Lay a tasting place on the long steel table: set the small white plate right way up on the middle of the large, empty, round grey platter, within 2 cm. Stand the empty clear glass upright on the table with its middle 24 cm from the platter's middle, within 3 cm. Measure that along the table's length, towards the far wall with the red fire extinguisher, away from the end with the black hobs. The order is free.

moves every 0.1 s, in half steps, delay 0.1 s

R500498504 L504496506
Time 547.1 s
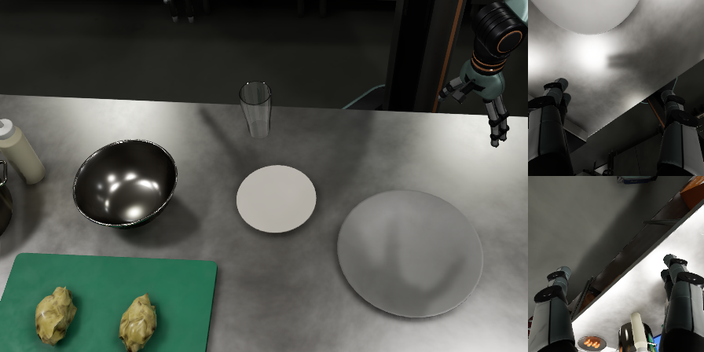C555 R417729551500600500562500422126t500425646i512574647m488574647e478688600 L588748451500600500438500578126t500575645i512426647m488426647e651651483

L500496504502494504500
L494498504507482508500e513530511
L488498505513468515500
L482502507521456521500
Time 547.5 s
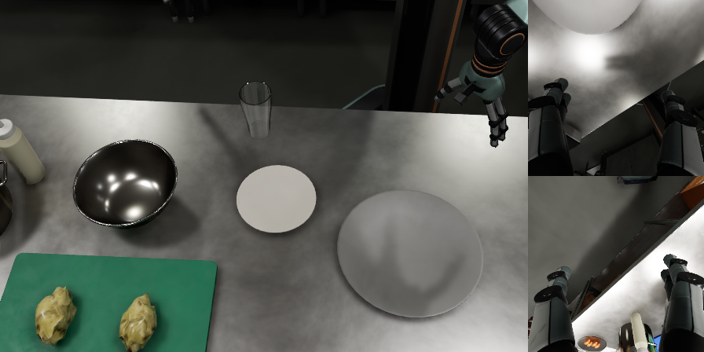C555 R417729551500600500562500422126t500425646i512574647m488574647e478688600 L587748451494600505429493570126t500575645i512426647m488426647e652654483

L476500506526444524500
L468502508530436528500
L468500504532434530500
L464498504534436532500
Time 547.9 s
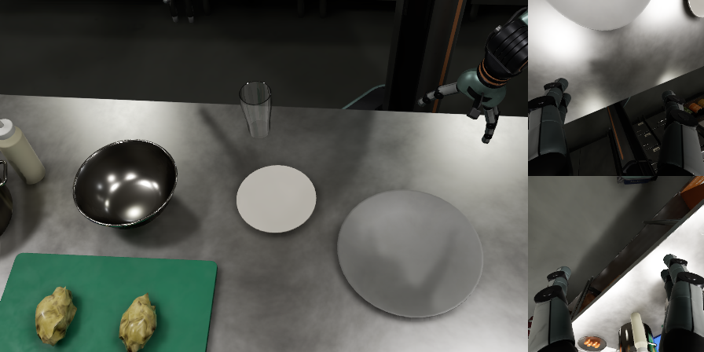C555 R417729551500600500562500422126t500425646i512574647m488574647e478688600 L581749452474595517412470537126t500575645i512426647m488426647e653657485

L464496504536438532500
L462494503538438531500
R502498504 L464492502540438529500
L464492504540440529500
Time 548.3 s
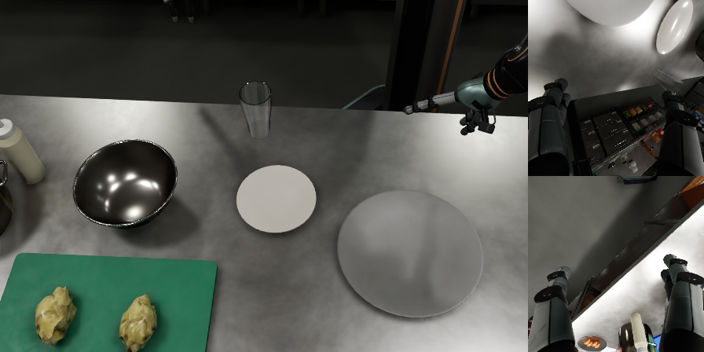C555 R417729551500600500562500422126t500425646i512574647m488574647e478688600 L571748451442579522418446479126t500575645i512426647m488426647e655665488

L464494506542440529500
L464494504542442529500
L466492506544442529500
L468492506546442529500
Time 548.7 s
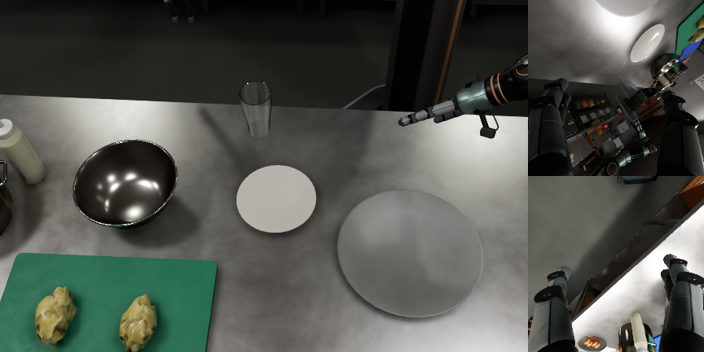C555 R417729551500600500562500422126t500425646i512574647m488574647e478688600 L563747451420558514449446433126t500575645i512426647m488426647e658672493

L470492506548442529500
L470492504548444529500
L474490502548446529500
L474488502550446529500
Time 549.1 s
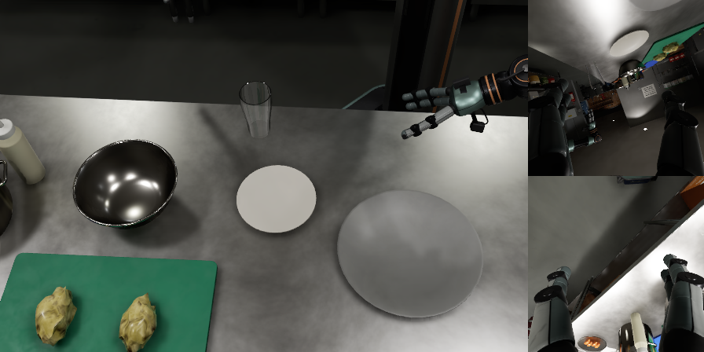C555 R417729551500600500562500422126t500425646i512574647m488574647e478688600 L556745451408539496491469405126t500575645i512426647m488426647e660680499

L474488500552446529500
L474488498554448526500
L474488494554450526500
L473488492556452526500
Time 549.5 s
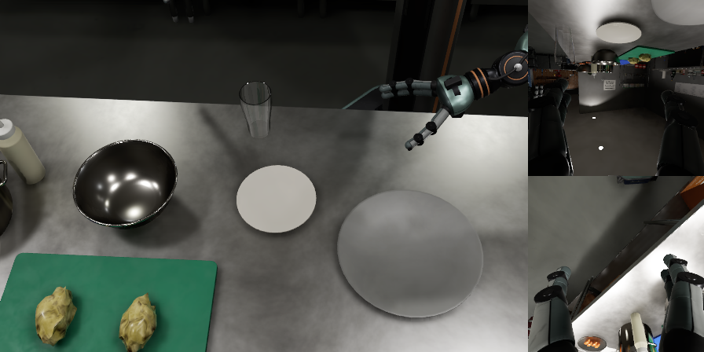C555 R417729551500600500562500422126t500425646i512574647m488574647e478688600 L551744449407528476526504404126t500575645i512426647m488426647e660686505

L475490492554458524500
L476492494550462523500
L476492494548466521500
L470494494552468523500
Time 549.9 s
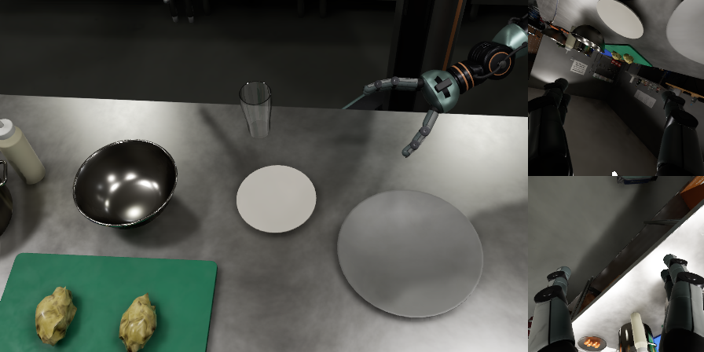C555 R417729551500600500562500422126t500425646i512574647m488574647e478688600 L545742446413525457550548428126t500575645i512426647m488426647e657696512

L465494492556468524500
L465494492556472522500
L466494494549478519500
L468496496545482517500
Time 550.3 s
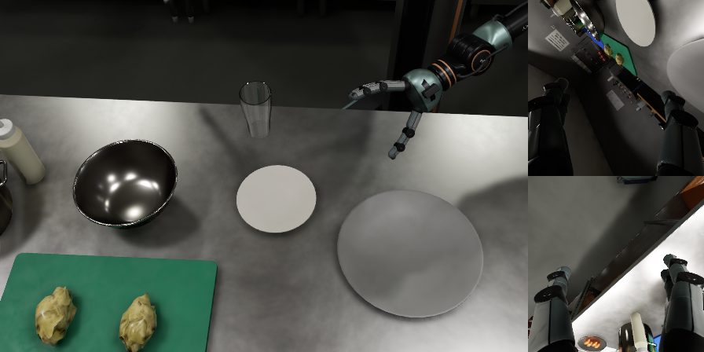C555 R417729551500600500562500422126t500425646i512574647m488574647e478688600 L538742444418530451551577462126t500575645i512426647m488426647e650704515

L460500497554482520500
L450500495564480524500
L439502492570482527500
L435504490572486527500
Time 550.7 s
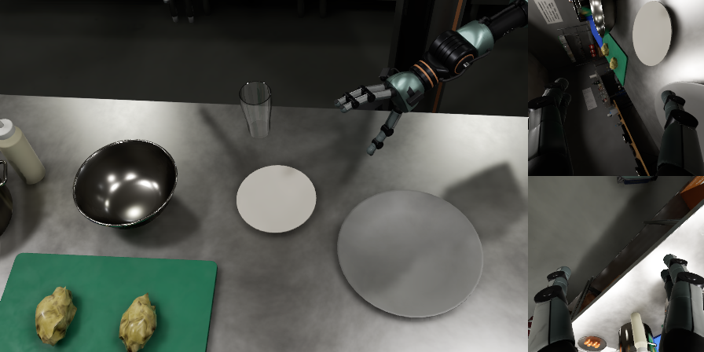C555 R418729551500600500562500422126t500425646i512574647m488574647e478688600 L529743443419536453541591499126t500575645i512426647m488426647e643709516

L435506490574488527500
L437508490574490525500
L439508488574490525500
L441508488574490525500
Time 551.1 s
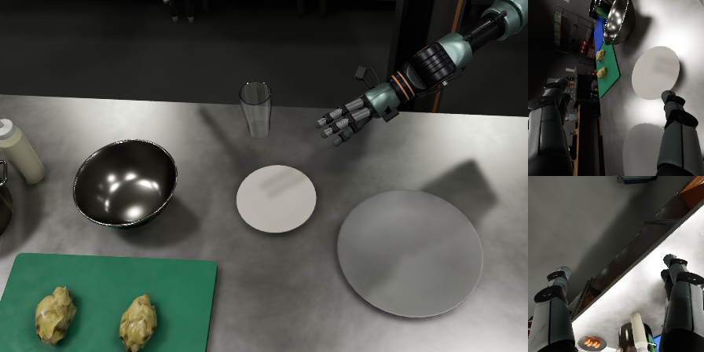C555 R417729551500600500562500422126t500425646i512574647m488574647e478688600 L514745440415542469519581555126t500575645i512426647m488426647e624715512

L445508490576490525500
L447506492576492523500
L451504493570494521500
L458500495561494520500
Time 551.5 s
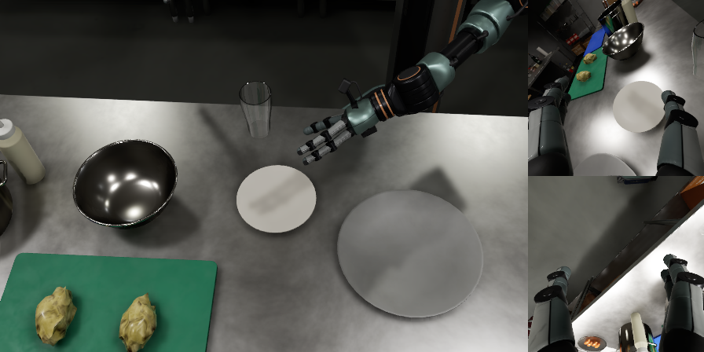C555 R417729551500600500562500422126t500425646i512574647m488574647e478688600 L504747438410540483505549587126t500575645i512426647m488426647e612715508

L470498498547496515500
L480498501533498510500
L490498505516498505500
hold
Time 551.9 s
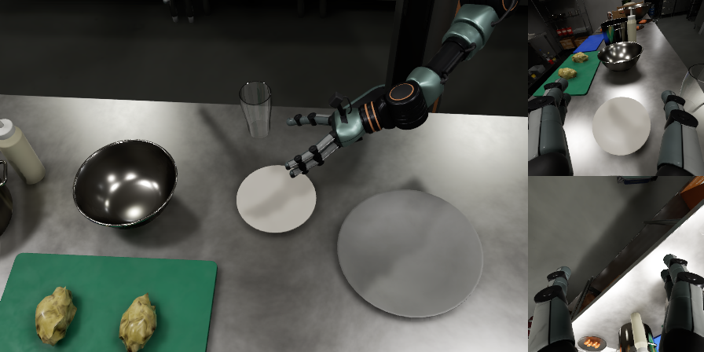C555 R417729551500600500562500422126t500425646i512574647m488574647e479688600 L497747438406534493499519598126t500575645i512426647m488426647e602712504

hold
L502498502500500500500
hold
hold
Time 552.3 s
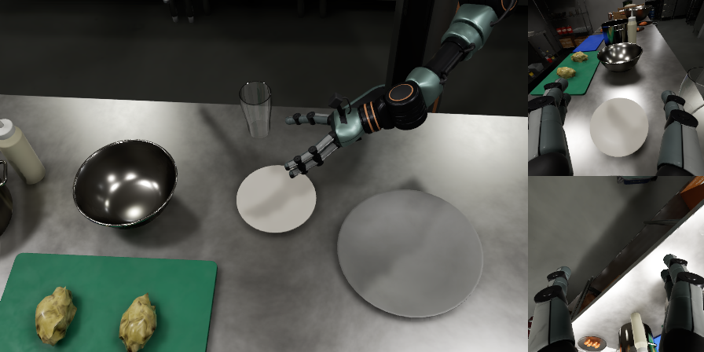C555 R417729551500600500562500422126t500425646i512574647m488574647e479688600 L497747438406534493499518598126t500575645i512426647m488426647e601712504

hold
hold
L502496504
L504494506
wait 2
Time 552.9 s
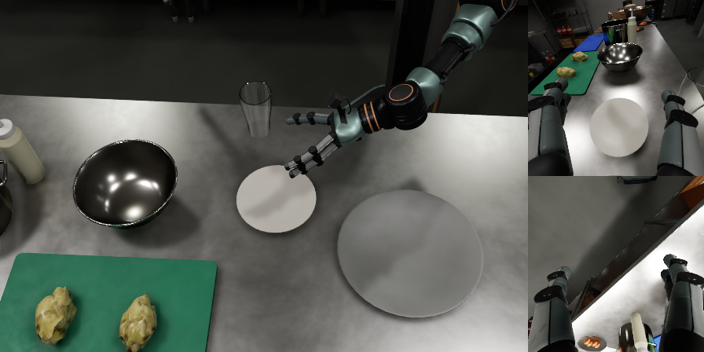C555 R417729551500600500562500422126t500425646i512574647m488574647e479688600 L497747438406534493499518598126t500575645i512426647m488426647e602712504

hold
R502500502 L500498502
R502508502e498504498 L500506502e492506499
R502522504e498518498 L500520504e494522498
R502538504e498534498 L502538504e494536498
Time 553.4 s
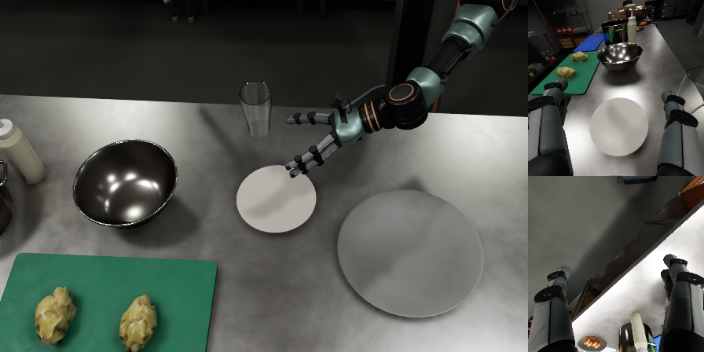C555 R417730551500600500562500422126t500425646i512574647m488574647e479689600 L498747438406534493499518598126t500575645i512426647m488426647e602713504

R500550504e498540500 L502550502e492542499
R500552502e498540500 L500550502e490542499
R500546502e498540498 L500546502e492542499
R502544504e498540498 L500542504e494544498
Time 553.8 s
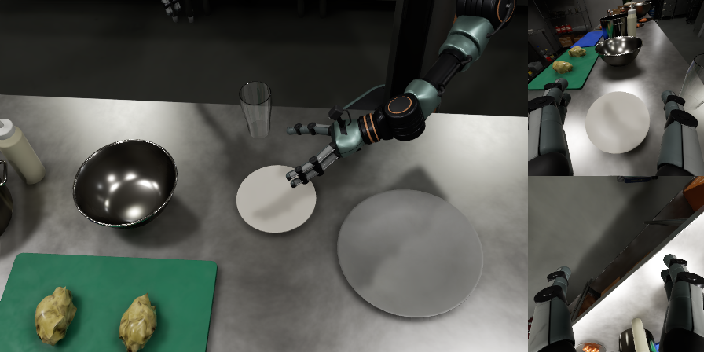C555 R417739551500600500562500422126t500425646i512574647m488574647e479697600 L498757438406534493499518598126t500575645i512426647m488426647e601721504

R502540504e498540498 L502540504e494542498
R502538504e498538498 L502538504e494540498
R502538504e498538498 L502538502e494540496
R502540504e498538498 L500538502e494542496
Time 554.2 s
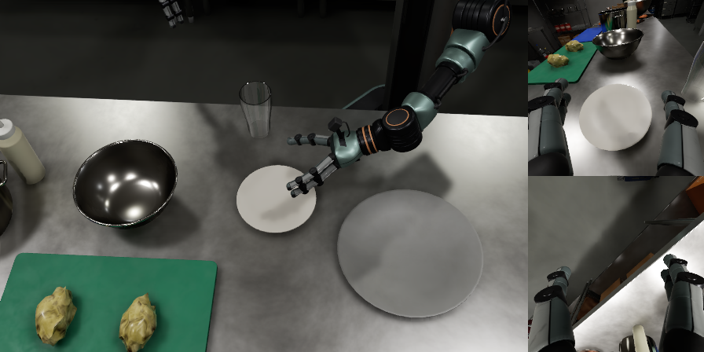C555 R417748551500600500562500422126t500425646i512574647m488574647e479706600 L498766438406534493499518598126t500575645i512426647m488426647e601730504

R502540502e498538498 L500538502e494540496
R500538502e498536498 L500536502e496542498
R502528502e496534496 L502526502e500542498
Re496520498 L502514504e500526498
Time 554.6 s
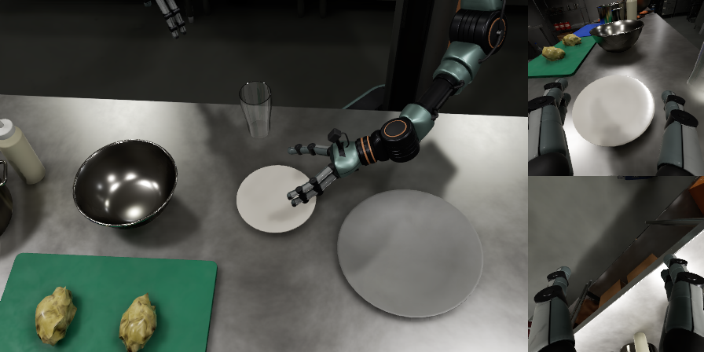C555 R417758551500600500562500422126t500425646i512574647m488574647e479717600 L497776438406534493499518598126t500575645i512426647m488426647e602741504

hold
hold
hold
hold
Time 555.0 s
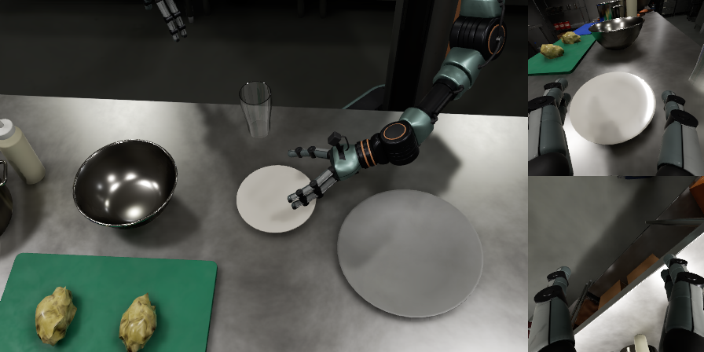C555 R417759551500600500562500422126t500425646i512574647m488574647e479718600 L498777438406534493499518598126t500575645i512426647m488426647e602742504

R500500502 L502518502
L504540500
L506554502
L506550502
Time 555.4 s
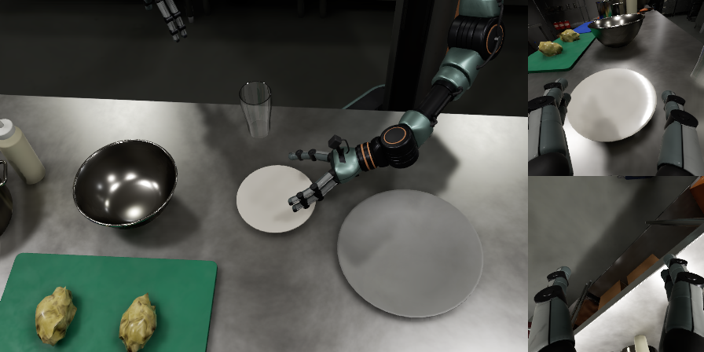C555 R417759551500600500562500422126t500425646i512574647m488574647e478718600 L498782438406534493499518598126t500575645i512426647m488426647e599742504

L504538502504498500500
L500520502508498499500
L500510502510496499500
L500510502512496499500
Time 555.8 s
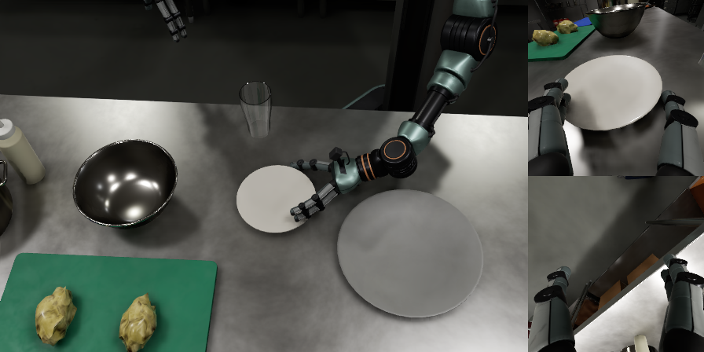C555 R417759551500600500562500422126t500425646i512574647m488574647e478718600 L498789438406534493498515599126t500575645i512426647m488426646e596741503

L500514502514496501500
L500512502512496501500
L500510502510496499500m500503501
Lm500504502
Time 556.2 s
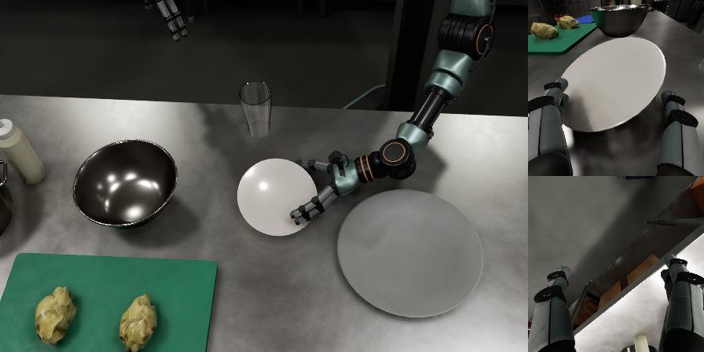C555 R417759551500600500562500422126t500425646i512574647m488574647e478718600 L498790438406533493495509599126t500575645i512426647m488423645e595741503

L502504504m500505502
hold
Lt500496500i500504500m500508502
L500504496502496500500t500488500i500512500m500515501
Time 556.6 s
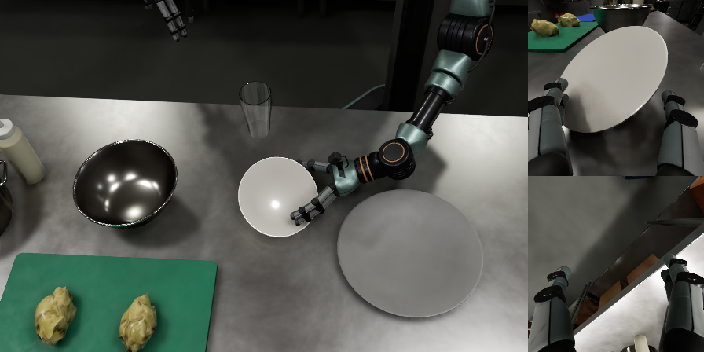C555 R417759551500600500562500422126t500425646i512574647m488574647e478718600 L498790437406534492495508600126t500575645i512426647m488423646e595741503

L497504490502490500500t500488500i500512500
L495504490502486498500t500490500i500511500m500514501
L495504492502486498500t500493500i500511500m500515502
L495504492502486500500t500495500i500511500m500515501
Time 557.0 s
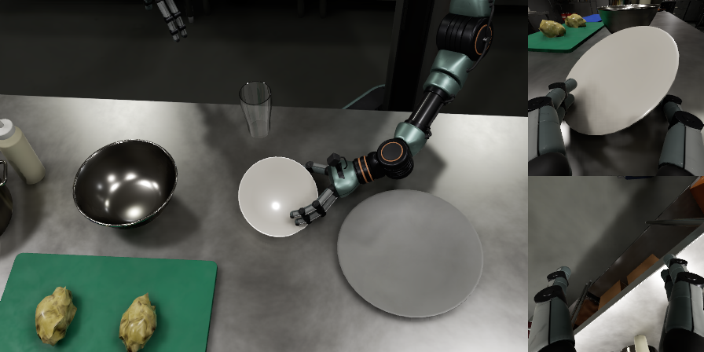C555 R417759551500600500562500422126t500425646i512574647m488574647e478718600 L497790435407534487489509599109t500562646i512439647m488433645e594741504

L497506490502486500500t500495500i500511500m500515501
L497506492500486500500t500495500i500511500m500514501
L497504492500488498500t500494500i500511500m500515501
L498500494495494490500t500493500i500511500m500514501
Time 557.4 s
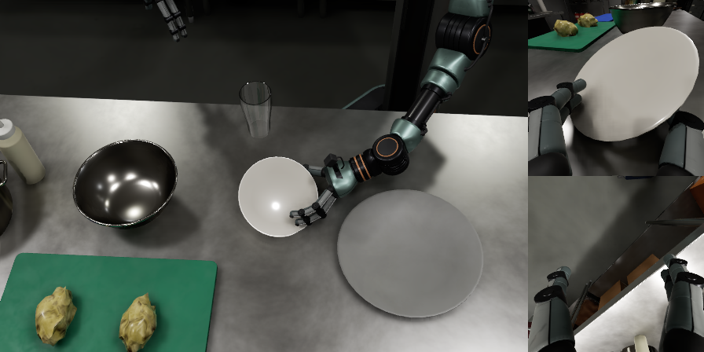C555 R417759551500600500562500422126t500425646i512574647m488574647e478718600 L496790432409533477479511597091t500556646i512453647m488443646e594742506

L498494498487502481500t500492500i500512500m500514501
L494490506478506471500t500492500i500512500m500513501
L493490515473510464500t500492500i500511500m500512500
L491490519469510458500t500505500i500506500m500512500
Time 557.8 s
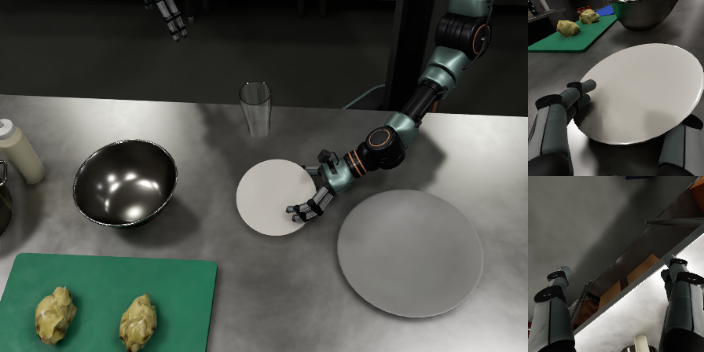C555 R417759551500600500562500422126t500425646i512574647m488574647e478718600 L494788432414543472482525595067t500547646i512468647m488459647e595744507

L491492519463512452500i500504500m500512500
L493498518461512451500t500497500i500504499m500502500
L493502520460512449500t500485498i500511497m500507498
L495506518460512449500t500476495i500518494m500513496
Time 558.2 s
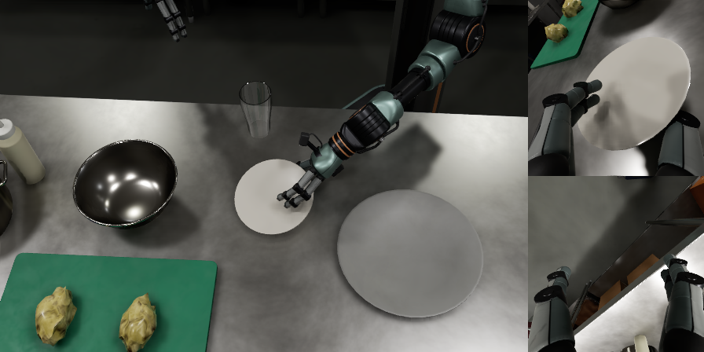C555 R417759551500600500562500422126t500425646i512574647m488574647e478718600 L492786435428560466502551586051t500540645i512474646m488469647e590745512

L493502513459512451500t500479495i500517494m500515496
L489492509461512455500t500480494i500517495m500518496
L491488509465512458500t500506504i500485505m500494503
L491488511469510462500t500513506i500481506
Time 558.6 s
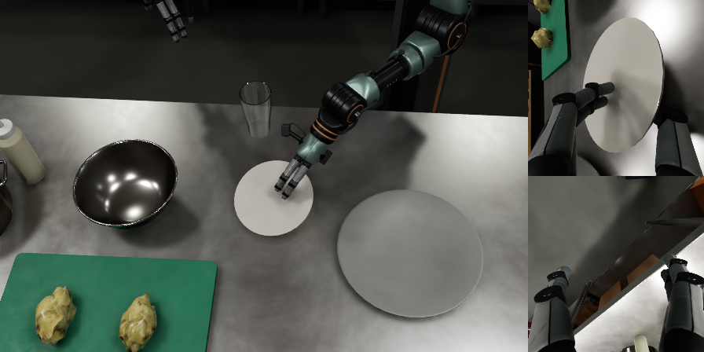C555 R417759551500600500562500422126t500425646i512574647m488574647e478718600 L491787437445570455526566571012t500517641i512492641m488484643e583746517

L495492510476506470500t500516506
L496494506485504483500t500509502
hold
hold
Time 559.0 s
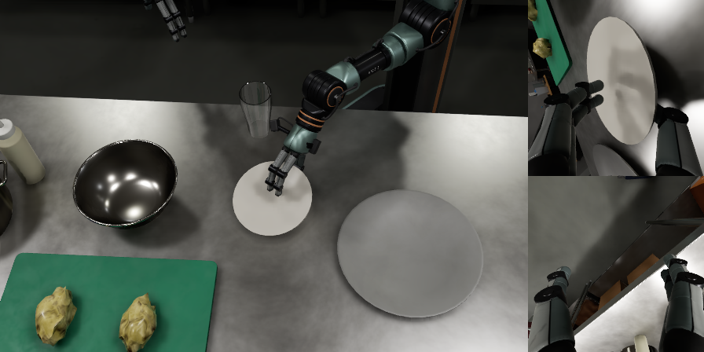C555 R417759551500600500562500422126t500425646i512574647m488574647e479718600 L489786438457572445544570557038t500530647i512474647m488474647e576745521

Lt500503500
L502502502t500502500i500508500m500508500
Li500516496m500516496
L502500502i500518494m500518494
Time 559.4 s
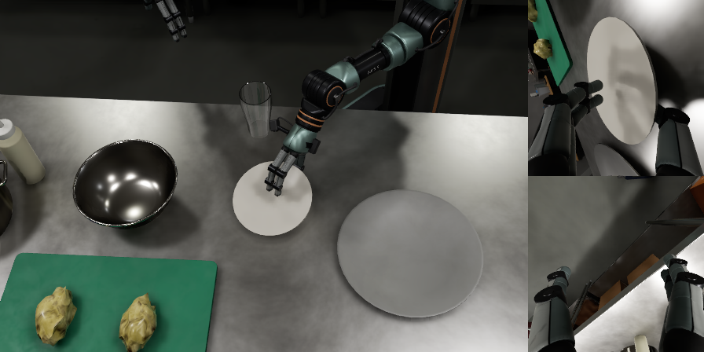C555 R417759551500600500562500422126t500425646i512574647m488574647e478718600 L489786438457572445544570557035t500530646i512477647m488477647e576745521

R502498502 Li500517493m500517493
Li500516492m500516492
Li500515491m500515491
Li500515490m500515490
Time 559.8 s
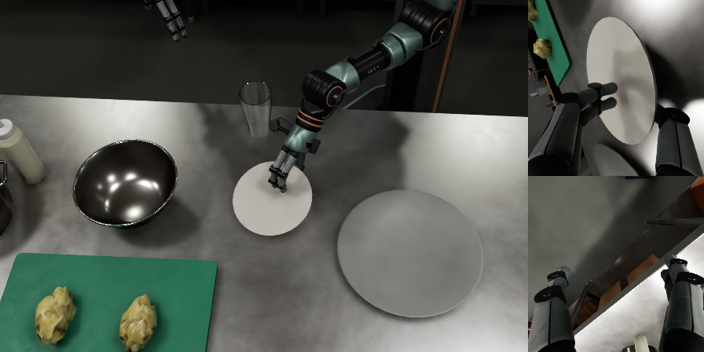C555 R417759551500600500562500422126t500425646i512574647m488574647e478718600 L489786438457572445544570557013t500529646i512499638m488499638e576745521

Li500514490m500514490
Li500510491m500510491
Li500506492m500506492
Li500506492m500504493
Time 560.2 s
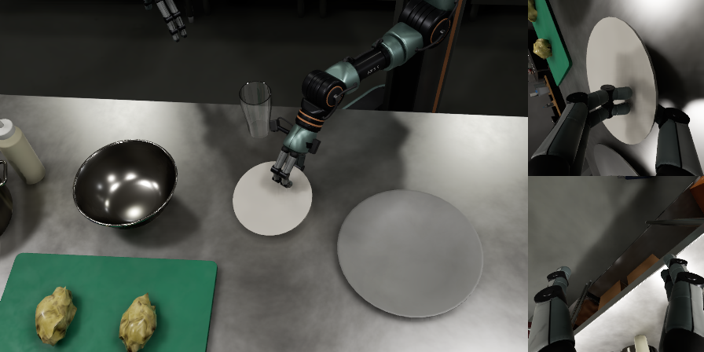C555 R417759551500600500562500422126t500425646i512574647m488574647e478718600 L489786438457572445544570557000t500529646i512513628m488513628e576745521

Li500505492m500503494
Li500502495
Li500500498m500500498
Li500499499
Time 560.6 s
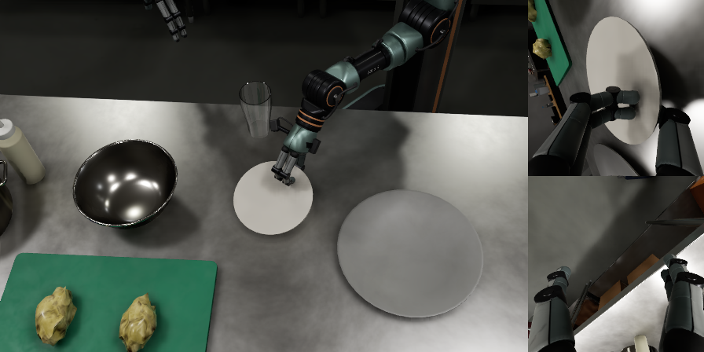C555 R417759551500600500562500422126t500425646i512574647m488574647e478718600 L489786438457572445544569557000t500530646i512518619m488517619e576745521

L502490502494500504500
L502480502489500509500
L504470504485500511500i500500501
L507464508483500513500i500500501
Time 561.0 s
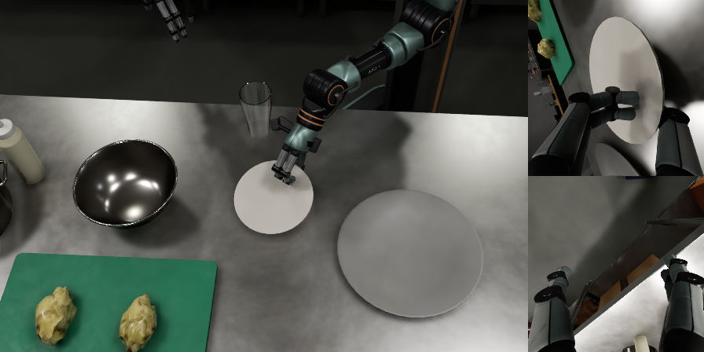C555 R417759551500600500562500422126t500425646i512574647m488574647e478718600 L489785438456569443542572554000t500533647i512517618m488517619e578746523

L507462510483500515500
L507460508479500515500
L516452503475500518500
L532448498473498520500i500501499m500501500
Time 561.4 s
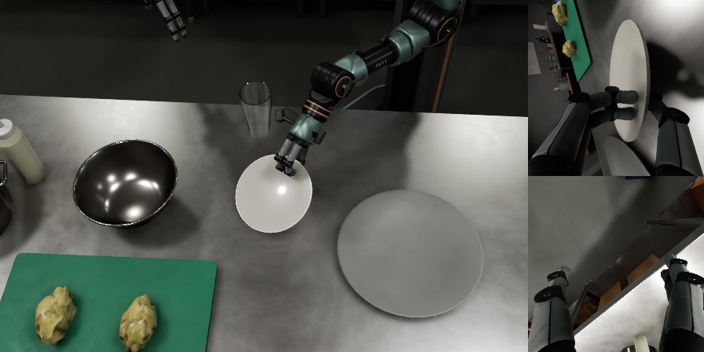C555 R417759551500600500562500422126t500425646i512574647m488574647e478718600 L490777439450557435535582545003t500536647i512516620m488516620e582750527

L561460480481496515500i500502497m500503498
L586478464491494509500i500502496m500505497
L601492453496494502500i500503495m500505496
L607498449500494500500m500505494
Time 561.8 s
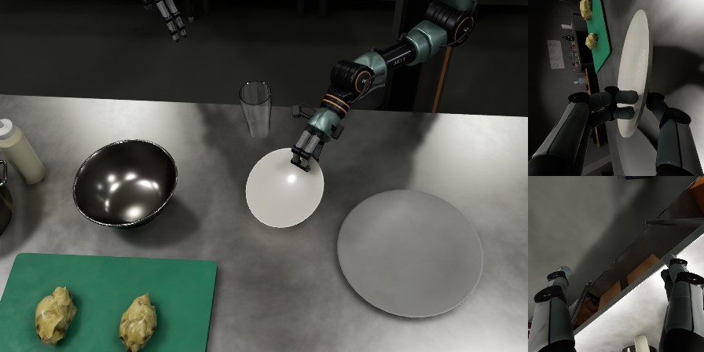C555 R417759551500600500562500422126t500425646i512574647m488574647e478718600 L501770435446543427525590534005t500538647i512517619m488516621e595753528

L607500451502494500500
L607500451502492500500
L605500453502492498500
L605500451502492498500
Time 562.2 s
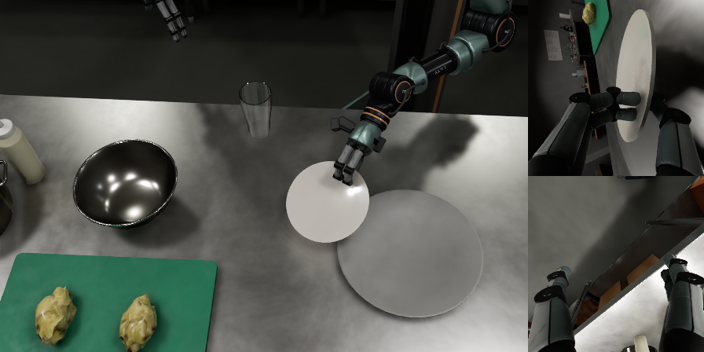C555 R417759551500600500562500422126t500425646i512574647m488574647e478718600 L523770424450544425524590536002t500538647i512518616m488519618e615749518

L607498451502492498500
L607500451502492498500
L601500455502494500500
L591500460502494500500
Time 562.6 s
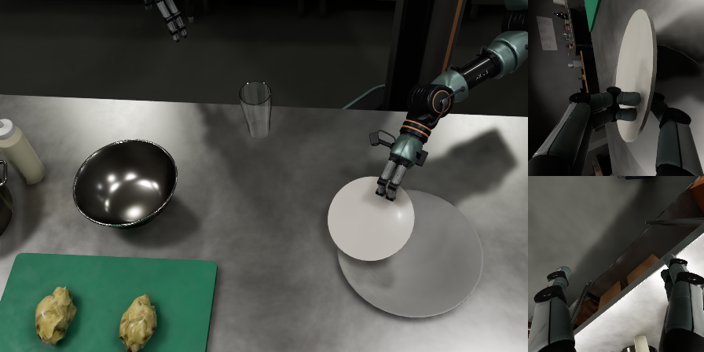C555 R417759551500600500562500422126t500425646i512574647m488574647e478718600 L547771412455546423523589540002t500538647i512518616m488519618e638736506

L572498469500494498500
L551496479
L525496490500498500500
hold
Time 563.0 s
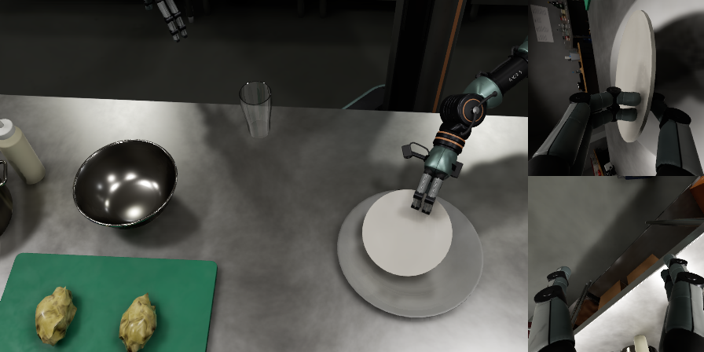C555 R418759551500600500562500422126t500425646i512574647m488574647e478718600 L560772406457547423523588541002t500538647i512518616m488519618e645728502

L502496504
hold
L502498504
L502512502502500498500
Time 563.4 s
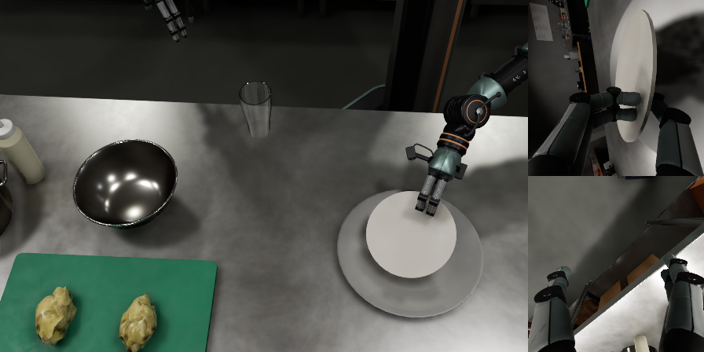C555 R417759551500600500562500422126t500425646i512574647m488574647e478718600 L561772406458547423522588541002t500538647i512518616m488519618e646727502

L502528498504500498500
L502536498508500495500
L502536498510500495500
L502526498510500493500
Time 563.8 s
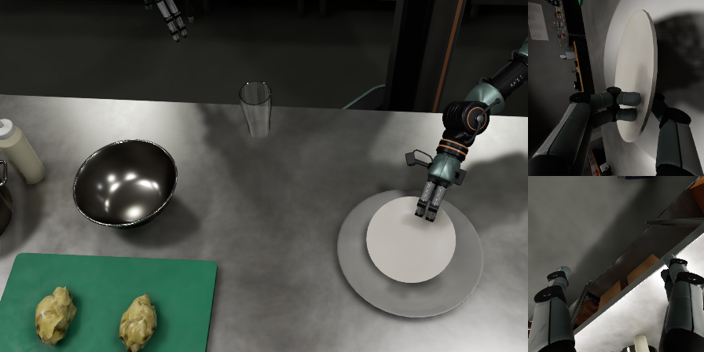C555 R417759551500600500562500422126t500425646i512574647m488574647e478718600 L561778405459551425525586545001t500537647i512519616m488519617e641731503

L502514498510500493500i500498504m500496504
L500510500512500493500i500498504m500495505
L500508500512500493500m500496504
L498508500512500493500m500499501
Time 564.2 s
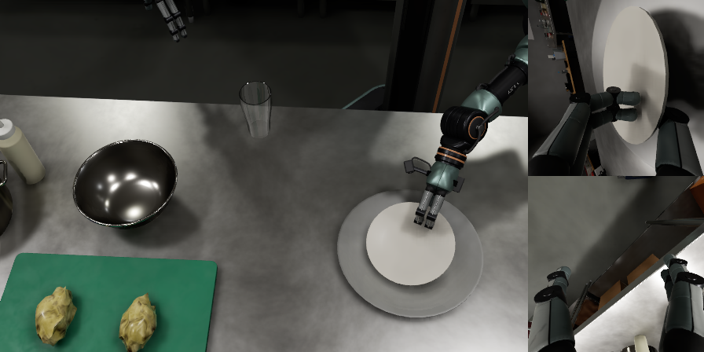C555 R417759551500600500562500422126t500425646i512574647m488574647e478718600 L561783404461559429529581551000t500534647i512518619m488517620e638732502

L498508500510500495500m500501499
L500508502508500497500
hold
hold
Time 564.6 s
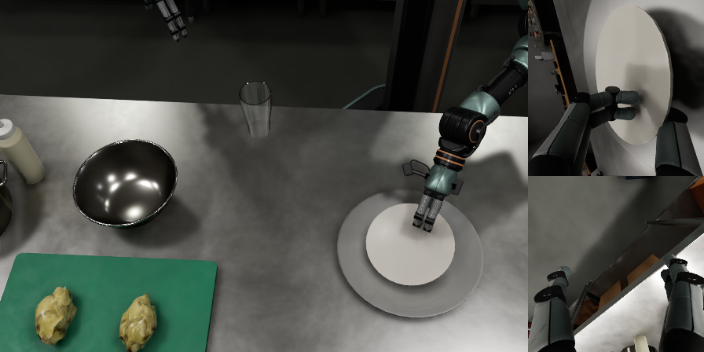C555 R417759551500600500562500422126t500425646i512574647m488574647e478718600 L561784404463564433531577556000t500531647i512517619m488517619e637732501

L500502502
Li500497505m500497505
Li500494506m500494506
Li500494506m500494506
Li500494506m500494506
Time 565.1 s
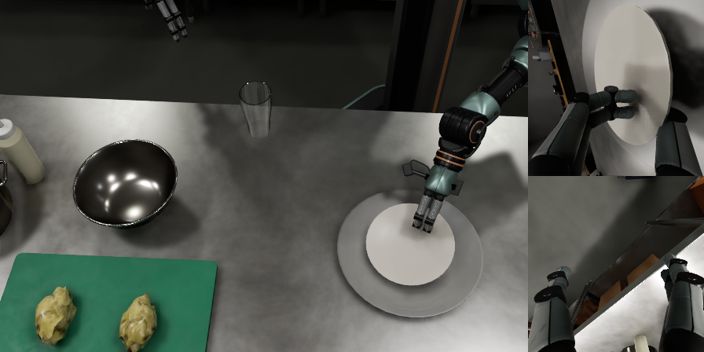C555 R417759551500600500562500422126t500425646i512574647m488574647e478718600 L561784404463565433532576556000t500531646i512514624m488513624e636732500

Li500493506m500493506
Li500493505m500493505
Li500493505m500493505
Li500493505m500493505
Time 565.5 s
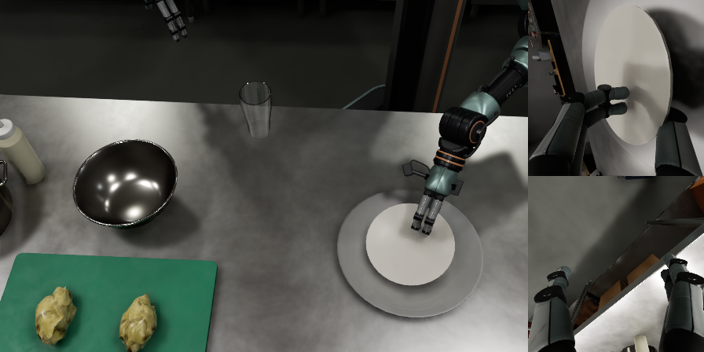C555 R417759551500600500562500422126t500425646i512574647m488574647e478718600 L561784404463565433532576556008t500531646i512506630m488506630e636732500

Li500492505m500492505
Li500492505m500492505
Li500492504m500492504
Li500492504m500492504
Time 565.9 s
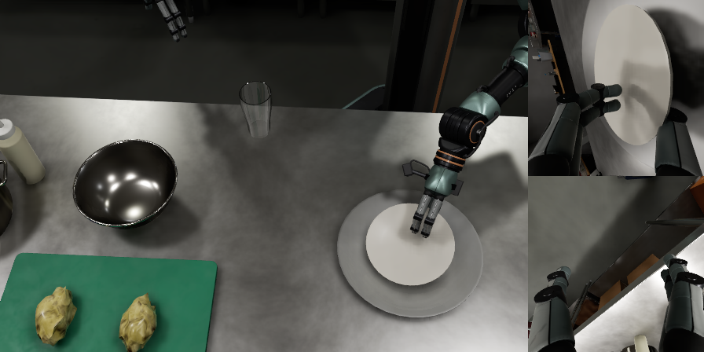C555 R417759551500600500562500422126t500425646i512574647m488574647e478718600 L561784404463565433532576556016t500531646i512498636m488498636e636732500

Li500492504m500492504
Li500491504m500492504
L502498506i500491503m500491503
L509498517504500498500i500491503m500491503
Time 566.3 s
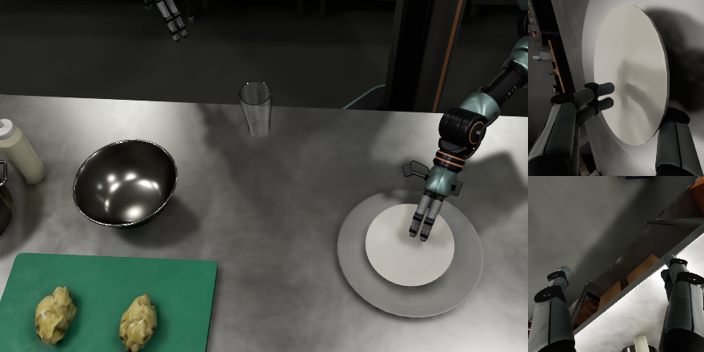C555 R417759551500600500562500422126t500425646i512574647m488574647e478718600 L561784403463564433531577556024t500530646i512489641m488489641e636733501

L516498529510500493500i500492503m500491503
L518498535512500493500i500494502
L521498537514500493500i500495502m500495502
L521498537514500493500i500496502
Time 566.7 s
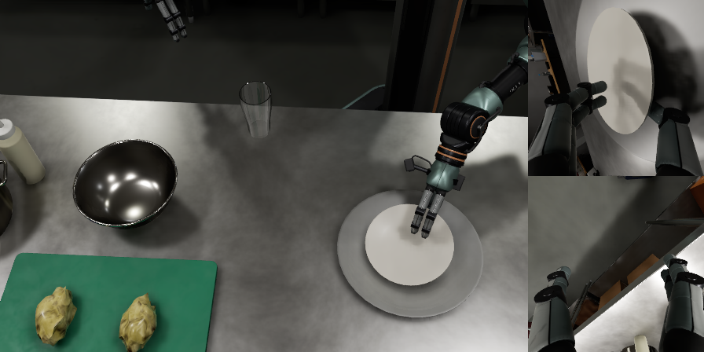C555 R417759551500600500562500422126t500425646i512574647m488574647e478718600 L563784408465569436533573560033t500529646i512479644m488479644e640730501

L521498537514500493500m500497502
L521496539512500493500i500498502m500497502
L519488537510500493500i500498501m500498501
L518468533504500498500
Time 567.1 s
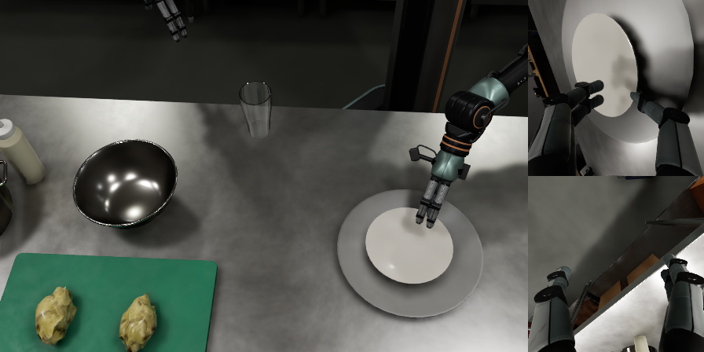C555 R417759551500600500562500422126t500425646i512574647m488574647e478718600 L568784416469576443537565567037t500528646i512474647m488474647e648723499

L518446527496500502500
L513438521492500505500
L507448518494500504500
L503470512
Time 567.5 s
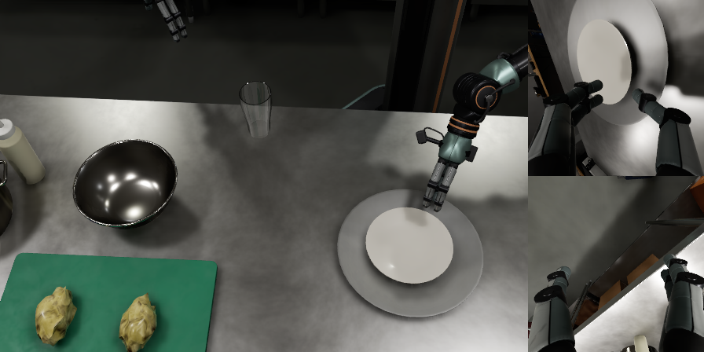C555 R418759551500600500562500422126t500425646i512574647m488574647e478718600 L571776420469575442536566566041t500532646i512474647m488474647e655708494

L501486508
hold
hold
hold
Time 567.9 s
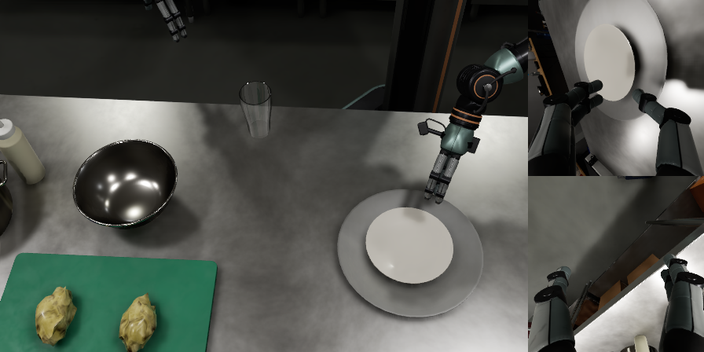C555 R417759551500600500562500422126t500425646i512574647m488574647e478718600 L571773422468574441536567565041t500532647i512474647m488474647e656700490

L502496504
L493492511502500502500t500502500i500491500m500490500
L477486522504498506500t500513499i500482500m500482500
L454476537511496513500t500521499i500475500m500475500
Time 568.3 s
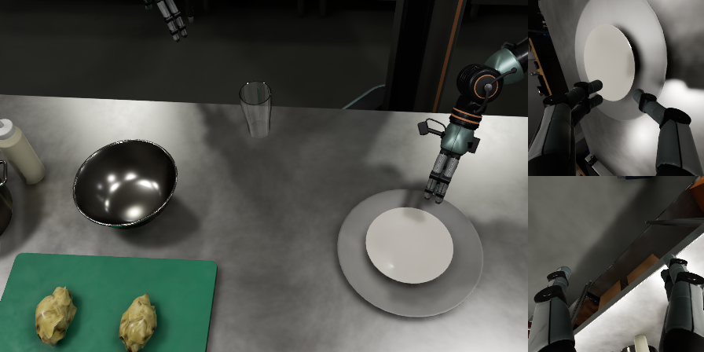C555 R417759551500600500562500422126t500425646i512574647m488574647e478718600 L570772422468575442535567566043t500532647i512472647m488472647e656700491

L434466555517496519500t500526499i500473500m500473500
L418462568522498525500t500522499i500479499m500479499
L411466578526498528500m500488499
L407474584530498530500
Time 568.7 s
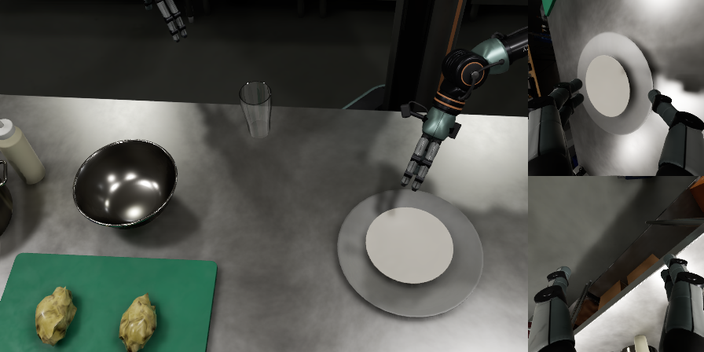C555 R417759551500600500562500422126t500425646i512574647m488574647e478718600 L555766434458576451524562575104t500561646i512440647m488440647e652711494

L408480586532498530500t500502500i500498500m500498500
L406484587532500530500
L406484587534500530500t500499500
L405480585534500528500t500499500
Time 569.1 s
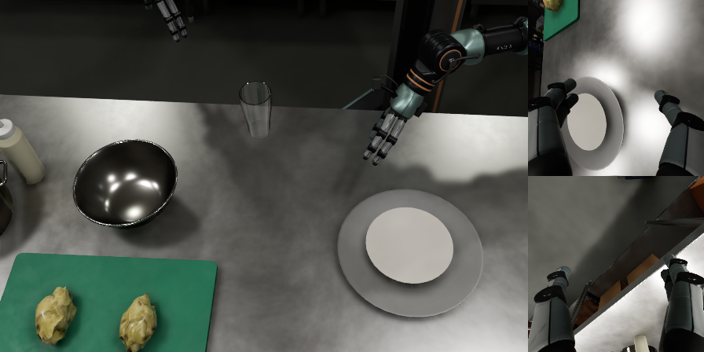C555 R417759551500600500562500422126t500425646i512574647m488574647e478718600 L535763452442575468511546588111t500565645i512437647m488437646e640731502

L405476583534502526500
L405474583536504526500
L405472585538504526500
L409474582536504524500
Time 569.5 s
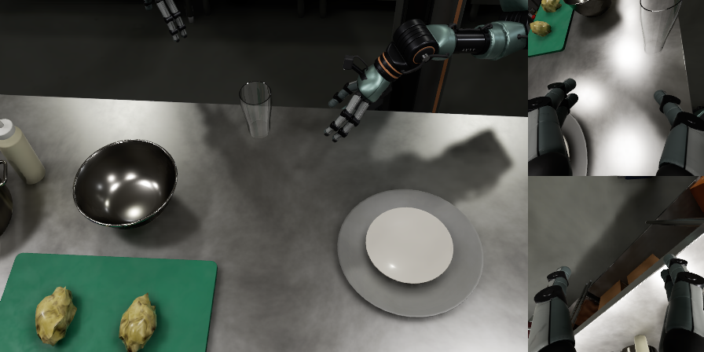C555 R417759551500600500562500422126t500425646i512574647m488574647e478718600 L515758469428569487506525597110t500564645i512437647m488437646e622746512

L415478578533504520500
L430482565527504516500
L451484547519504513500
L474490528513502507500
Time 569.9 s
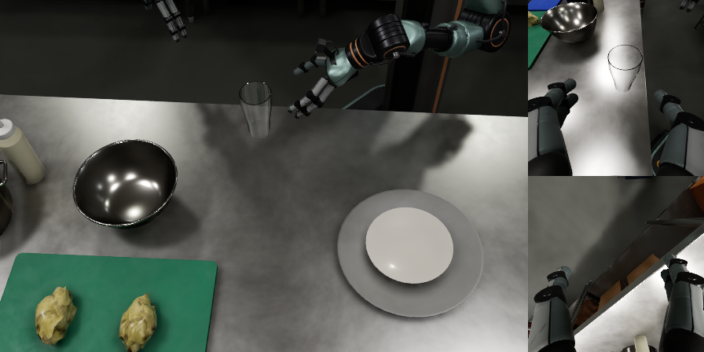C555 R417759551500600500562500422126t500425646i512574647m488574647e478718600 L498754484420560503506504600110t500564645i512437647m488437647e606752522

L491494513
hold
hold
hold
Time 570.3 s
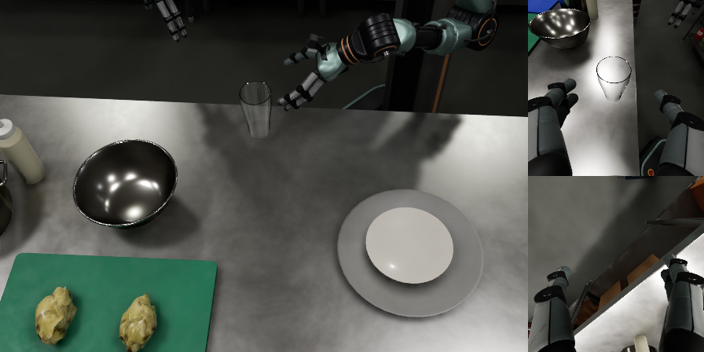C555 R417759551500600500562500422126t500425646i512574647m488574647e478718600 L496753486419558506507500600110t500564645i512437647m488437647e604752523

hold
hold
L502500500
hold
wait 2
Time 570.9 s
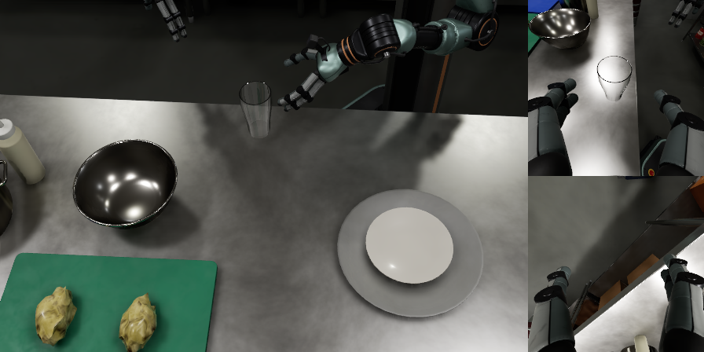C555 R417759551500600500562500422126t500425646i512574647m488574647e478718600 L496753486419558506507500600110t500564645i512437647m488437647e604752523

L486514501t500495500i500505500m500505500
L470530500500500502500
L456542501t500499500i500501500m500501500
L450544501t500493501i500505501m500506501
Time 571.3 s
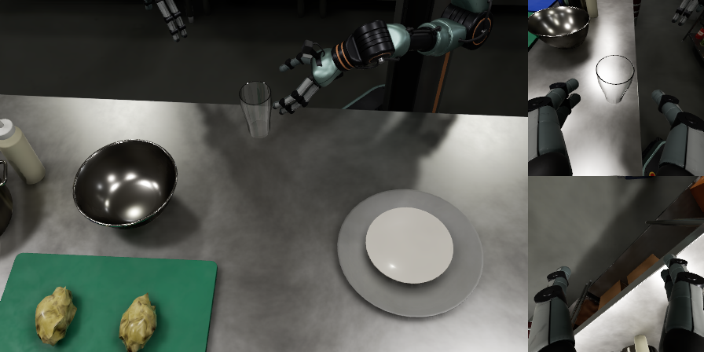C555 R417759551500600500562500422126t500425646i512574647m488574647e478718600 L492758486418557506507500600102t500560645i512441647m488441646e601753525

L448546502t500499500i500501500m500501500
L452546501t500496501i500505501m500506501
L458540501t500488501i500512501m500511501
L466532502t500502500i500499500m500499500
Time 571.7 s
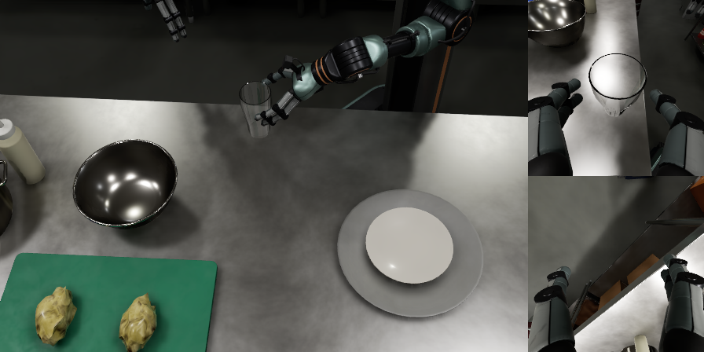C555 R417759551500600500562500422126t500425646i512574647m488574647e478718600 L481767486418557506507500600095t500557646i512444647m488445647e591753530

L480518501t500505499i500496499
Lm500493499
hold
hold
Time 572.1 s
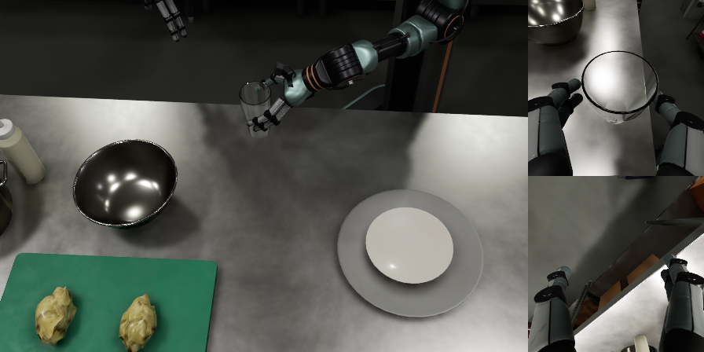C555 R417759551500600500562500422126t500425646i512574647m488574647e478718600 L477771486418557506507500600099t500559646i512443647m488443647e587752531

hold
hold
Lt500489500i500508500m500508500
Lt500486500i500512500m500512500
Li500512500m500512500
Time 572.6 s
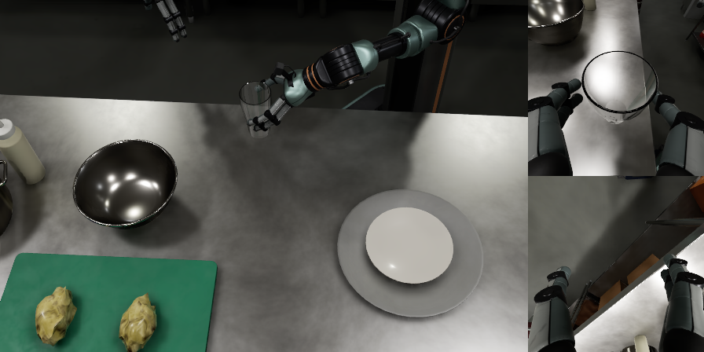C555 R417759551500600500562500422126t500425646i512574647m488574647e478718600 L477771486418557506507500600085t500551646i512449647m488448647e587752531

Li500512500m500512500
Li500512500m500512500
L502498502t500497500i500512500m500512500
Lt500494500i500505500m500505500
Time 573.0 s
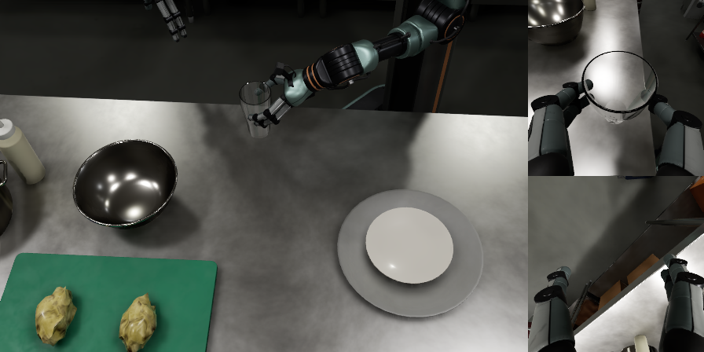C555 R417759551500600500562500422126t500425646i512574647m488574647e478718600 L477771486418557506507500600068t500546646i512461647m488461647e587752531

Lt500503500i500500499m500500499
Lt500494500i500505499m500505499
Lt500485498i500513498m500512498
Lt500478497i500517498m500516498
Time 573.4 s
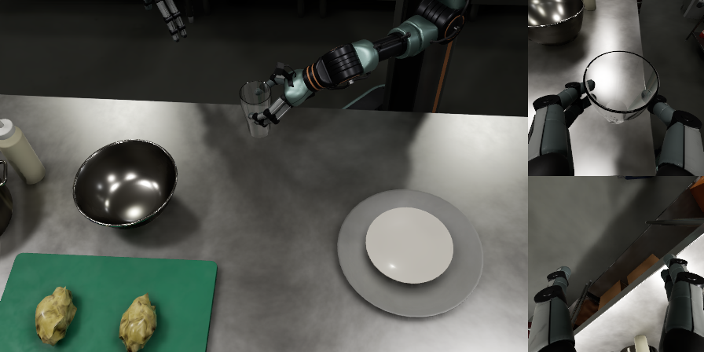C555 R417759551500600500562500422126t500425646i512574647m488574647e478718600 L478771486418557506507500600063t500544645i512464646m488464646e587752531

Li500516497
L502486500t500476496i500519497m500519497
L502464498
L507450482500498500500
L513450459500494500500
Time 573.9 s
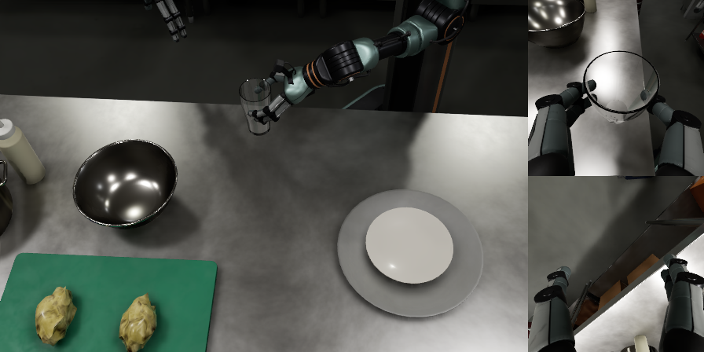C555 R417759551500600500562500422126t500425646i512574647m488574647e478718600 L478767485418557506507500600062t500544645i512465647m488465647e587752531

L521466430500488500500
L528482404500484502500
L532494386500480502500
L534498381500480500500
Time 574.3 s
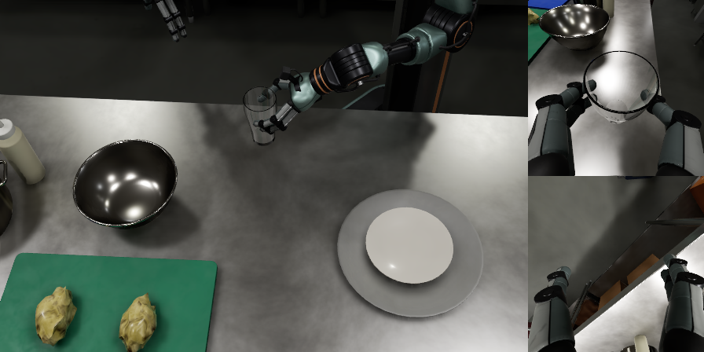C555 R417759551500600500562500422126t500425646i512574647m488574647e478718600 L483762466418557497496500600062t500544645i512465647m488465647e591748517

L532500384500480500500
L532498384500480500500
L532498386498478500500
L532498386498478500500
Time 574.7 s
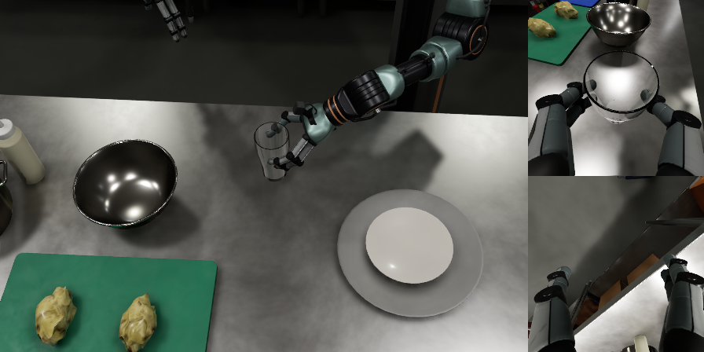C555 R417759551500600500562500422126t500425646i512574647m488574647e479718600 L489762441419557486482500598062t500544645i512465647m488465647e593741504

L530500388500480500500
L530498386500480500500
L531500390498480500500
L527502402498482500500
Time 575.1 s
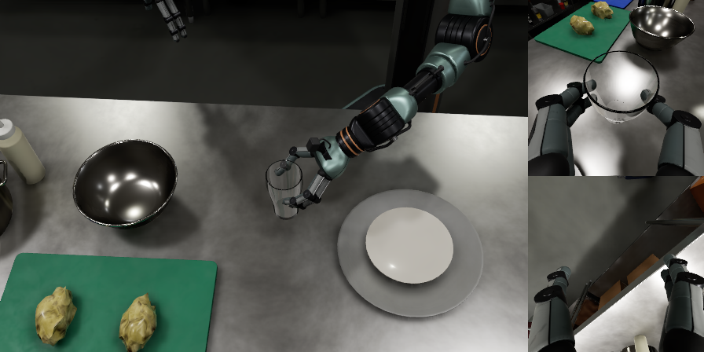C555 R417759551500600500562500422126t500425646i512574647m488574647e479718600 L495763416422557475469499595062t500544645i512465647m488465647e591733494

L523512424498486500500
L513526461500492500500
L505534490
L502530502
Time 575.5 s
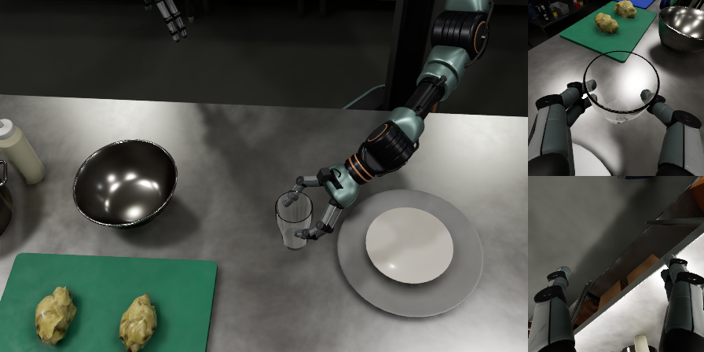C555 R417759551500600500562500422126t500425646i512574647m488574647e479718600 L498768405424557470463499593062t500544645i512465647m488465647e587727490

L500516504498498500500
hold
hold
hold
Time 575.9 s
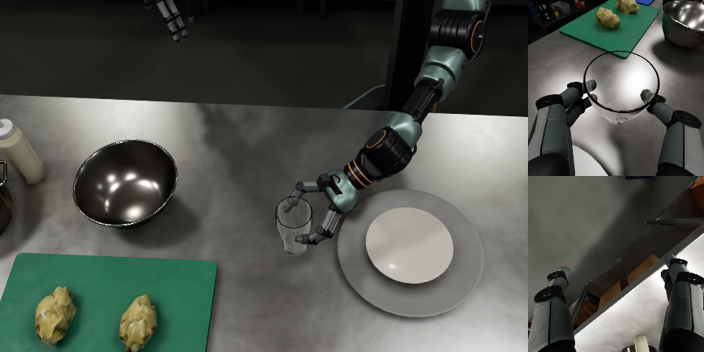C555 R417759551500600500562500422126t500425646i512574647m488574647e479718600 L498771405424557469462500592062t500544645i512465647m488465647e586727490

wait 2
L502500504t500482498i500514498m500513498
Lt500494500i500505500m500505500
Lt500501500i500499500m500499500
Lt500502500i500498500m500498500
Lt500503500i500497500m500497500
Lt500504500i500496500m500496500
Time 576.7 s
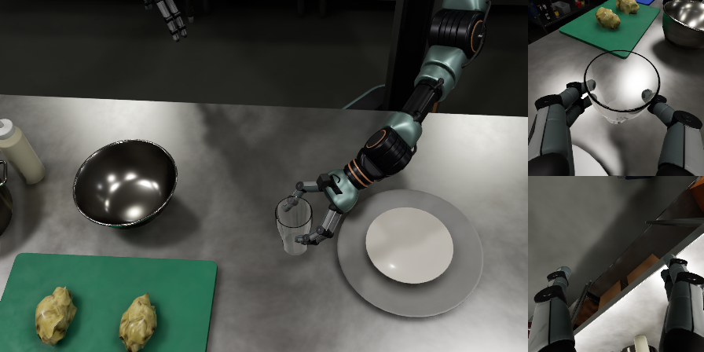C555 R417759551500600500562500422126t500425646i512574647m488574647e478718600 L498771405424557469462500592067t500547645i512463647m488463647e585727490

Lt500511500i500485500m500485500
Lt500515500i500480500m500480500
Lt500509500
Lt500502500
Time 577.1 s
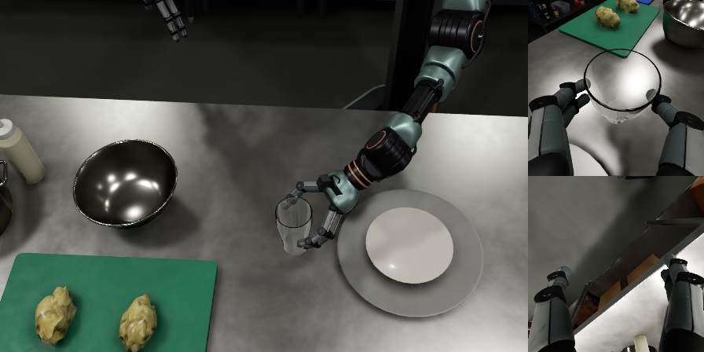C555 R417759551500600500562500422126t500425646i512574647m488574647e479718600 L498772405424557469462500592095t500559646i512447647m488447647e585727490

Lt500499500
hold
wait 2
L502494504
L515484509
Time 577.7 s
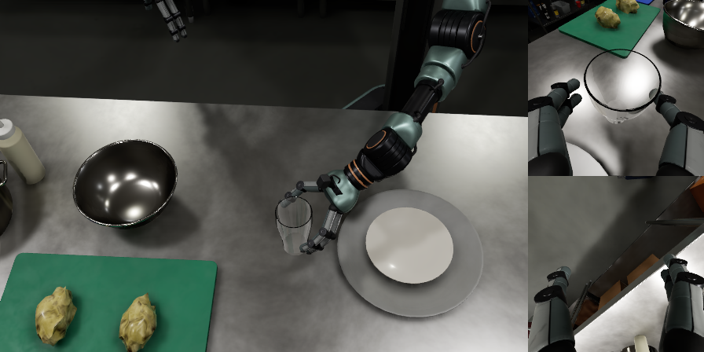C555 R417759551500600500562500422126t500425646i512574647m488574647e479718600 L498771405424557469462500592100t500559646i512442647m488442647e586727490

L529470514
L546454521
L558444526
L566438530
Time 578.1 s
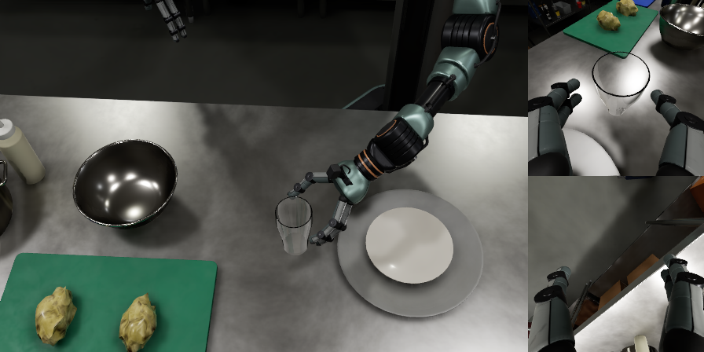C555 R417759551500600500562500422126t500425646i512574647m488574647e479718600 L506764408424557468461500592100t500559646i512442647m488442647e598732492

L564438530
L564438530
L560442528
L546454523
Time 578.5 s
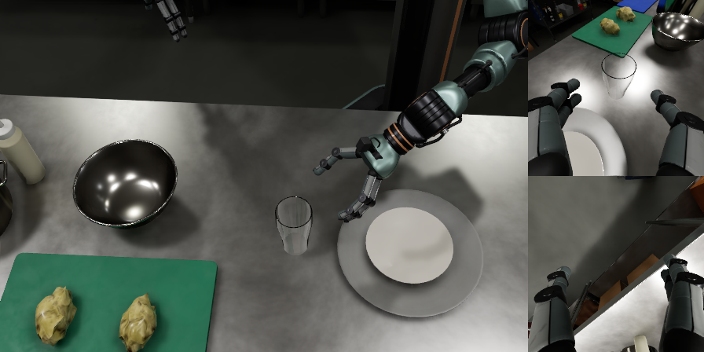C555 R417759551500600500562500422126t500425646i512574647m488574647e478718600 L519752414424557468461500592100t500559646i512442647m488442647e617730491

L531466518
L515482511
hold
L500498502
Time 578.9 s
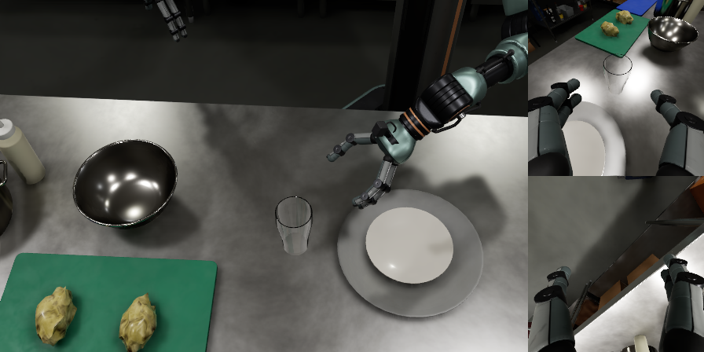C555 R417759551500600500562500422126t500425646i512574647m488574647e478718600 L523748416424557469462500592100t500559646i512442647m488442647e624727490

hold
hold
hold
hold
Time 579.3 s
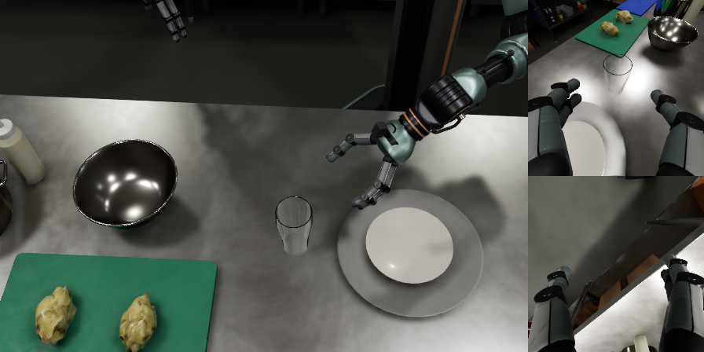C555 R417759551500600500562500422126t500425646i512574647m488574647e478718600 L523748416424557469462500592100t500559646i512442647m488442647e624727490

hold
hold
hold
hold
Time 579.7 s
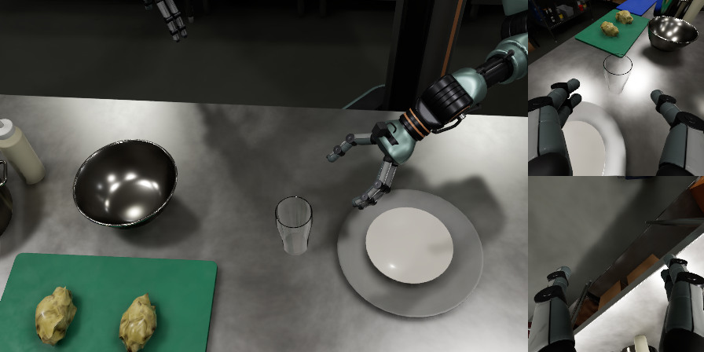C555 R417759551500600500562500422126t500425646i512574647m488574647e478718600 L523748416424557469462500592100t500559646i512442647m488442647e624727490

hold
hold
hold
hold
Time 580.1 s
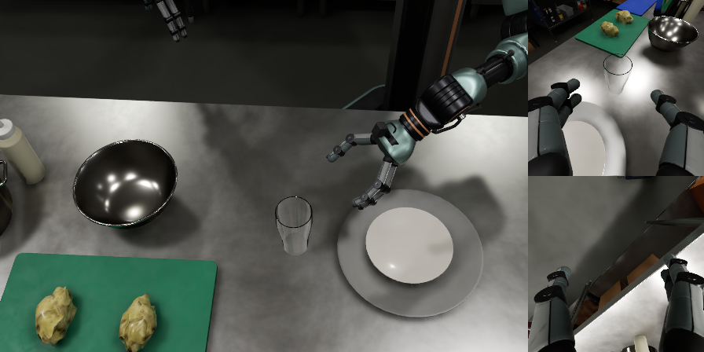C555 R417759551500600500562500422126t500425646i512574647m488574647e478718600 L523748415424557469462500592100t500559646i512442647m488442647e624727490

done
